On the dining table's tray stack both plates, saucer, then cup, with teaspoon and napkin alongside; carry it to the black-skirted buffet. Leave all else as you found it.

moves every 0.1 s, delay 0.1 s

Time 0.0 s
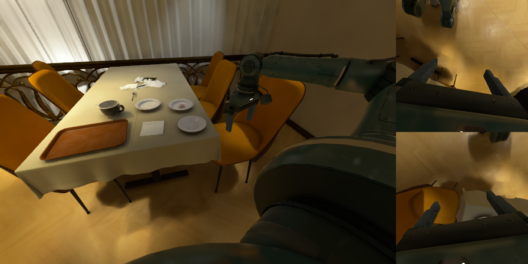C539 R537581357501600500420500440110e596524311 L394558233500600500421500439110e391500158 E463538

hold
B502501499
B508504495
B517508491
B525512486
B533515482
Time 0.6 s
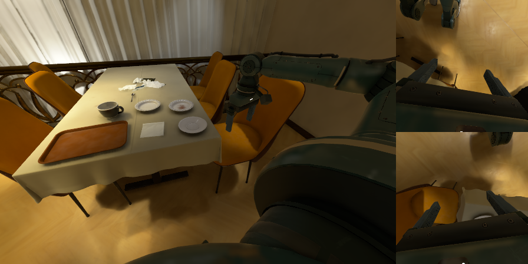C538 R537580357500600500420500440110e596524311 L394558233500600500421500439110e392500157 E463538

B540518478
B546521474
B551523471
B555525469
B558526467
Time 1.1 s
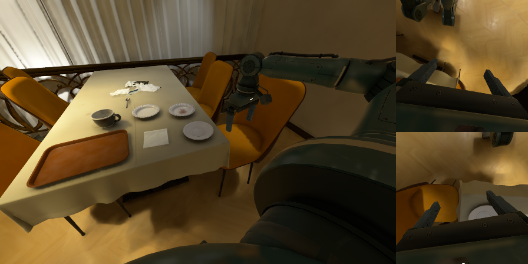C538 R537580357500600500420500440110e597524310 L394558233500600500421500439110e394500156 E463538

B561527466
B563528465
B562528465
B561527466
B559526467
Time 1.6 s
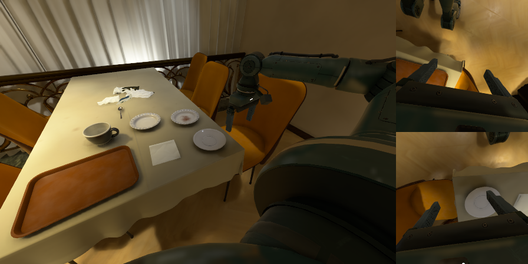C539 R537580357501600500420500440110e598524310 L394558233500600500421500439110e395500155 E463538

B555524469
B550523472
B545521474
B540518478
B533515482
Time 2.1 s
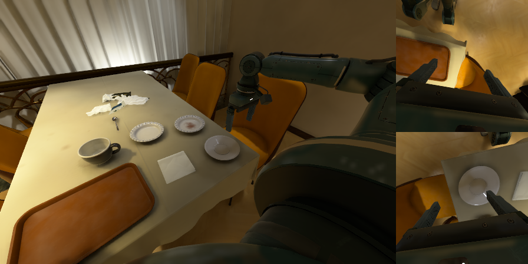C539 R537580357501600500420500440110e597524310 L394558233500600500421500439110e394500156 E463538

B525511486
B517508490
B509504495
hold
hold
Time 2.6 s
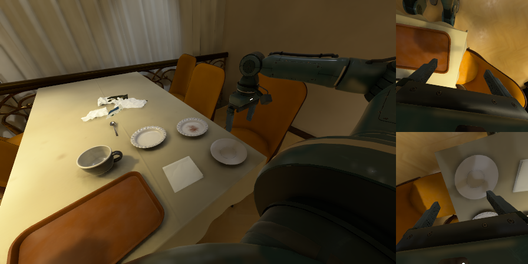C539 R537581357501600500420500440110e596524310 L394559233500600500421500439110e391500158 E463538

hold
hold
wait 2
E508502
E532506
E564512
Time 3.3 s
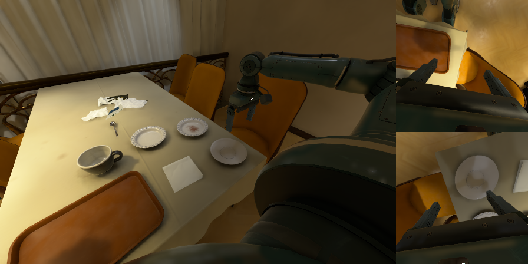C539 R538580357501600500420500441110e596524310 L394558234500600500420500439110e390500159 E463538

E593517
E607520
E601519
E576514
hold
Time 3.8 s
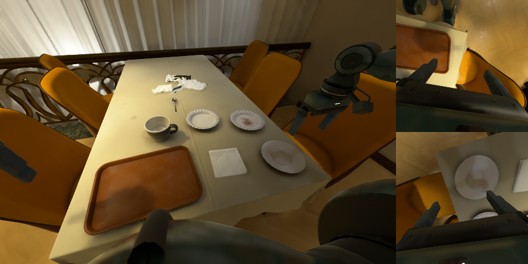C543 R592578326500600500402500482110e624522258 L410556278500600500402500480110e373497213 E489543

hold
hold
hold
hold
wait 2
R478496507500500507460
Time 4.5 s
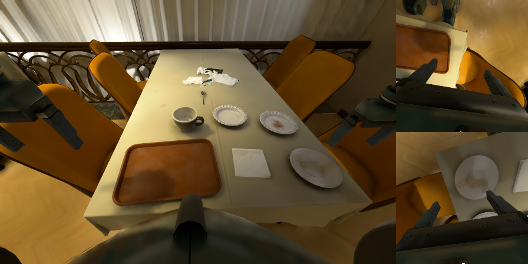C545 R606577310500600500400500497110e628521239 L419555291500600500400500495110e373497231 E498545

R456492514500500515460
R450491516499500517460
R455492516500500517460
R468496516501502517460
R481501516502504516460
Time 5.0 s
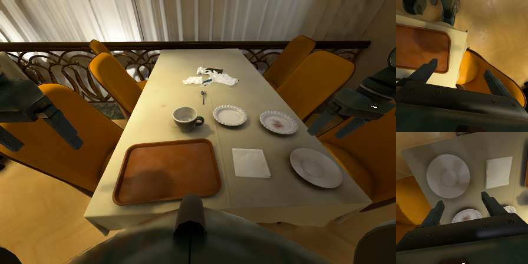C545 R587574317478597499403478497083e625513247 L419555291500600500400500495110e373497231 E498545

R491503514503508513460
R498503512504512511461
R503505511504514510500
R506506511504514509500
R509507511505514509500
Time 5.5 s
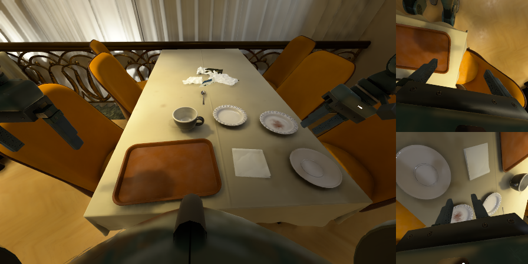C545 R582576324456589510412455511038e627520246 L419555291500600500400500495110e373497231 E498545

R512508511505515509500
R514508512504514509500
R515509512504514509500
R515510511504514509500
R515509512505514509500
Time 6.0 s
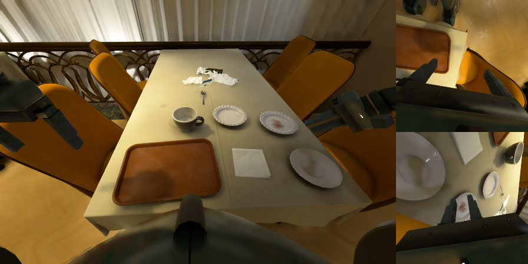C545 R589580330447579531426439529026e630537239 L419555291500600500400500495110e373497231 E498545

R515508513505514509500
R515508512505514509500
R516509511504514509500
R517509511504514509500
R516508512504514509500
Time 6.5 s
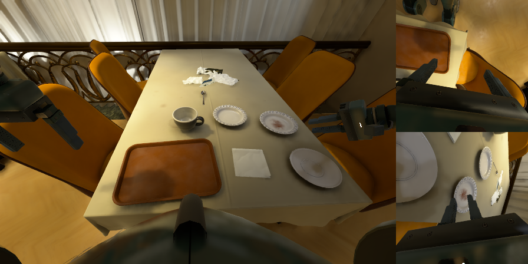C545 R597585337445565552448424540026e628556234 L419555291500600500400500495110e373497231 E498545

R515508511504513508500
R511506508503510506500
R506503504502506503500
R503501502
hold
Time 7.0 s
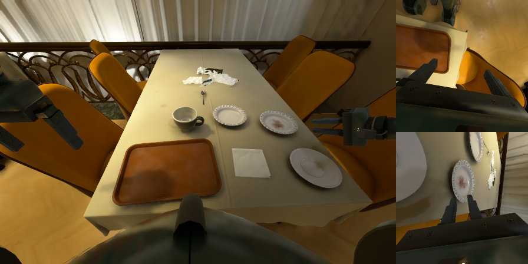C545 R604589342449555567467416544026e626564230 L419555291500600500400500495110e373497231 E498545

hold
hold
R494513505
R489527511
R488532514
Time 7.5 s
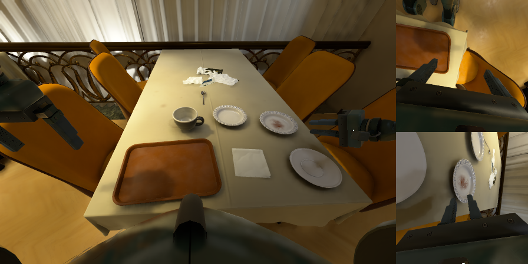C545 R602593343450555567467416544026e626565231 L419555291500600500400500495110e373497231 E498545

R488530513
R489518511
R492506511
R492502511
R492502510
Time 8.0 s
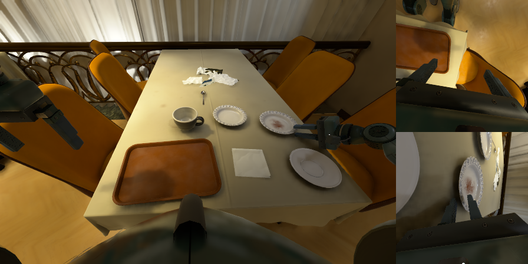C545 R596602350449555567467416543026e623570238 L419555291500600500400500495110e373497232 E498545

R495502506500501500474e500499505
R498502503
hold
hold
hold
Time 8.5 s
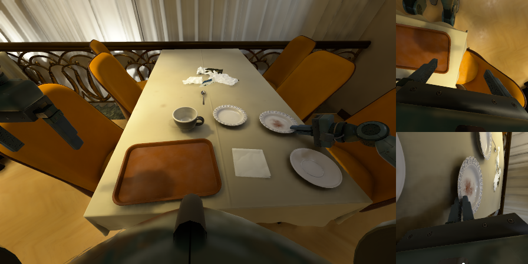C545 R594602353450554567467416543005e623570240 L419555291500600500400500495110e373497231 E498545

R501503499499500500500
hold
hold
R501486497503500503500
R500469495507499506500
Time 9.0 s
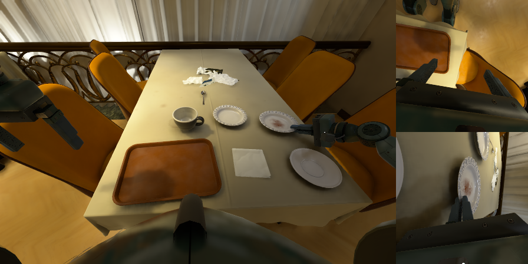C545 R594602353449552568469415542004e623571240 L419555291500600500400500495110e373497231 E498545

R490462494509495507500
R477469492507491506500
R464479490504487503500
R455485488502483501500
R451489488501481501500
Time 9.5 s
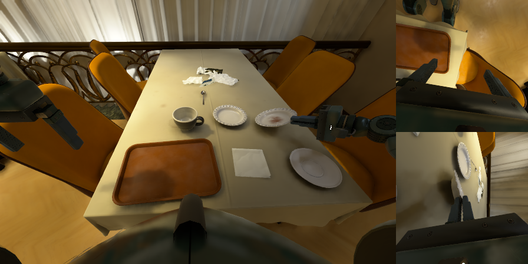C545 R582586348434540564471408528003e622572238 L419555291500600500400500495110e373497231 E498545

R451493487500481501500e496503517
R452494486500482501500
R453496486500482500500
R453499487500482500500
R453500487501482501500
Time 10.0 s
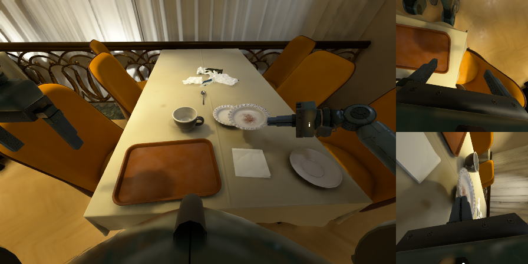C545 R556583341416540536463408516002e619574247 L419555291500600500400500495110e373497231 E498545

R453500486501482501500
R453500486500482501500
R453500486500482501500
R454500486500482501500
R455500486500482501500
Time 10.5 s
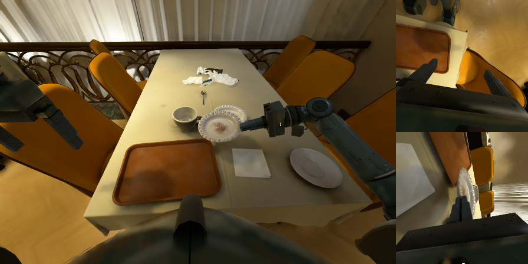C545 R529583333408540504460408502002e609581262 L419555291500600500400500495110e373497231 E498545

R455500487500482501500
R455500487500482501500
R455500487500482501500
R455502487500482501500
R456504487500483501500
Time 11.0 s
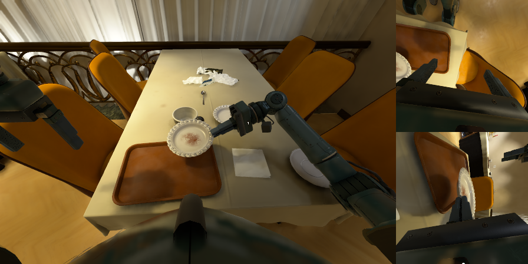C545 R504584325413540472462408488002e592585278 L419555291500600500400500495110e373496231 E498545

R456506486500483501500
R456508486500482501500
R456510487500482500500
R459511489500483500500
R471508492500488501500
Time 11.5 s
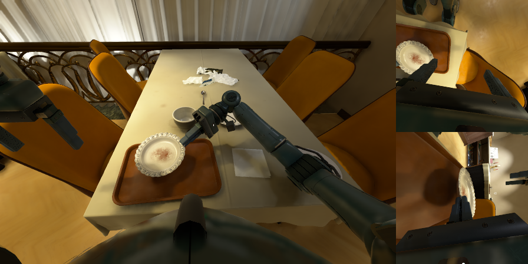C545 R480588318428540443468408476002e569585291 L419555291500600500400500495110e373496231 E498545

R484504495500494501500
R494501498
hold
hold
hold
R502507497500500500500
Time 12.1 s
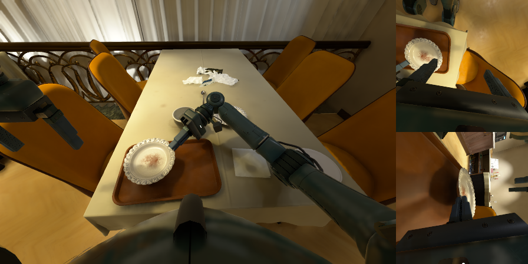C545 R473590316433540437471408473002e559583294 L419555291500600500400500495110e373497231 E498545

R504516494501500499500
R505519492501500499500
R504518492502500498520e509505495
R503515496505500495500
R502512500507500493500
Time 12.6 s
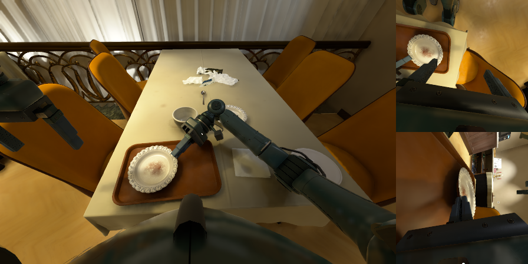C545 R475597313434543439468410471007e562586292 L419555291500600500400500495110e373497231 E498545

R501509501508500492500
R501509501507500491500
R501505501505500494500
hold
hold
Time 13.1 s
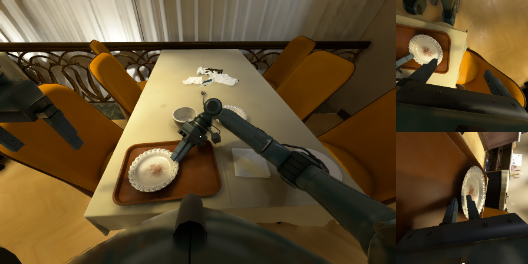C545 R475602313440558445457419460022e563584293 L419555291500600500400500495110e373497232 E498545

R508498507
R514490512
R514479513500500500500
R513472512500500500504
R521472517500504500500
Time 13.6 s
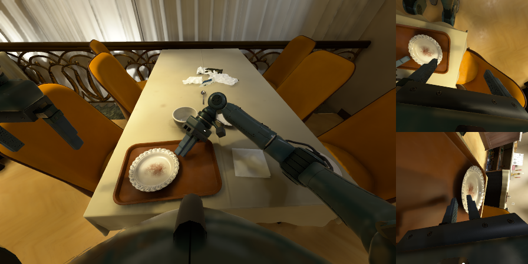C545 R480597317441559445457419460022e565581295 L419555291500600500400500495110e373497231 E498545

R531478523500508501500
R538488527500511501500
R542497530499513501500
R543501531499514501500
R543502531500514501500
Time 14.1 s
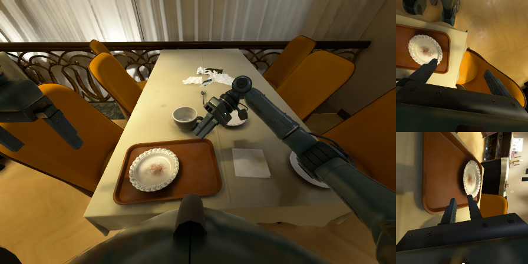C545 R497588330432558455452419468026e576576295 L419555291500600500400500495110e373497231 E498545

R544501531500513501500
R544501531500513500500
R544500531500514500500e518490496
R544500531500514501500e516489497
R544501532500514501500e512489499
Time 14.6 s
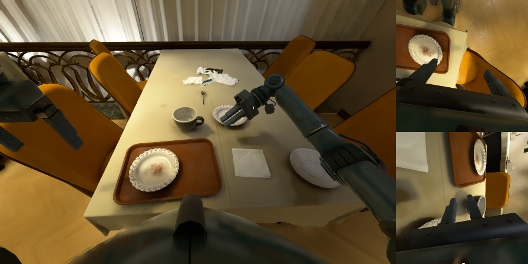C545 R521588347422557474446418482026e588573291 L419555291500600500400500495110e373497231 E498545

R544502532500514501500
R544501532500513500500
R545501531500513500500
R544500532500514501500
R542501531500514501500
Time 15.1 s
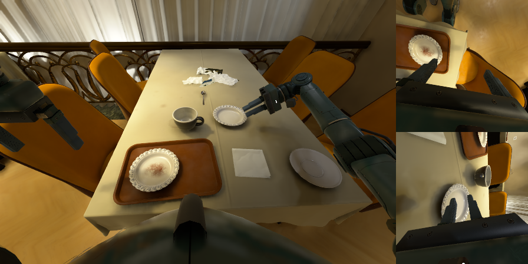C545 R546589365417555495445417496026e591566292 L419556291500600500400500495110e373497231 E498545

R529501522500509500500
R516501512500505499500
R506500505
hold
hold
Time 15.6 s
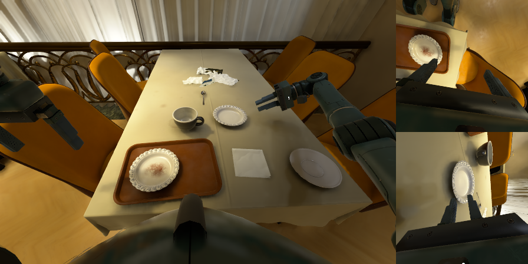C545 R560589374416555507446416505026e588557297 L419555291500600500400500495110e373497231 E498545

hold
R493514501
R486527502
R483532502
R484529501
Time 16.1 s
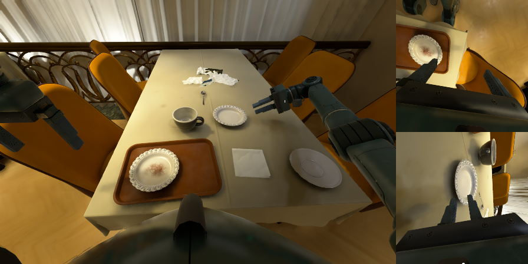C545 R557595375417555507445416505026e586560298 L419555291500600500400500495110e373497231 E498545

R485518501
R486506502500501500500
R483504502
R482504501
R487504501500500501474
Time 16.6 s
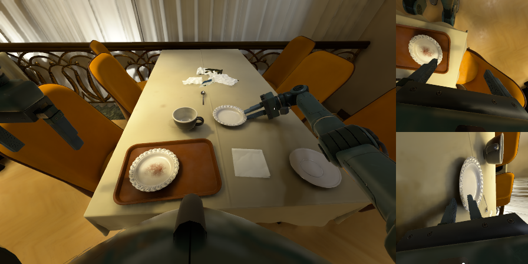C545 R550602376417555508445416505026e583564298 L419555291500600500400500495110e373497232 E498545

hold
hold
R499499500500500500500
hold
R501501500
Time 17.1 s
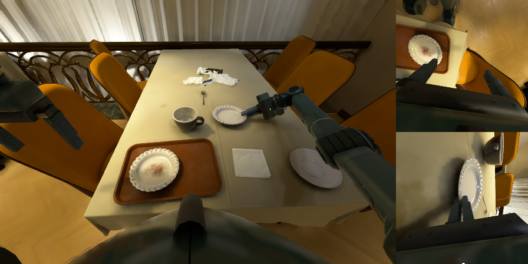C545 R547603376416554507446416505006e583566297 L419555291500600500400500495110e373497231 E498545

hold
hold
hold
hold
R502484500500500505500
R502466499501500511500
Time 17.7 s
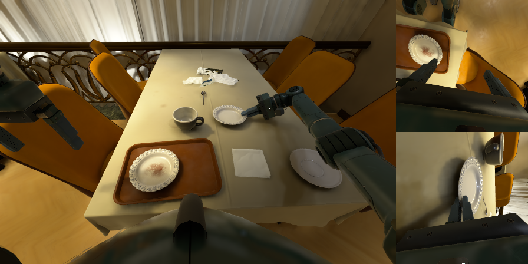C545 R547603376416554508446416504005e583566297 L419555291500600500400500495110e373497231 E498545

R494456494501497513500
R485459487501494510500e511502494
R475464480500492505500
R466469474500490502500
R460475471500488502500
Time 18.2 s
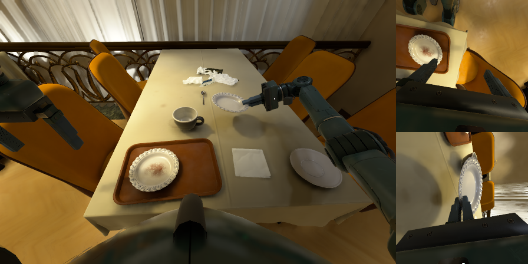C545 R541583370409540501460409501005e588566294 L419555291500600500400500495110e373497231 E498545

R459483469500487501500
R458490469500487501500
R456496468500486501500
R456499468500486501500
R457499468499487501500e486507503
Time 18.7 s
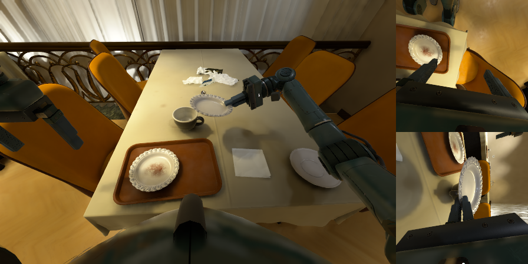C545 R518575353411540480461408491005e584572293 L419555291500600500400500495110e373497231 E498545

R457499468499487501500
R457500468500487500500
R457501468500486500500
R458504468500486501500
R460510470500487501500
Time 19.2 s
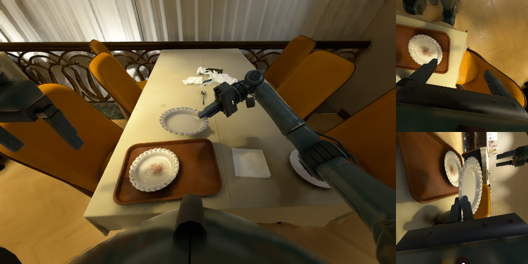C545 R494575335419540457465408482005e574576296 L419555291500600500400500495110e373497231 E498545

R461517471499488500500
R463524472499489500500
R467527475500490501500
R477520483500493501500
R488511491
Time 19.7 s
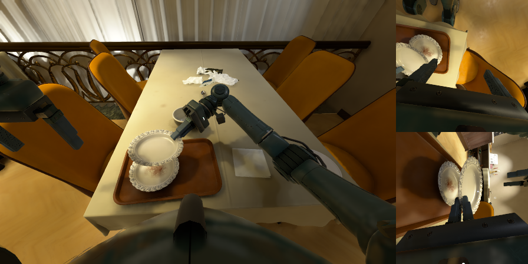C545 R473586320431540440470408474005e559581296 L419555291500600500400500495110e373497231 E498545

R496504497500499500500
R499501499
hold
R500499500499500501500
hold
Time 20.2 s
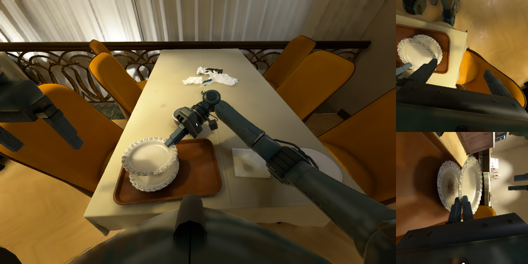C545 R470589317433540438471408473005e556582295 L419555291500600500400500495110e373497231 E498545

R500500500500500500500
R499505498503500496500
R499510496507500493500
R498512494508500492500
R498512494508500491500
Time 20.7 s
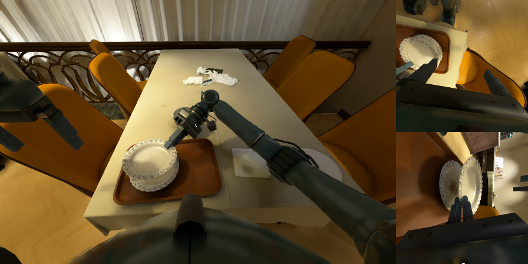C545 R470591316435547440466412468005e556581296 L419555291500600500400500495110e373497231 E498545

R498512495508500491500e504494504
R499511495508500491513
R500506497505500495500
hold
hold
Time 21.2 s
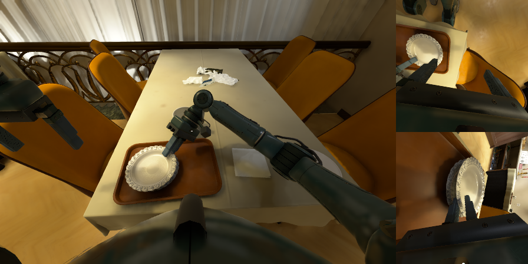C545 R469597314444564448453424456018e558579297 L419555291500600500400500495110e373497231 E498545

R499500500
hold
hold
hold
R500501499505500494500
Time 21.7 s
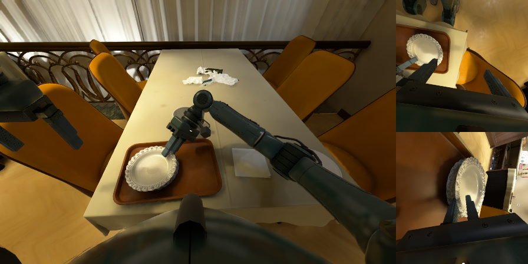C545 R469597314444564448453423456019e558579297 L419555291500600500400500495110e373497231 E498545

R500503499511500488500
R500503500513500486500
R500503500512500485500
R501503501512500485500
R502503502512500487500
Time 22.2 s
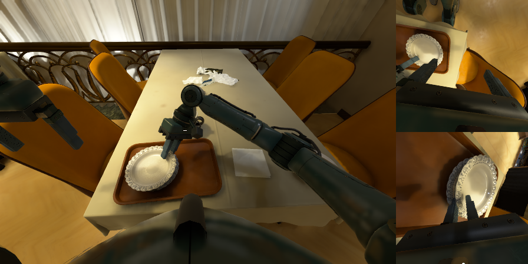C545 R469598314461584463438446443018e556573301 L419555291500600500400500495110e373497231 E498545

R507502507508500492500
R513498512503500497508
R520481513500501500500
R525465510500503500500
R536469505500506499500
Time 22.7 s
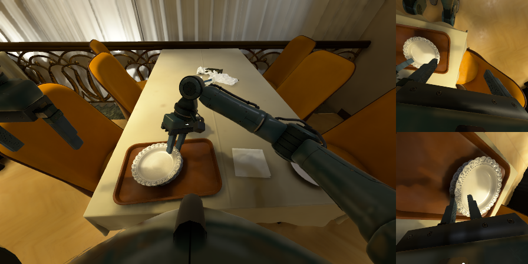C545 R476593318469591472433458439026e557567303 L419555291500600500400500495110e373497231 E498545

R547483501500509499500
R553490500500511499500
R554491500500511499500
R553491499500510499500
R553491500500510498500e550487480
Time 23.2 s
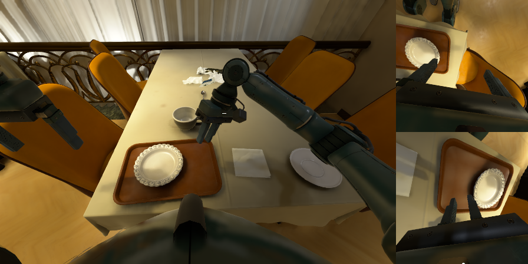C545 R502584319466592479422460452026e579565299 L419555291500600500400500495110e373497231 E498545

R553491500500511498500e549480478
R553491500500511498500e545485474
R553492500500510499500
R553491500500510499500
R553491500500511498500
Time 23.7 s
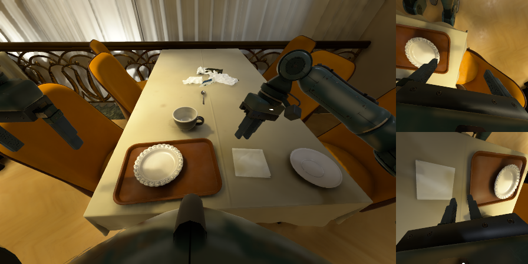C545 R532579319464592487413462469026e605558285 L419555291500600500400500495110e373497231 E498545

R553491500500511498500
R554491500501511498500
R554492499501511498500
R553495494500511498500
R550499489500512499500
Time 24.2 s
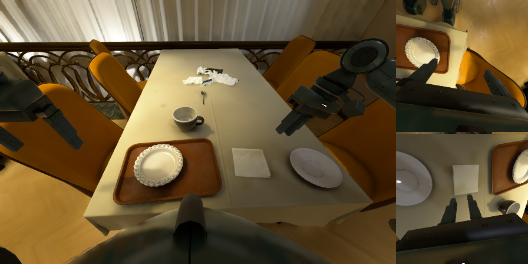C545 R562574319465594495407465488026e621551266 L419555291500600500400500495110e373497231 E498545

R538502488502513502500
R526502489504515505500
R519503490505516507500
R516504489505516508500
R515505488505516508500
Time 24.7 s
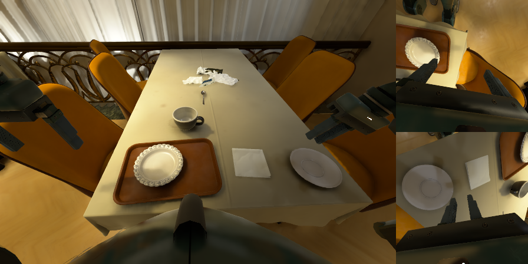C545 R579576313458590511410457511026e630538240 L419555291500600500400500495110e373497231 E498545

R515506487505516508500
R515507486505516508500
R515508484506516508500
R515509483506517508500
R514508483505517508500
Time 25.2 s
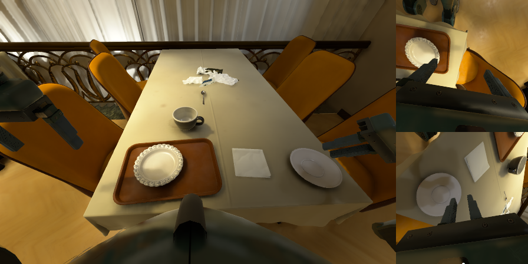C545 R587580304452581534425442532026e626519215 L419555291500600500400500495110e373497231 E498545

R514508484505516508500
R515509483505515508500
R515509483505515508500
R515509483505516509500
R516509482505516508500
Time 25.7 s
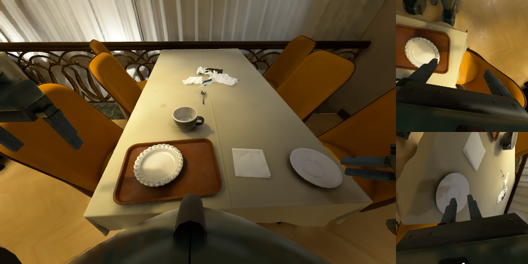C545 R595584295453568556448428545026e619516196 L419555291500600500400500495110e373497231 E498545

R515509481505516508500e482521465
R515509482505516508500e481525467
R515508483504515508500e480520471
R511506488503511506500e485512481
R506503493501506503500e491506489
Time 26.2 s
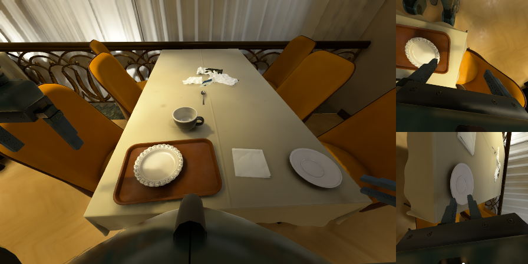C545 R603589286463556574474417549026e609527178 L419555291500600500400500495110e373496231 E498545

R502502497500502501500e497502497
R500501499
hold
hold
R496513506
R492526512
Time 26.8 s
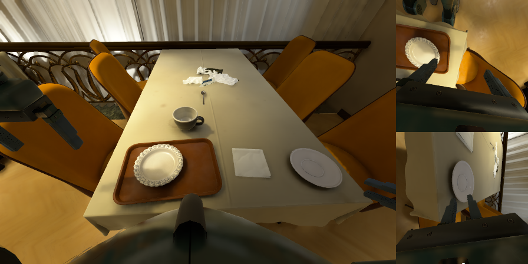C545 R604589284464555576477416550026e606528176 L419555291500600500400500495110e373497231 E498545

R490531514
R490528513
R492517512
R494506512
R492505516
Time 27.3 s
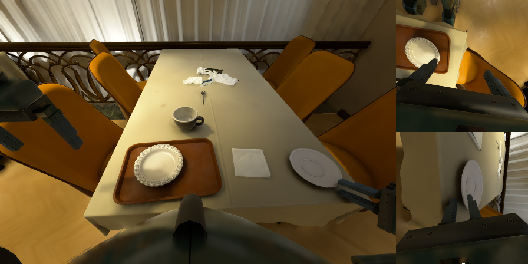C545 R600602291464554576477416549025e614535183 L419555291500600500400500495110e373497232 E498545

R491505518500500500475
R493505514
hold
hold
hold
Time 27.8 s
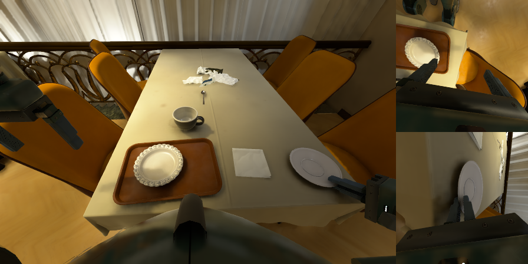C545 R597603296464555576477416550006e618534189 L419555291500600500400500495110e373496231 E498545

hold
hold
hold
hold
R502488497502500502500
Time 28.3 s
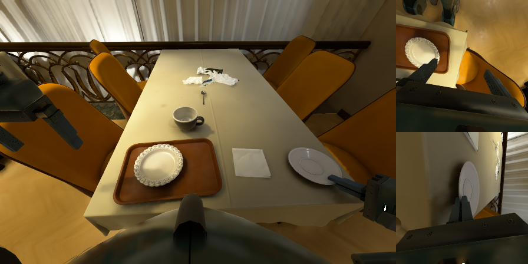C545 R596602296464552578478414547003e617537187 L419555291500600500400500495110e373497231 E498545

R501472496507499504500
R489468498509496504500
R476474502508492504500
R463485506505487503500
R452494508502484501500
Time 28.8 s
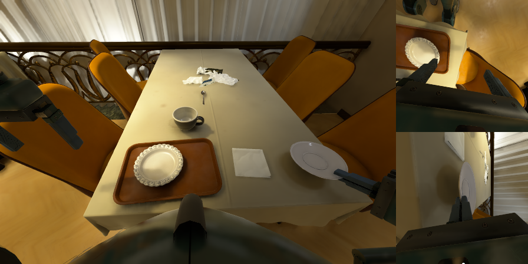C545 R592590296456541580480409536002e612541181 L419555291500600500400500495110e373496231 E498545

R447498509501483501500
R447498508501482501500
R448498508501482500500
R448499508500482500500
R448499508500483501500
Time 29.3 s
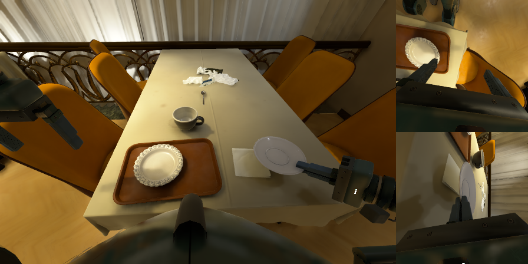C545 R564589300432539562471408526002e623541198 L419555291500600500400500495110e373496231 E498545

R449498507500483501500
R449498507501483500500
R449498508501482500500
R449498507500482501500
R450498507500483500500
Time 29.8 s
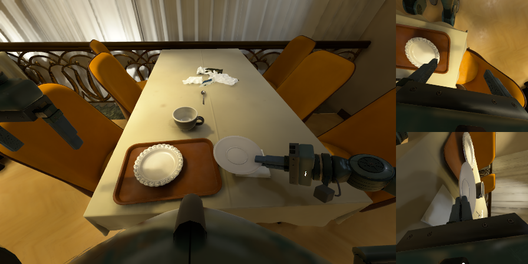C545 R535588304415540536463408515002e630541233 L419555291500600500400500495110e373496231 E498545

R450498507501483500500e484502565
R450497507500483501500e479508561
R450497506500483501500e473513557
R451498507500482501500e469515553
R451498507500482501500e462516551
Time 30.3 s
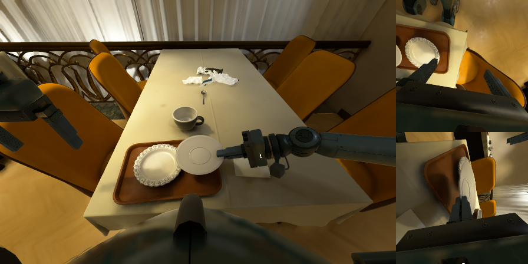C545 R507588307408540506460408502002e620543269 L419555291500600500400500495110e373496231 E498545

R451498507500483501500e458518546
R452498506500483501500e456519540
R455498506500484501500
R467498505500489501500
R482499502501494501500
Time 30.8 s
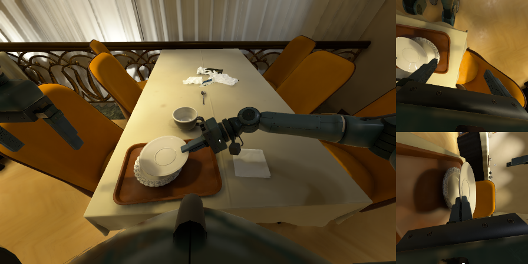C545 R481587311412539475462408490002e597552293 L419555291500600500400500495110e373497231 E498545

R494500500
R499499500
R500499500
hold
R500501500499500500500
R500507500500500497500
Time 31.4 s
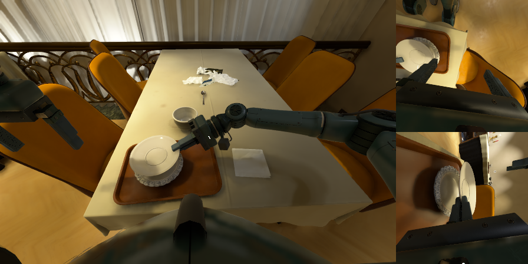C545 R476587312413539470463408487002e592553297 L419555291500600500400500495110e373497231 E498545

R499514500502500495500
R498517500502500494500
R498517500502500493516
R499510500
hold
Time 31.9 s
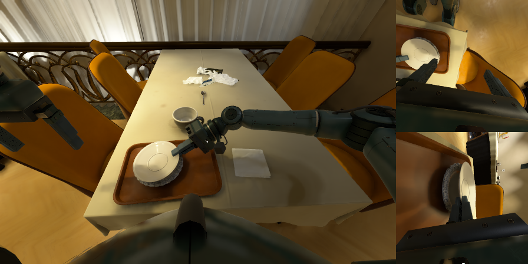C545 R475594312417549472454413484008e589551299 L419555291500600500400500495110e373497231 E498545

R501500500500500500500
hold
hold
R499501499503500492500
R498501499505500485500
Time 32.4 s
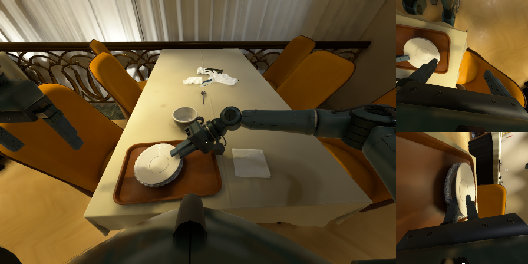C545 R475595312419551472452414484018e589551299 L419555291500600500400500495110e373497231 E498545

R498501499506500483500
R499502499506500482500
R500502500506500482500
R501501500505500483500
R506500502503500490500
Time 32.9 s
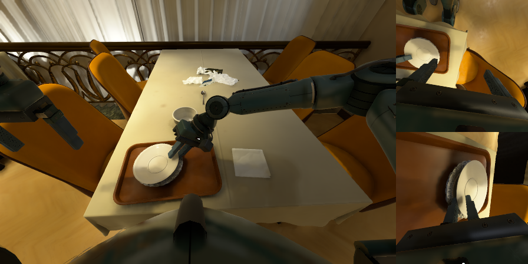C545 R475596312441578480426437475019e578531304 L419555291500600500400500495110e373497231 E498545

R512496505501500496518
R515482508
R513469510500502499500e513484492
R508474510499508498500e506479493
R504488511497514495500
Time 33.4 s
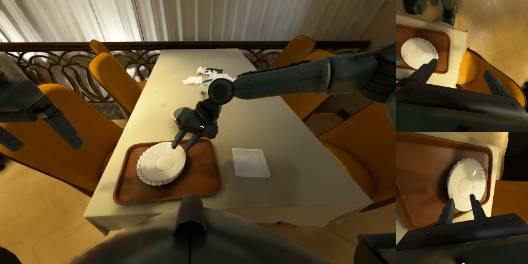C545 R481587316446583483421444476037e579522302 L419555291500600500400500495110e373497231 E498545

R502496513496516494500
R501497514497516494500
R501497515498516494500
R501497515498516494500
R502498515497516494500
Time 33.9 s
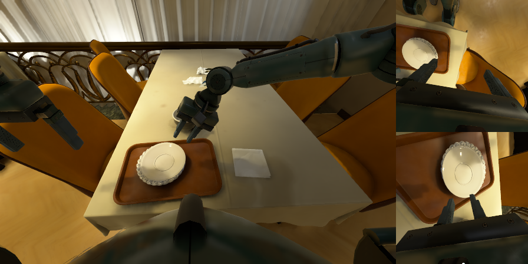C545 R482585323452588495412452505037e576513301 L419555291500600500400500495110e373497231 E498545

R502498515497516494500
R502497515497516494500e484484497
R502497515497516494500
R502497514498516494500
R502498514498516494500
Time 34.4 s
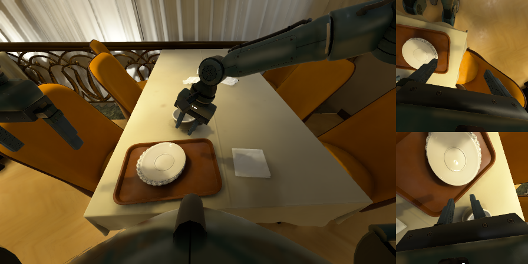C545 R484583332462593503414464535037e568505299 L419555291500600500400500495110e373497231 E498545

R502498514497516494500
R502497514497516494500
R502498514497516494500
R502498514497516494500e486501502
R502497514497516494500e487503503
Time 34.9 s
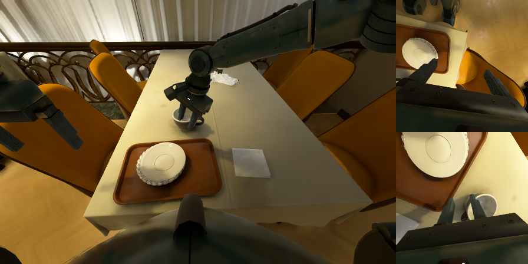C545 R485582339475597508425476562037e559501299 L419555291500600500400500495110e373497231 E498545

R503498513497516494500e486504503
R503498513498516494500e486505503
R502497514498516494500e485506503
R502497514497516494500e485507504
R502498512497515494500e486510505
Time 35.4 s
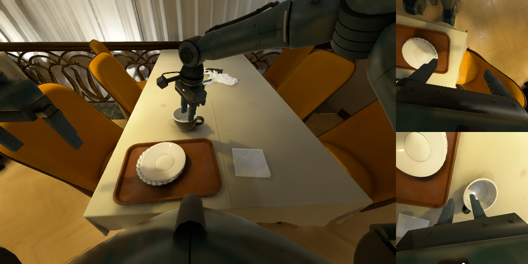C545 R486580347489599509446487583037e552503300 L419555291500600500400500495110e373497231 E498545

R502499509498510495500
R501499505499506497500
R501499502
hold
hold
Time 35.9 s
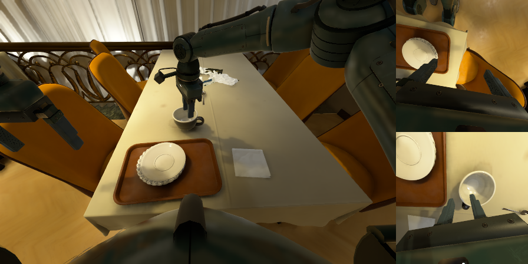C545 R487580350497600508458492590037e547506302 L419555291500600500400500495110e373497231 E498545

hold
R503522502
R506543503
R505542502
R502527500
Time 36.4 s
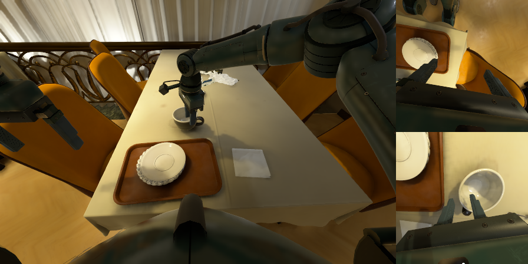C545 R489591351497600507458492590037e547511303 L419555291500600500400500495110e373497231 E498545

R500513499
hold
hold
R500500500500500500464
hold
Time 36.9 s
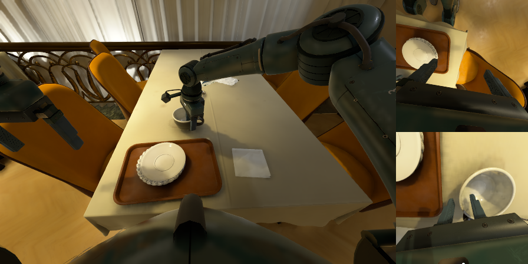C545 R489596351496600508458492590037e547515305 L419555291500600500400500495110e373497231 E498545

hold
hold
hold
hold
hold
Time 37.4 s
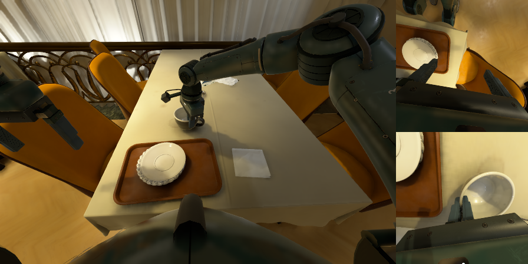C545 R488596351496600508458491590005e547515305 L419555291500600500400500495110e373497231 E498545

hold
R501482500
R500464498
R497456492501497501500
R494461481501493500500
R491470469500488500500e507476489
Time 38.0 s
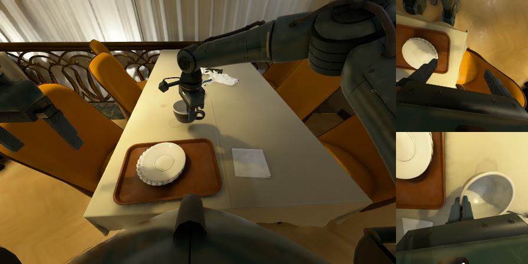C545 R488584349496600508456491589005e550509303 L419555291500600500400500495110e373497231 E498545

R488481459500484500500e507478489
R487492455500483500500e506483491
R488498454500482500500e504488493
R488501454500482501500e502490494
R488502454500483500500
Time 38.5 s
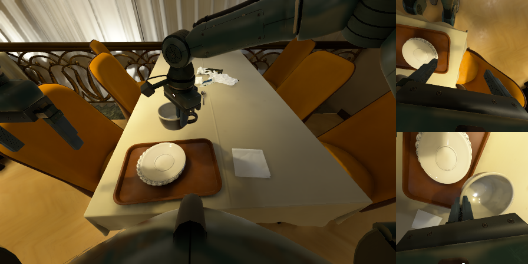C545 R482576328495600506432492573005e553498298 L419555291500600500400500495110e373497231 E498545

R487509454500483500500
R488516458500484500500
R492515471500489501500
R496509484500494501500
R498503494
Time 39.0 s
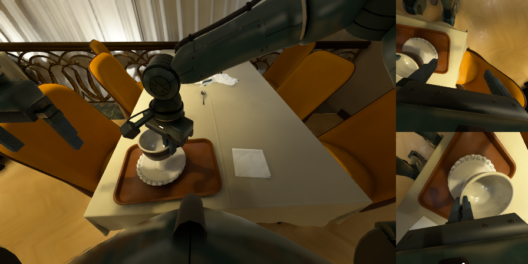C545 R476581306493600505414491550005e550497297 L419555291500600500400500495110e373497231 E498545

R499500498
R500499500500500500500
hold
R500501501
R502506501e499500500
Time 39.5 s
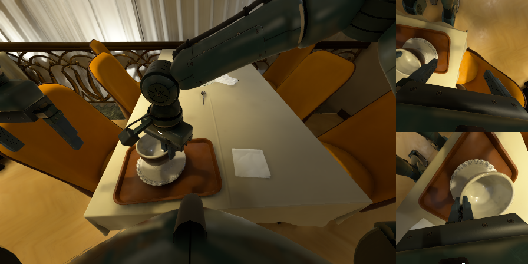C545 R476582304493600504413492548005e549497297 L419555291500600500400500495110e373497231 E498545

R504511502e499502501
R505514503e500504502
R504514502
R503513501
R501511500500500500525
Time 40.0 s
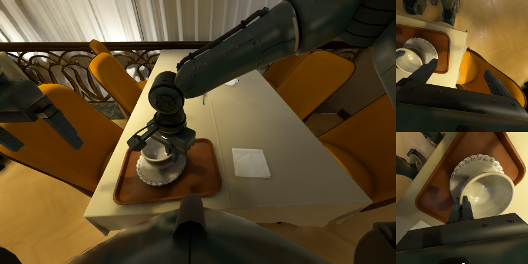C545 R478588305493600504413492548005e549499298 L419555291500600500400500495110e373497231 E498545

R500506500
hold
hold
hold
hold
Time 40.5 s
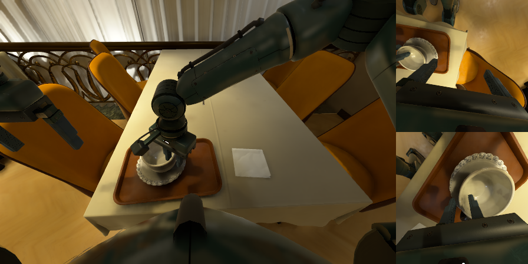C545 R478591305493600504413492548030e548500299 L419555291500600500400500495110e373497231 E498545

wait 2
R500482500
R501466503501500500496
R505469517503498499500
R508483532506496498500e506495497
R511495545509495497500e502500500
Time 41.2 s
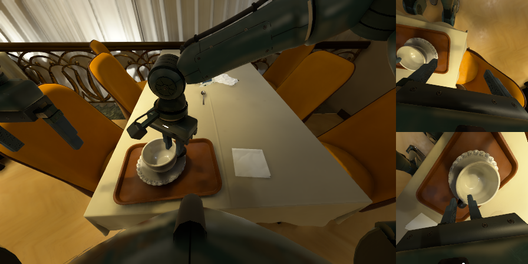C545 R479580310493600507412491546026e552497297 L419555291500600500400500495110e373497231 E498545

R513504551510494496500e500506504
R514508552510494496500e499509506
R513508552511494496500e498510506
R513508552511494496500e497511506
R513508553511494496500e497512506
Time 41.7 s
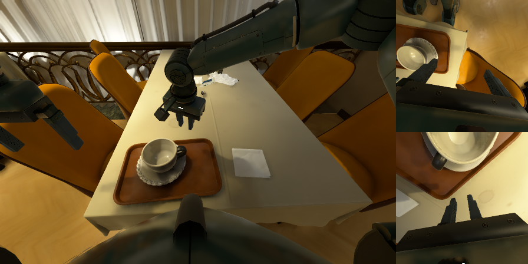C545 R486582338499597525406490534026e552500299 L419555291500600500400500495110e373497231 E498545

R513508553511494496500e496513507
R513507552511494496500e496514507
R513507552511494496500
R513507552511494496500e500525510
R513507553511494496500e499528510
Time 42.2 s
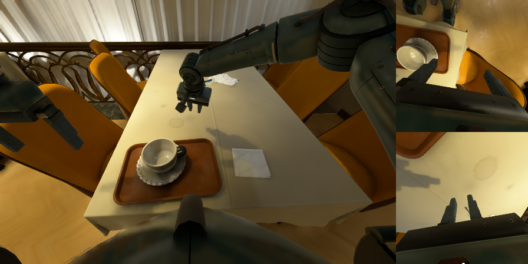C545 R494586367502590544402492521026e551508303 L419555291500600500400500495110e373497231 E498545

R512507553511494496500e497530509
R512507552511493496500e495530508
R513507552511493496500
R512506553511494497500
R511506550511494497500
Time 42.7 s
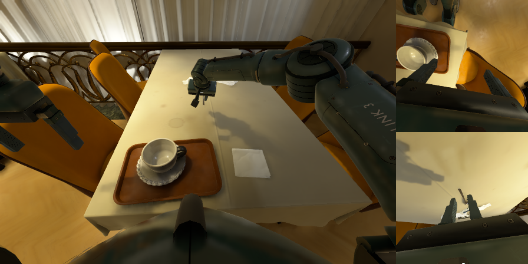C545 R501590396503580560400498508026e548525307 L419556291500600500400500495110e373497231 E498545

R508504535508496498500
R504502519505498499500
R500500508
R499500503
R499500501
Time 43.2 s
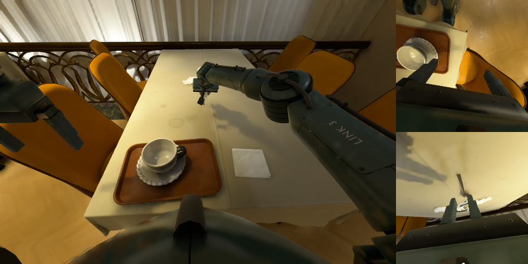C545 R504591409502573568400500502026e540537308 L419556291500600500400500495110e373497231 E498545

hold
R500502500500499500500
R499510502501495500500
R498520504502492500500
R498525505502490500500
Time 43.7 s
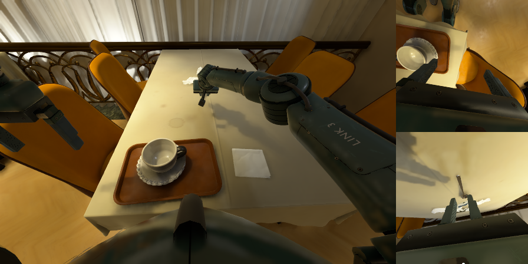C545 R503595410498573569400500497026e541539308 L419556291500600500400500495110e373497231 E498545

R498524505502490500500
R499520503
R499516501501498500500
R500509500
R501505500
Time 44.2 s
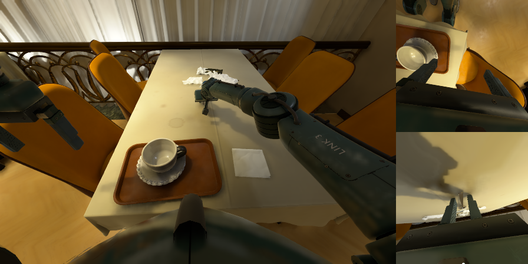C545 R502605412490571570401500486026e539548307 L419556291500600500400500495110e373497232 E498545

hold
R501505500499501500474
hold
hold
hold
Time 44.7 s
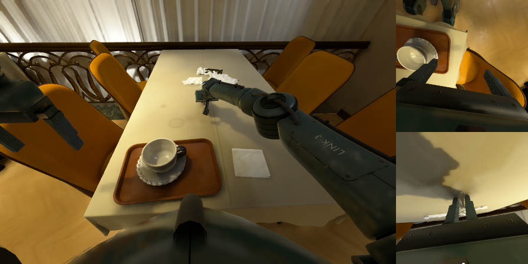C545 R503605412492571570401501487010e539548307 L419556291500600500400500495110e373497232 E498545

hold
hold
hold
hold
R498487498
R497468496499499501500e519469506
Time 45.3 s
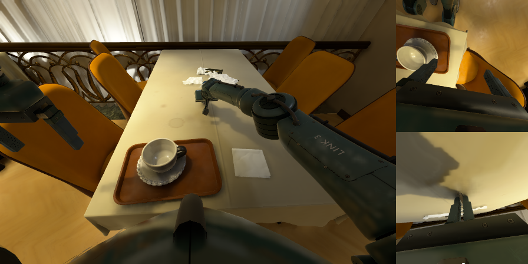C545 R503604412491571570401501487007e539549307 L419556291500600500400500495110e373497232 E498545

R500453491500496501500e531456506
R499453482500492500500e538454502
R499455476500489500500e540456497
R498456471499487500500e539460492
R498456467499486500500e539466489
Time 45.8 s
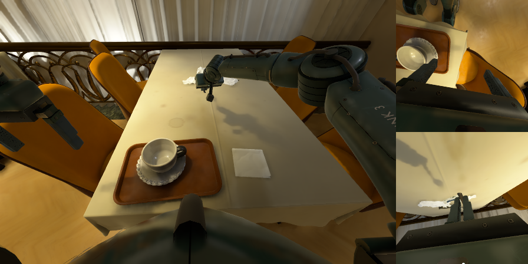C545 R502581403482571568404500474007e555527308 L419555291500600500400500495110e373497231 E498545

R498459465500485500500e537471487
R498466463500484501500e536477486
R498474461500484501500e535484485
R498482461500483500500e532491486
R497488462500482500500
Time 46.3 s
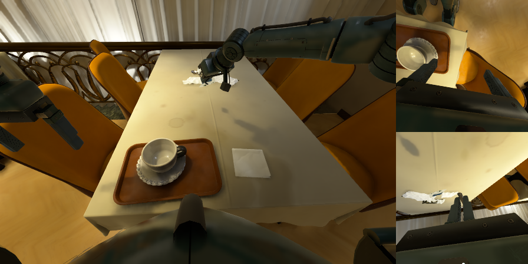C545 R501562383463571560415500447007e576512301 L419555291500600500400500495110e373496231 E498545

R497493462500481500500
R498497460500481500500
R499499458500481500500e526507488
R499499458500482500500e524507488
R499499458500482500500e522509489
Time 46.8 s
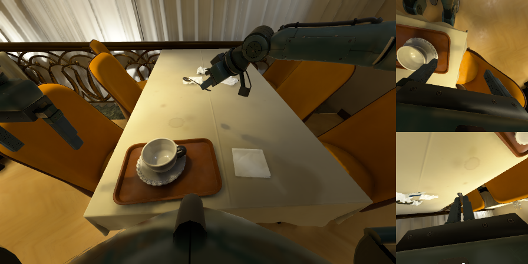C545 R500560361445571544438500421007e591513294 L419555291500600500400500495110e373497231 E498545

R499500457500481500500e521510489
R499499457500481501500e519510489
R499500458500482500500e515510491
R500502459500482500500e515511491
R500503459500482500500e513511492
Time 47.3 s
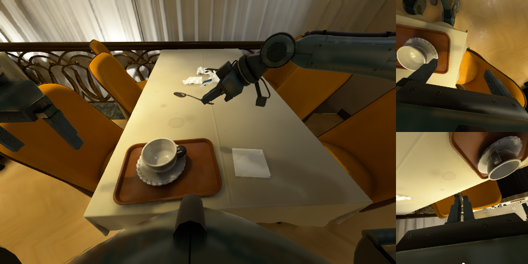C545 R500560337433571522469501405007e602518288 L419555291500600500400500495110e373497231 E498545

R500507461500482500500e510511494
R500512463500482500500
R500520461500483500500
R501529459500484500500
R501537462500486500500e506517497
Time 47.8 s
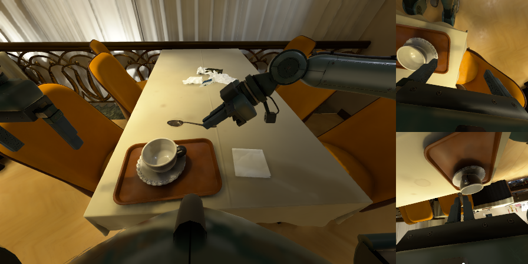C545 R500567315430571499502501400007e608525285 L419555291500600500400500495110e373497231 E498545

R501541466499487500500e504518499
R501543467499486500500e502519501
R502541470500487500500
R501530478500491500500
R501516488500495500500
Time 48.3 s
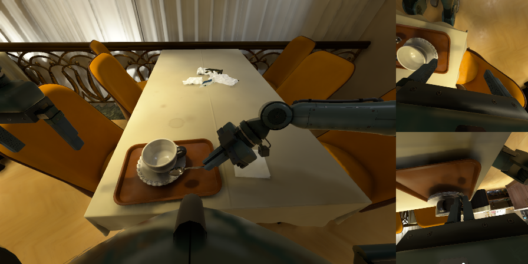C545 R501590297432571481527500404007e609536284 L419556291500600500400500495110e373497231 E498545

R501506495
R500502499
hold
hold
R499520500
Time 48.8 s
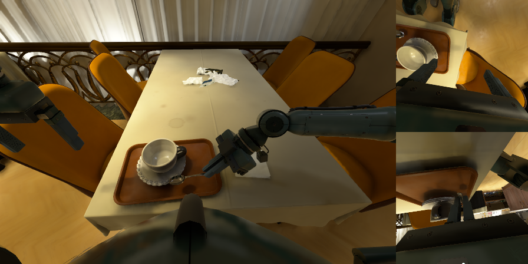C545 R501592295433571479530500405007e609539284 L419556291500600500400500495110e373497231 E498545

R498539500
R499534501e494512505
R500519500501500499510e497505503
R500508500501500499500e498501502
Re499501501
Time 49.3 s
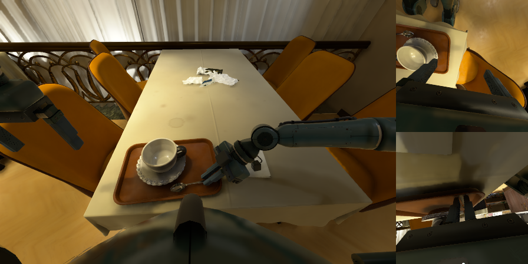C545 R500604296432571480530501405016e607544286 L419555291500600500400500495110e373497232 E498545

hold
hold
hold
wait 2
R501487499
R502470500500500498527
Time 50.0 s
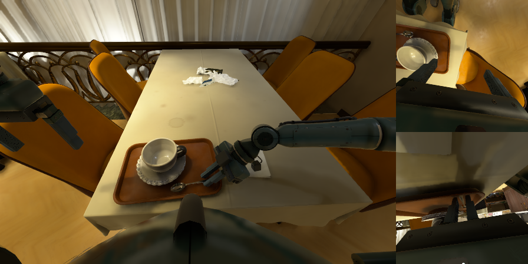C545 R500604295432570479530501405017e607544286 L419555291500600500400500495110e373497231 E498545

R508466505500502496500
R518475509500505493500
R528485514501507490500e511479487
R534493517502509487500
R537497518502510486500
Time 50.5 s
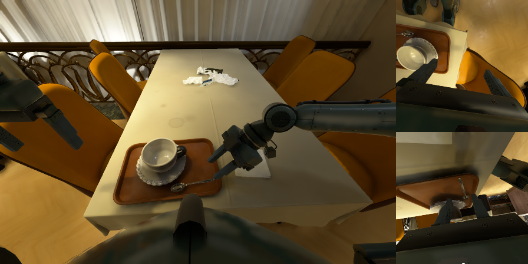C545 R508591299439578484523498403044e612535282 L419555291500600500400500495110e373497231 E498545

R538498517501509486500
R538497518501509485500
R537497518501509485500
R537497518501510486500e503489492
R536497517502509487500
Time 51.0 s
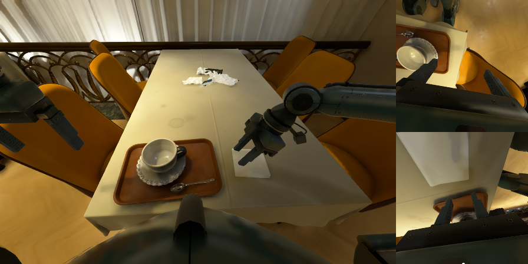C545 R529589309461592496504498400044e616529275 L419556291500600500400500495110e373497231 E498545

R526497512501506490500
R514499507500504494500
R506500503
R502500500501500499500
R500500500
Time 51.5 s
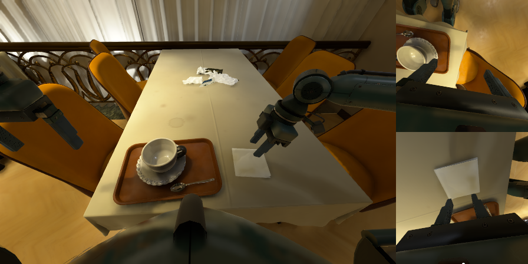C545 R541588315475597501493500400044e617526272 L419555291500600500400500495110e373497231 E498545

hold
R500503500
R501517500
R502531500
R503537500500499500500
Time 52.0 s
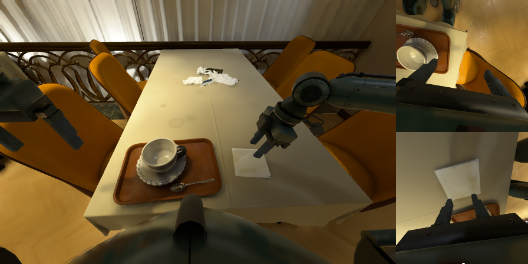C545 R541591315475597502493500400044e618527272 L419555291500600500400500495110e373497231 E498545

R504537500e497510505
R502527501
R501515501
R500507500
hold
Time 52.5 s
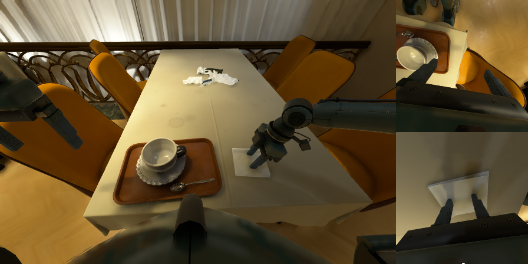C545 R542605315475597502495501400044e617531274 L419555291500600500400500495110e373496232 E498545

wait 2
R500506500
R500504500499500500490
R500504500499500500490
R500504499500500500490
R500504498500500500490
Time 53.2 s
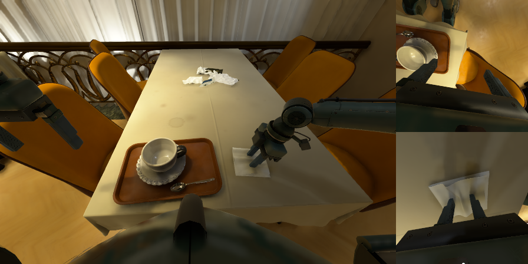C545 R542605315475597502494500400035e617531274 L419555291500600500400500495110e373496231 E498545

R500504499499500500490
R500504499499500500490
R500504499499500500490
R501504499500500500492
R501504499500500500494
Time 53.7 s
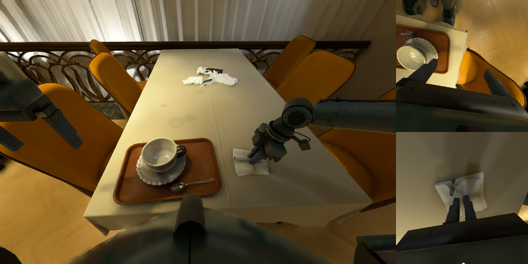C545 R542605315475597502494500400012e617531274 L419555291500600500400500495110e373496231 E498545

hold
R500504498499500499500
hold
hold
hold
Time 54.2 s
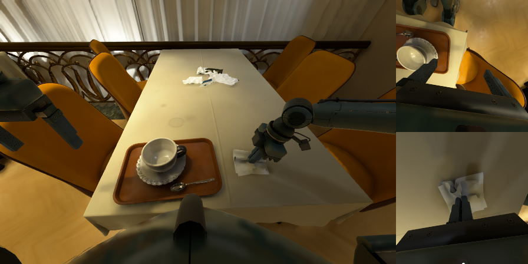C545 R542605315475597502494501400003e617531274 L419555291500600500400500495110e373496231 E498545

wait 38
R500485499
R499467499
R495458500500499500500
R488461500500499499500e493482506
R472474501499497495500e478478525
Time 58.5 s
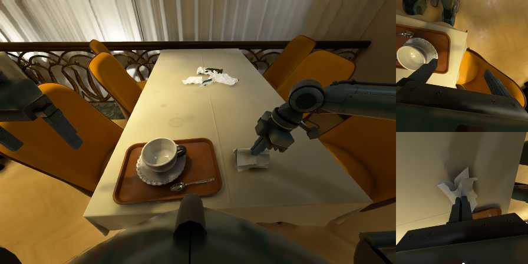C545 R541591315476597502495501400003e617528273 L419555291500600500400500495110e373497231 E498545

R457488502499494491500e461478542
R451496502500494490500e450481545
R450497503500494491500e446483540
R450497503500494491500e442486535
R452497502501494492500e442489528
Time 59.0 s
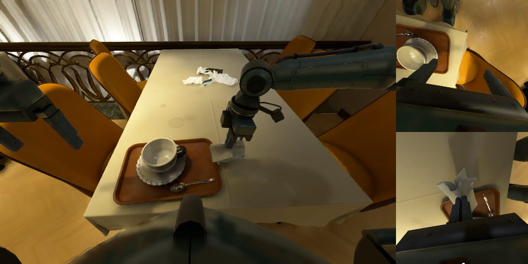C545 R517586316492600500505500400003e596517292 L419555291500600500400500495110e373496231 E498545

R466499501501496494500
R481499501500498497500
R493499501
R498500500
hold
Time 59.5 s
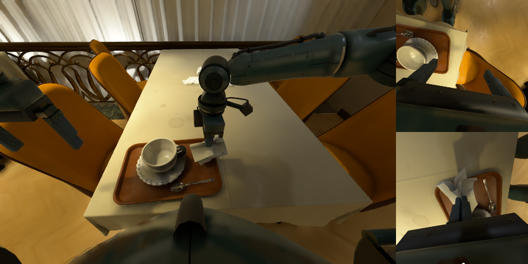C545 R504585317500600500510500401003e576514301 L419555291500600500400500495110e373496231 E498545

hold
hold
hold
hold
R497514500
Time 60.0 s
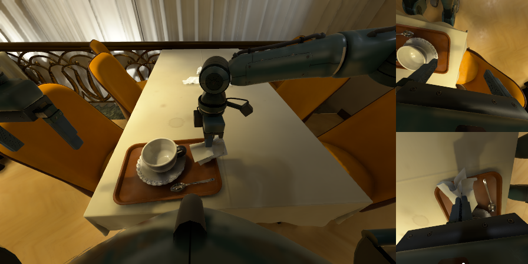C545 R504585317500600500510500401003e577514301 L419555291500600500400500495110e373497231 E498545

R493528500
R492533500
R492530499e487512507
R493523499
R494516499
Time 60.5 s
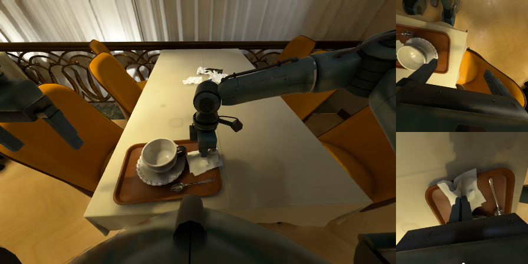C545 R500600316500600500510500401003e572521304 L419555291500600500400500495110e373497231 E498545

R494513499
R495511500500500499533
R497507500
hold
hold
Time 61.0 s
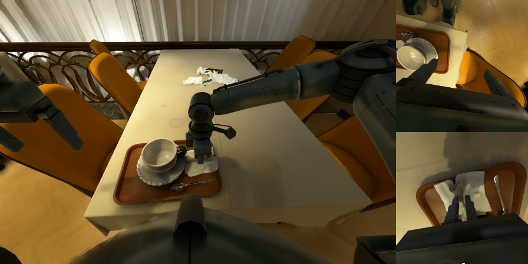C545 R498605316500600500510500401021e568524306 L419556291500600500400500495110e373497231 E498545

hold
hold
hold
hold
R501481500 L499505502500500496460
R501465500500501501508 L499510505501499493460
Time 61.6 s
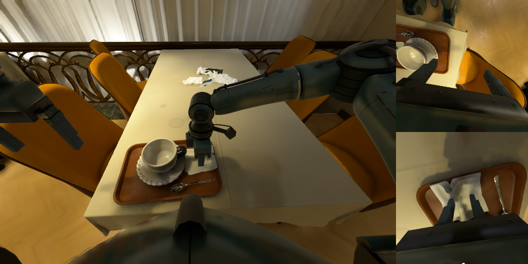C545 R498604316500600500510500401036e568524306 L419556291500600500400500495110e373497231 E498545

R503470499498505502500 L498511506501499492460
R506484497496510503500e513494495 L499510506501499492460
R506493498494514504500e515497495 L499511506501499491460
R505497498494516505500 L498511506501500492460
R505499498494517505500 L498511506500500492460
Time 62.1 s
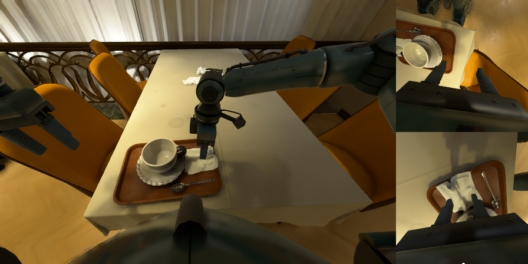C545 R500593316494600494493494400044e574519303 L418562294517599502402517494066e367507231 E498545

R506499498493516505500 L499510506500499492462
R506499498493516505500 L499510505501499492500
R506499499494516505500 L498510505501499492500
R506500498494516505500 L498510506501499492500
R506500498494516505500 L498510506501500492500
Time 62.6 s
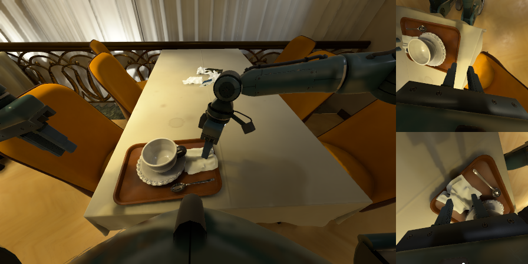C545 R503592314481597486464480409044e584522301 L417568297532595503406532493023e363519230 E498545

R507499499493516505500e516502492 L498511506501500492500
R507499499493516505500 L498511506501499492500
R506499499494516505500 L498510506500499492500
R506500499494516504500 L499509505500499492500
R507500500494516504500 L499509505501499492500
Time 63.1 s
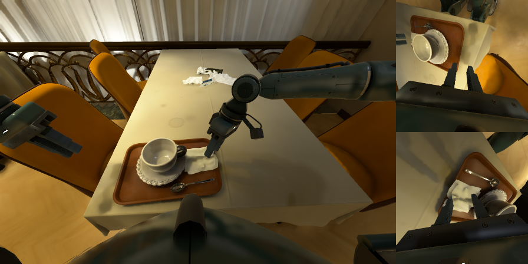C545 R507592314467593483441466427044e593524296 L416574300546589504412546492023e361531229 E498545

R506499499494516505500 L500510505501499491500
R506499499494516505500 L501510505501499492500
R507499500493516505500 L502511504501499493500
R507500500493516505500 L504513504501500494500
R507499500494516505500 L506516504500500496500e502515501
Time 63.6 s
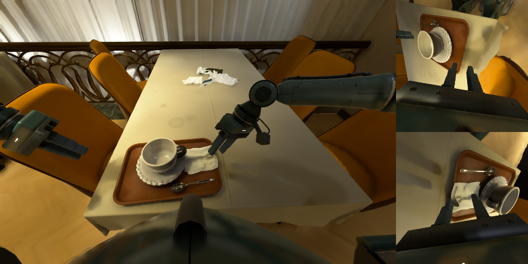C545 R511591313454587484426452453044e602527290 L416580303559580507420560492023e361547228 E498545

R507499500494516505500 L509517503e504521505
R506499500494516505500 L513519502
R507499500494516505500 L515519501500500500500
R507499500494515505500 L515517501
R505500500496511503500e507498491 L510512501
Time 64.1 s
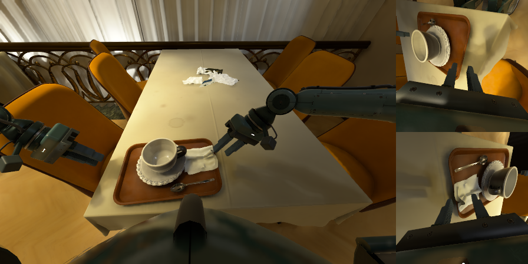C545 R514591313442581491421441483044e610530283 L423590304561579506422561492023e363556230 E498545

R502500500498506502500e505498494 L506507500
R501499501499502501500
hold
hold
hold
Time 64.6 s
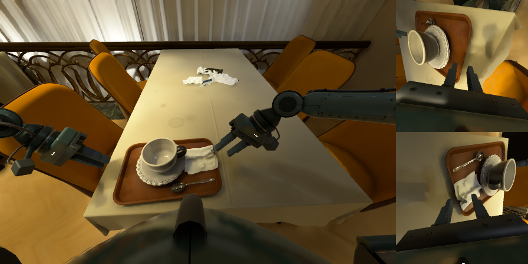C545 R515591313439579493422438492044e613530280 L425592304561579506422561492023e364559231 E498545

R494511500 L505508502
R488522501 L510515503
R486526502 L512517503
R488523502500501500488 L512517503
R492516501 L511517503
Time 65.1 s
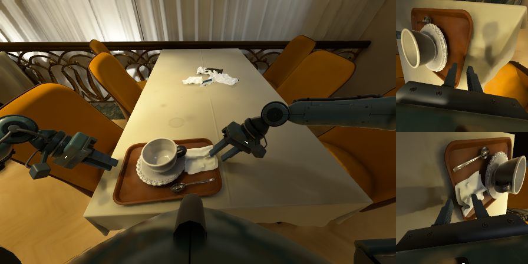C545 R510599314439579493422438492044e609533284 L429599305561579506421561492023e365563233 E498545

R496508501500500500480 L511516503
R498504500 L510509502
R499504499500500500477 L508503501501500500497
R500503499 L507502501
R501501500 L506502501500500499500
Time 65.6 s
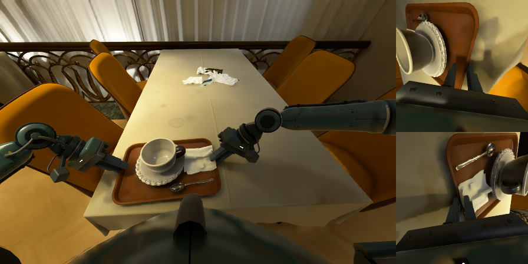C545 R509604314439579493422439492008e607535287 L434604306560579507421561492024e368569236 E498545

R502501501 L505503500
R503502501 L503504500
L502504500500500498479
L501505500
hold
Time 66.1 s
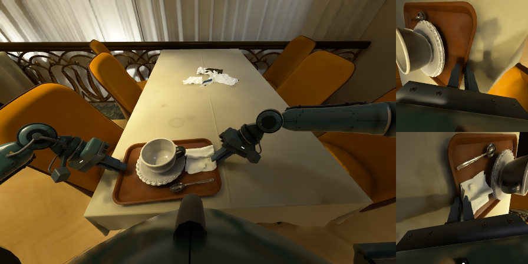C545 R510604314438578493422438491007e608536286 L434605306560580506421561491008e368569236 E498545

hold
hold
R500502500500501499500
hold
hold
hold
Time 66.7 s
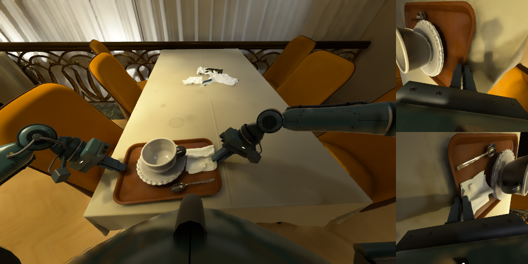C545 R510604314438578494422438491007e608536286 L434605306561579506422562491006e368570235 E498545

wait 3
R500492500e498490501 L503490499
R500481500e501488498 L504480500
R502473502e504489495 L505474502
R506474504e507490492 L509474504501501500500
R513478508500502501500 L516477510501502500500
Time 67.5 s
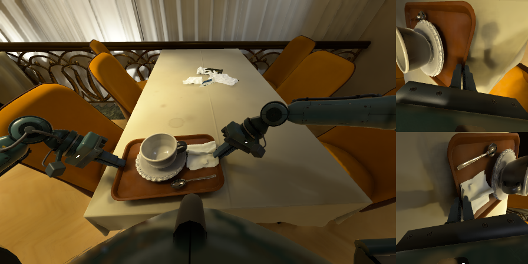C545 R511597314439579494421439492007e609533284 L435598307561579506422562491005e368569237 E498545

R520480510500503500500 L522480516501503500500
R524482512500503500500 L526482518501503500500
R524483512500503501500 L527483518501503500500
R524484512500504501500 L527483518501503500500
R524484512 L526484518501503499500
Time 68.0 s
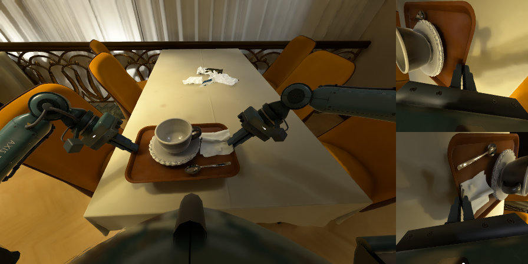C545 R523588320439579496421439495007e615531277 L447589315561579503421561494006e375574253 E498545

R518487510500503500500 L521487514501503499500
R511491506 L514491508
R505494503 L507494503
hold
hold
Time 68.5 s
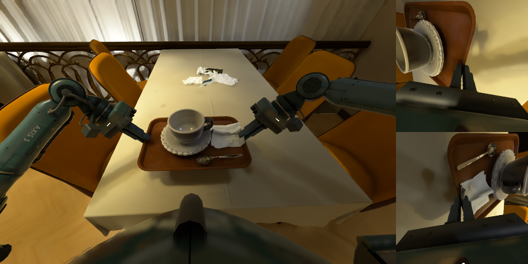C545 R531584323439579498421439497007e618531272 L455585321561579502421561497006e382575265 E498545

hold
hold
hold
hold
hold
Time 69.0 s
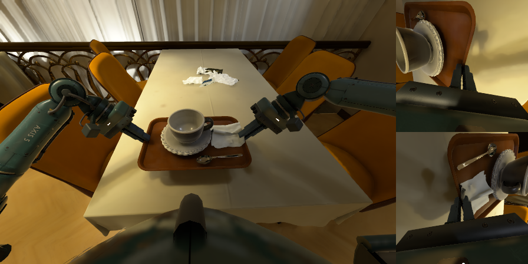C545 R531584323439579498421439497007e618531272 L455585321561579502421561497006e382575265 E498545

hold
hold
hold
hold
hold
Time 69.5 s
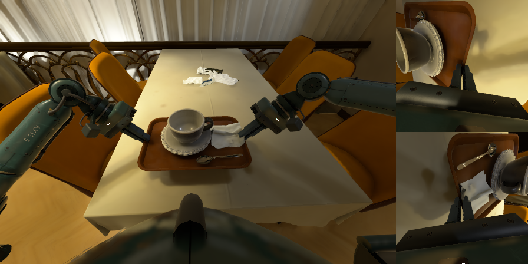C545 R531584323439579498421439497007e618531272 L455585321561579502421561497006e382575265 E498545

hold
hold
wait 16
B499500501
B495503506
B488507516
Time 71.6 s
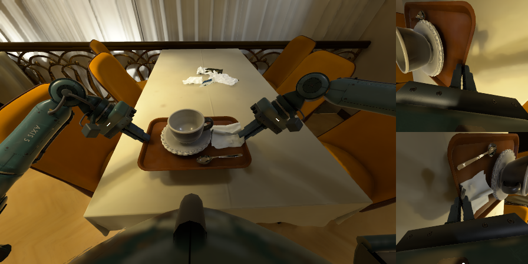C545 R531584323439579498421439497007e618531272 L455585321561579502421561497005e382575265 E498545

B478512528
B469517539
B462522548
R498496500 B455525556
B450527564
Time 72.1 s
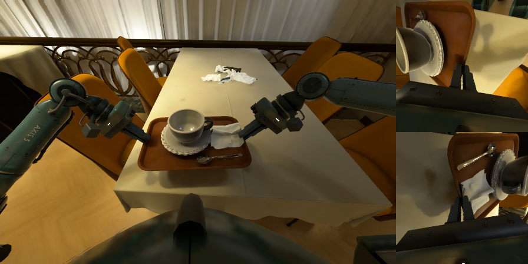C545 R531584323439579497421439497007e618531272 L455585321561579502421561497005e382575265 E498545

B445528569
B442530572
B441531574
B442530574
R499497500 B443529572
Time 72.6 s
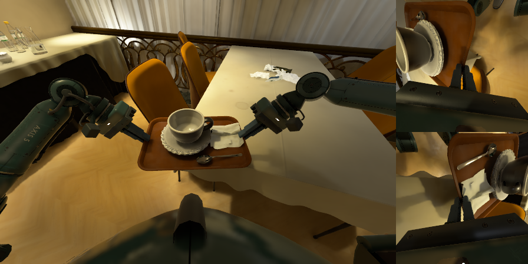C545 R531584323439579497421439497007e618531272 L455585321562579502421562497005e382575265 E498545

B446528568
B451526563
L502497500 B457523556
B464520547
B471516537
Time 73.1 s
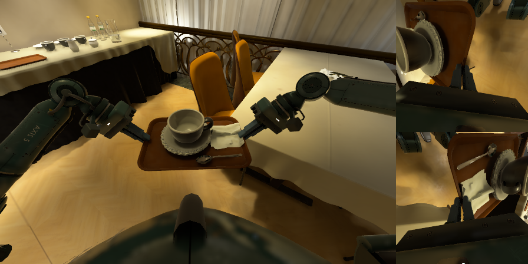C545 R531584323439579498421439497007e619531272 L455585321562579502421562497005e382575265 E498545

B480512526
B489507514
hold
hold
B500500500
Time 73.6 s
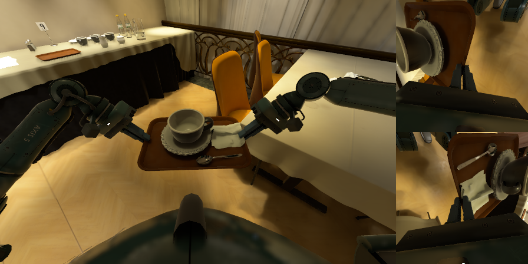C545 R531584323439579498421439497007e619531272 L455585321562579502421562497005e382575265 E498545

hold
hold
hold
hold
hold
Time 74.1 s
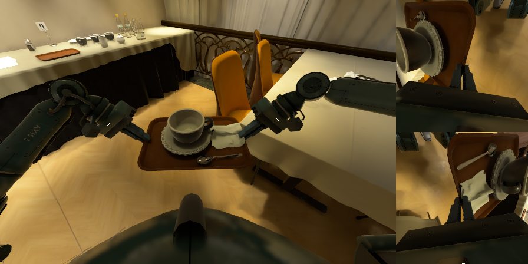C545 R531584323439579498421439497007e618531272 L455585321561579502421562497005e382575265 E498545

hold
hold
hold
hold
hold
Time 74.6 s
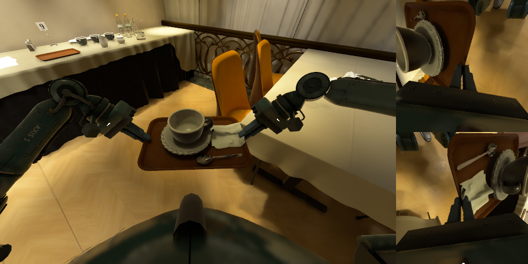C545 R531584323439579498421439497007e618531272 L455585321562579502421562497005e382575265 E498545

hold
hold
hold
B503502503
B509505509
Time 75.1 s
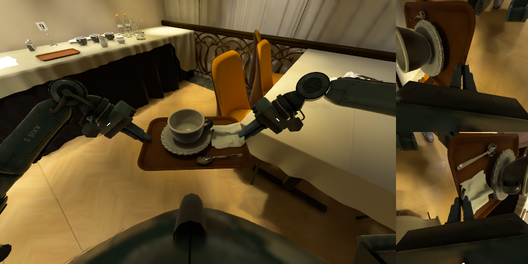C545 R531584323439579498421439497007e618531272 L455585321561579502421562497005e382575265 E498545

B516508515
B522511520
B527515525
B532518530
B537521535
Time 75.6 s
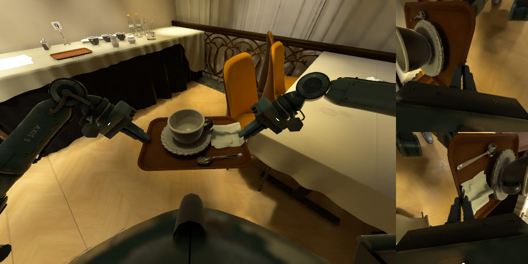C545 R531584323439579498421439497007e618531272 L455585321561579502421561497005e382575265 E498545

B542523539
B546525543
B549528547
B553530550
B556532553
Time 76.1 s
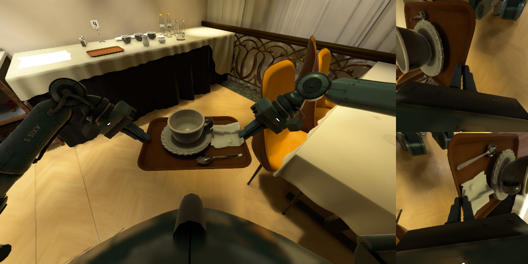C545 R531584323439579498421439497007e618531272 L454585321561579502421561497005e382575265 E498545

B558534555
B559535556
B560535558
B561535559
B561535558
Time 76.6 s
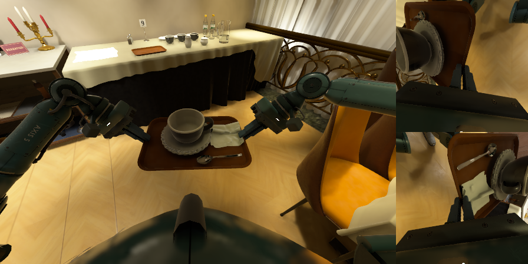C545 R531584323439579498421439497007e618531272 L455585321561579502421561497005e382575265 E498545

B561535557
B560535557
B558534555
B556532553
B553530550
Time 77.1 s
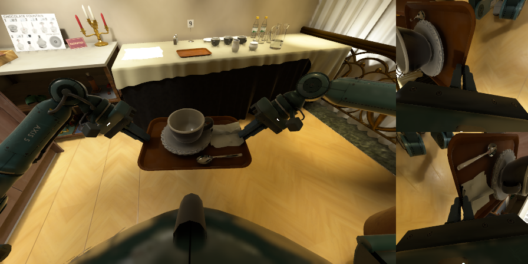C545 R531584323439579498421439497007e618531272 L455585321561579502421562497005e382575265 E498545

B550528548
B546526544
B542524540
B537521535
B533518531
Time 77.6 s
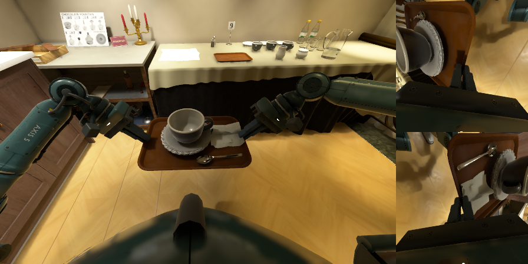C545 R531584323439579498421439497007e618531272 L455585321561579502421562497005e382575265 E498545

B528515526
B522512520
B516508515
B510505509
B504502504
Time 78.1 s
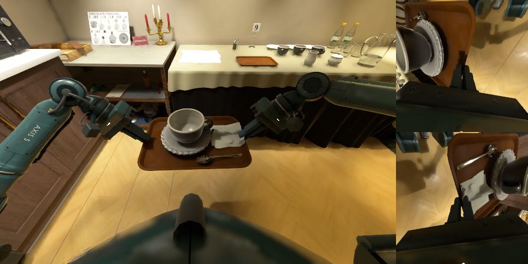C545 R531584323439579498421439497007e619531272 L455585321562579502421562497005e382575265 E498545

hold
B501498499
B504496498
B505495498
B506493497
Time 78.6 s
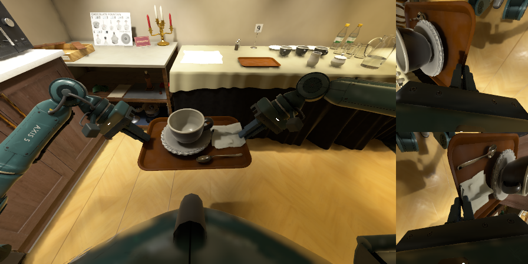C545 R531584323439579498421439497007e618531272 L455585321561579502421562497005e382575265 E498545

B508492496
B509491496
B510489495
B512488494
B513486494
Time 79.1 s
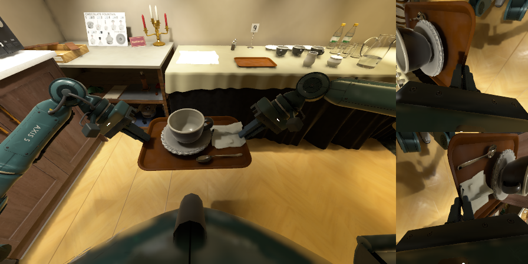C545 R531584323439579498421439497007e619531272 L455585321562579502421562497005e382575265 E498545

B514485493
B515483492
B517482492
B518481491
B519480490
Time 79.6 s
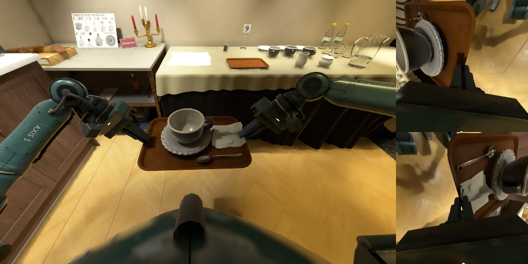C545 R531584323439579498421439497007e618531272 L455585321561579502421561497005e382575265 E498545

B520478490
B521476490
B522475489
B524475488
B525474488
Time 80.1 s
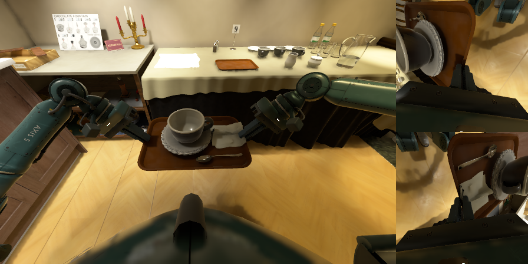C545 R531584323439579498421439497007e618531272 L455585321561579502421561497005e382575265 E498545

B525472487
B526471486
B528470486
B529469486
B529468486
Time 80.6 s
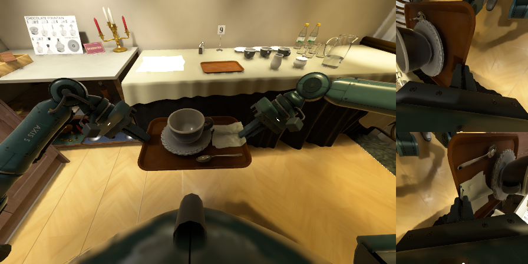C545 R531584323439579498421439497007e618531272 L455585321561579502421561497005e382575265 E498545

B530467485
B531466484
B532465484
B532464484
B533464483
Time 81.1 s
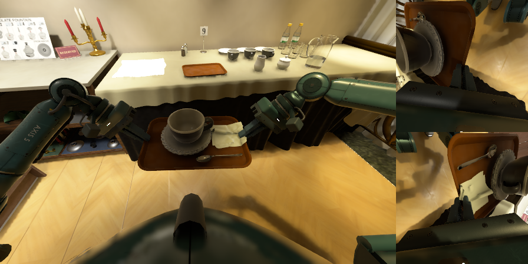C545 R531584323439579498421439497007e618531272 L455585321561579502421561497005e382575265 E498545

B533463483
B534462483
B535462483
B535461482
B535461482
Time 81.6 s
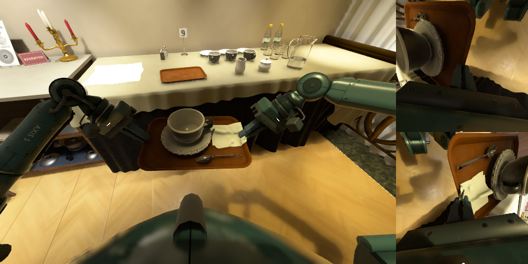C545 R531584323439579498421439497007e618531272 L455585321561579502421561497005e382575265 E498545

B536460482
B537460482
B537460482
B537459481
B537459481
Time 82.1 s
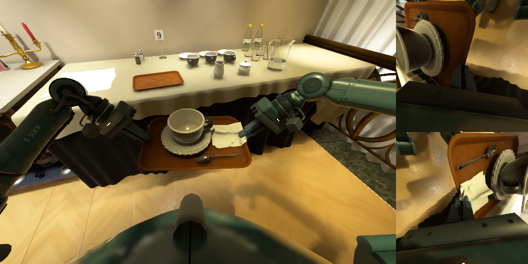C545 R531584323439579498421439497007e618531272 L455585321561579502421561497005e382575265 E498545

B537459481
B537459481
B537459481
B537459482
B537459482
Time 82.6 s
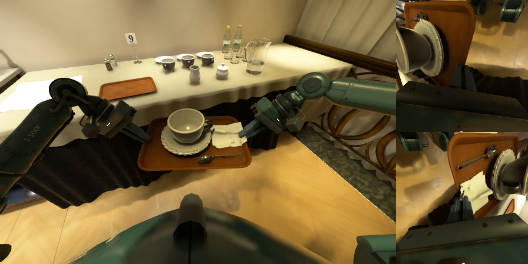C545 R531584323439579498421439497007e618531272 L455585321561579502421561497005e382575265 E498545

B537459481
B537459481
B536460481
B536460482
B536460482
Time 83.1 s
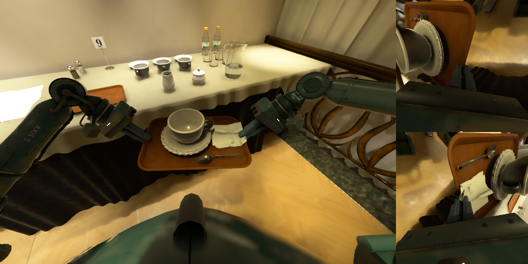C545 R531584323439579498421439497007e618531272 L455585321561579502421561497005e382575265 E498545

B536460482
B535461482
B535462483
B535463483
B534463483
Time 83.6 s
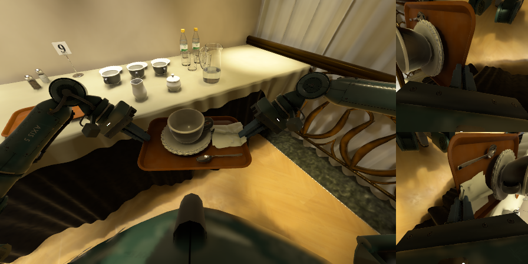C545 R531584323439579498421439497007e618531272 L455585321561579502421561497005e382575265 E498545

B533463483
B532464483
B532465484
B531466485
B530467485
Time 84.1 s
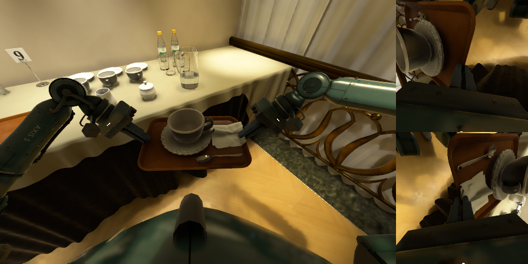C545 R531584323439579498421439497007e618531272 L455585321561579502421561497005e382575265 E498545

B529468485
B529468485
B528469486
B527471487
B526472487
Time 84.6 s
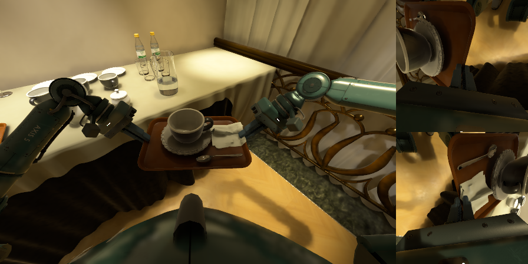C545 R531584323439579498421439497007e618531272 L455585321561579502421561497005e382575265 E498545

B525473487
B524474488
B523475489
B522476489
B520478490
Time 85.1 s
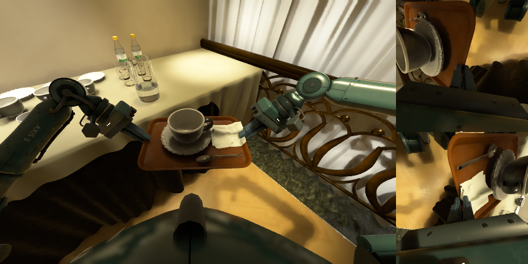C545 R531584323439579498421439497007e618531272 L455585321561579502421561497005e382575265 E498545

B519479490
B518480491
B517481492
B516483492
B515485492
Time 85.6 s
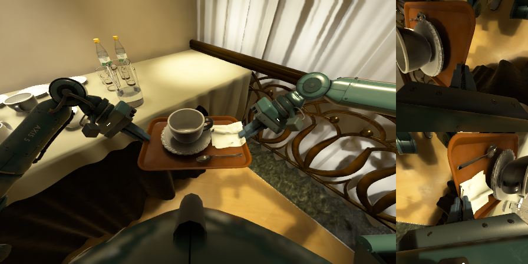C545 R531584323439579498421439497007e618531272 L455585321561579502421561497005e382575265 E498545

B513486493
B512487494
B510488495
B509490496
B508492496
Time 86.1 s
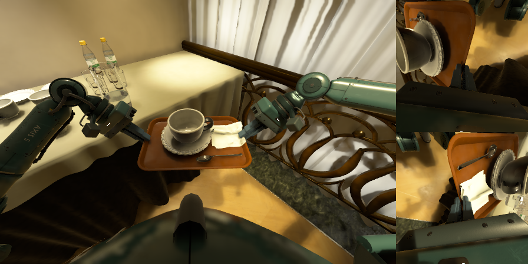C545 R531584323439579498421439497007e618531272 L455585321561579502421561497005e382575265 E498545

B507493497
B505495498
B503496498
B502497498
hold
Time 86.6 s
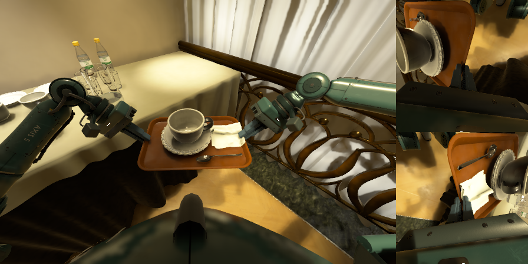C545 R531584323439579498421439497007e618531272 L455585321561579502421561497005e382575265 E498545

hold
hold
hold
hold
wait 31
B502498502
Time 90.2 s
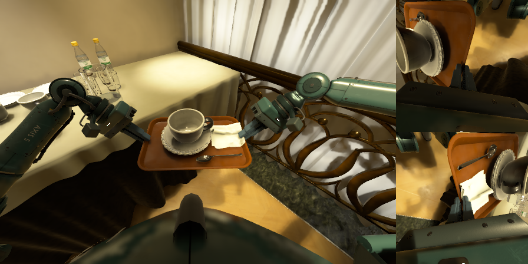C545 R531584323439579498421439497007e618531272 L455585321561579502421561497005e382575265 E498545

B506493506
B511488511
B515483515
B519479519
B523476523
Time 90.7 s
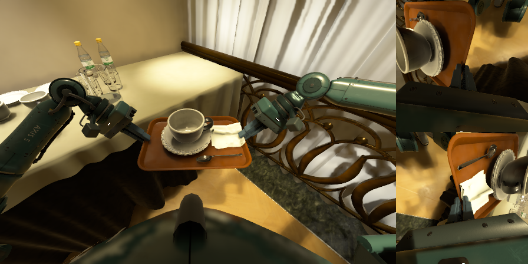C545 R531584323439579498421439497007e618531270 L455585321561579502421561497005e381575265 E498545

B526473526
B529470529
B531467531
B533465532
B533465533
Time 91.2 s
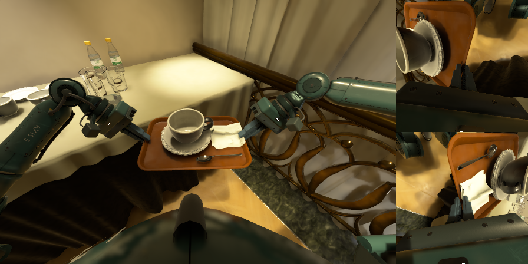C545 R531584323439579498421439497007e617531268 L455585321561579502421561497005e381575265 E498545

B533465534
B533466533
B532467531
B530469530
B527471528
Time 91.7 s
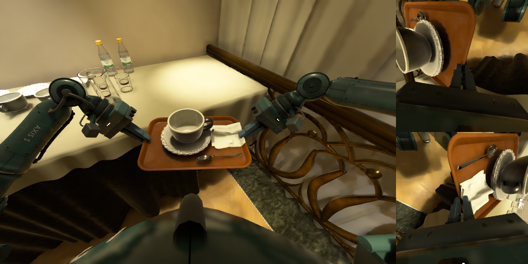C545 R531584323439579498421439497007e617531269 L455585321561579502421561497005e381575265 E498545

B524474524
B520478520
B517482517
B513487513
B508491509
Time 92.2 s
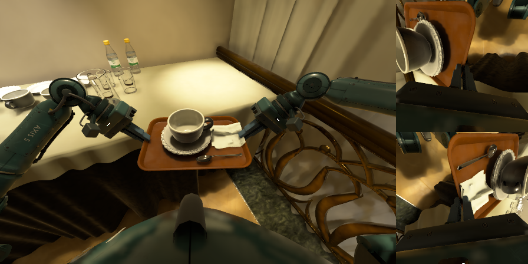C545 R531584323439579498421439497007e618531270 L455585321561579502421561497005e381575265 E498545

hold
B502497502
B506494505
B511489510
B517483515
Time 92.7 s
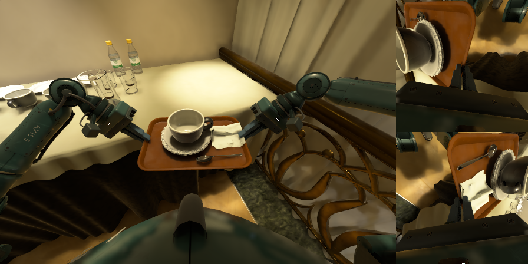C545 R531584323439579498421439497007e618531271 L455585321561579502421561497005e382575265 E498545

B521479519
B525475522
B528471525
B532469528
B534467530
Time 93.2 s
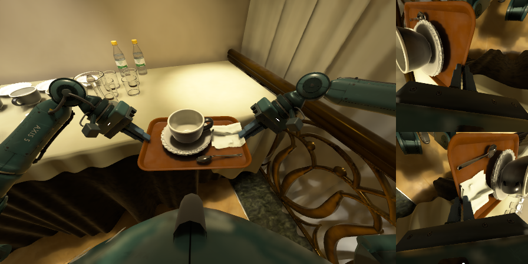C545 R531584323439579498421439497007e617531269 L455585321561579502421561497005e381575265 E498545

B535466532
B535465532
B535465532
B534466531
B533468529
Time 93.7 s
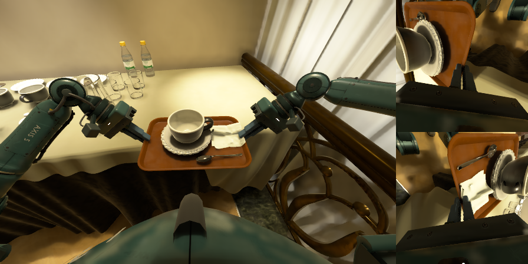C545 R531584323439579498421439497007e617531268 L455585321561579502421561497005e381575264 E498545

B531470527
B527473525
B523477521
B519481517
B515485514
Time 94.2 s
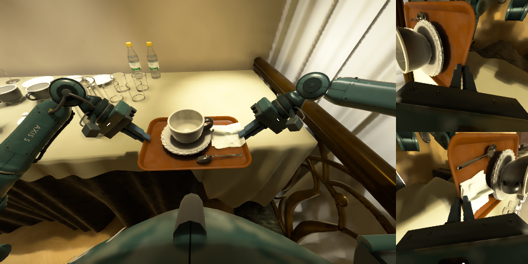C545 R531584323439579498421439497007e618531270 L455585321561579502421561497005e381575265 E498545

B510489510
B505495504
hold
hold
hold
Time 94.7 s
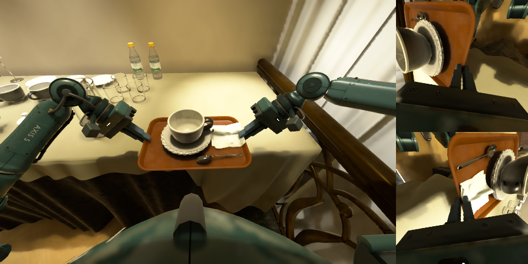C545 R531584323439579498421439497007e619531272 L455585321561579502421561497005e382575265 E498545

hold
hold
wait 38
R506500513 L508499512
R513503527 L516502525
R517505532 L519504531
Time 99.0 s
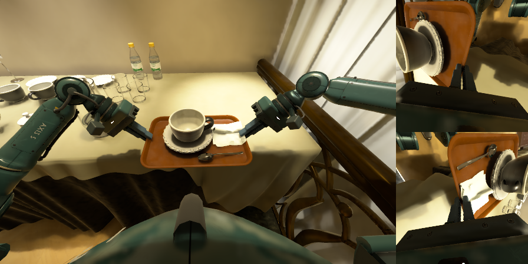C545 R533585327439579497421439497007e618531273 L457586325561579502421561497005e384576267 E498545

R517504531 L519503530
R516504531501501500500 L518503529
R516504532 L518503530
R517504532e488500515 L518503530
R517504532501501500500 L518502530501500499500
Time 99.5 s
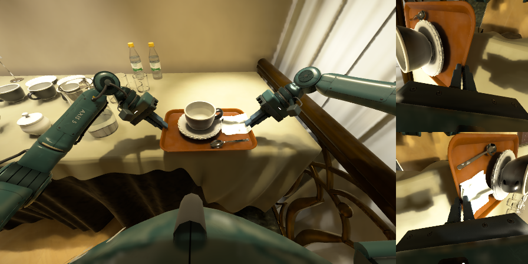C545 R543589344438579496421438497007e614534279 L466589341561579502421561497005e396576280 E498545

R517504532 L518503530
R517504532 L517502530
R517505532 L517502530
R516506530 L516504528
R512511522 L512509521
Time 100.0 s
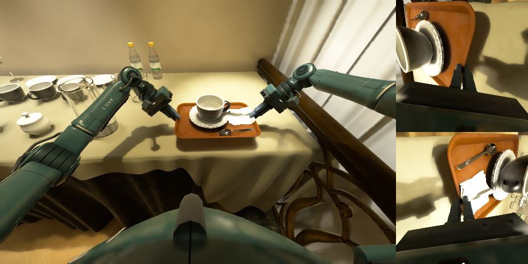C545 R552592361438579496422438497007e605537289 L476593358562579502421562497005e409572290 E498545

R507515513 L507514512501500500500
R503518506501501499500 L503517505
R501517502 L501516501500500500500
R500510501 L500508500
R500502500 L500501500
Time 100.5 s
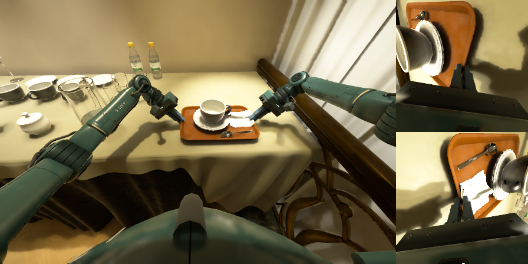C545 R554602365438579497421438496007e598543293 L479602362562579502421562497005e416572293 E498545

hold
hold
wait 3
L500498499
R500500500e500496500 L500500499
R500503500 L500502499
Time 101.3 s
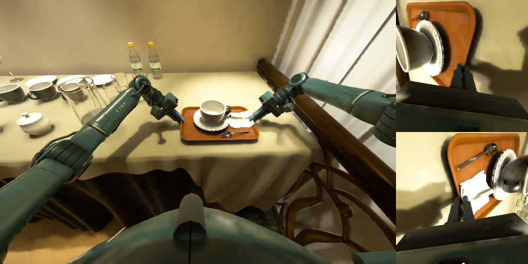C545 R554602365438579497421438496007e598543294 L479602362562579503421562497005e416572293 E498545

R500504501 L500504500
R500504501 L500504500
R500503500 L500503499
R500504500 L500503499
R500506500 L500504499
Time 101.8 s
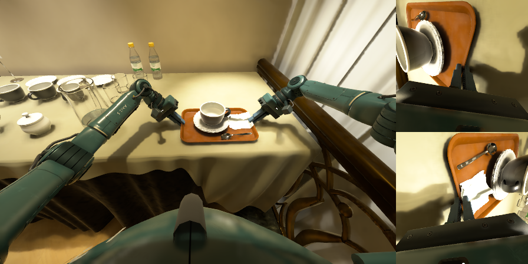C545 R554604366438578497422438496007e598544294 L479605362562578502422562496005e416573292 E498545

R500500500 L500497500
R500500499500500499500
hold
L500498499
hold
R500500500
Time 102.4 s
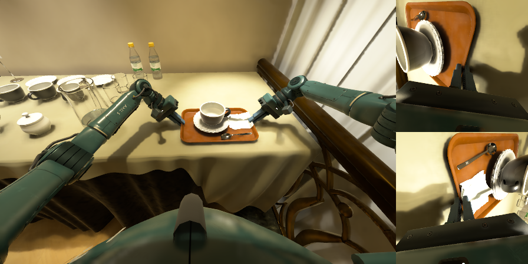C545 R554604366438578497422438496007e598544294 L479605362562579502422562496005e416573292 E498545

hold
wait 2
R499499499500501499515 L502499500501500500516
R498498499 L503498500
R497498500 L504498500500500501500
R499498500 L501499500
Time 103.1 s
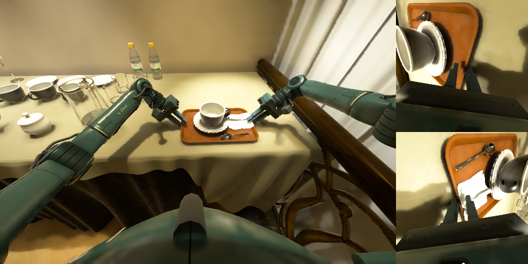C545 R554604366438579498421438497022e598544294 L480604363562578503422562497021e416573293 E498545

R503493500 L496494500
R508485499500500500504 L491485498500500500504
R510478494 L490477492
R509474487 L492474485
R506470478 L495471477
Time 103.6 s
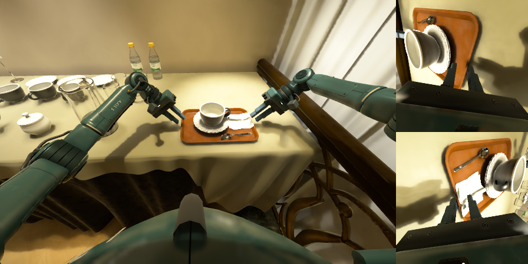C545 R557596364439579498421439497026e601541292 L477597360561579503421561496026e413571292 E498545

R504467471e526481475 L498468471
R503465468e525482473 L499467468
R502468470e521487474 L499469469
R502481481 L499481481
R501494494499499501500
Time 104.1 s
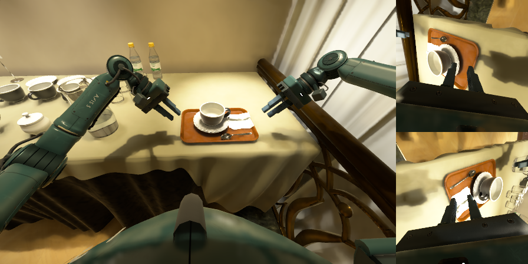C545 R559579349439579499421439497026e614532278 L475580345561579504421561496026e403570289 E498545

hold
hold
L501499500500501500500
hold
L500500500
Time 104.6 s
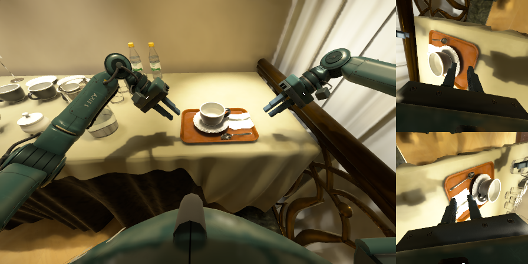C545 R559578348438579497421438497026e615532277 L475579345561579503421561497026e403570288 E498545

hold
hold
hold
hold
hold
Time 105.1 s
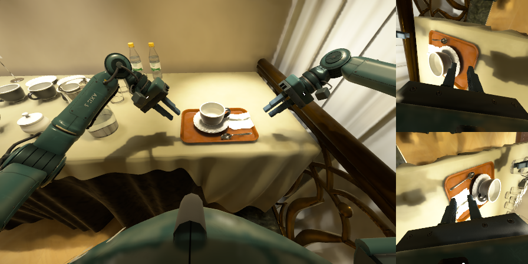C545 R559579348438579497421438497026e615532277 L475579345561579503421561497026e403570288 E498545

hold
hold
hold
hold
hold
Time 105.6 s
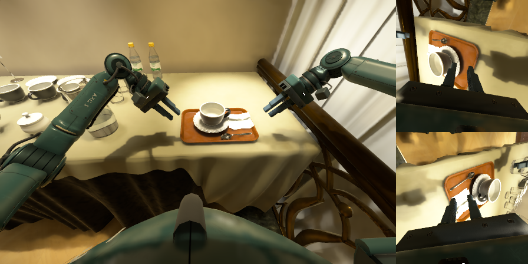C545 R559579348438579497421438497026e615532277 L475579345561579503421561497026e403570288 E498545

done
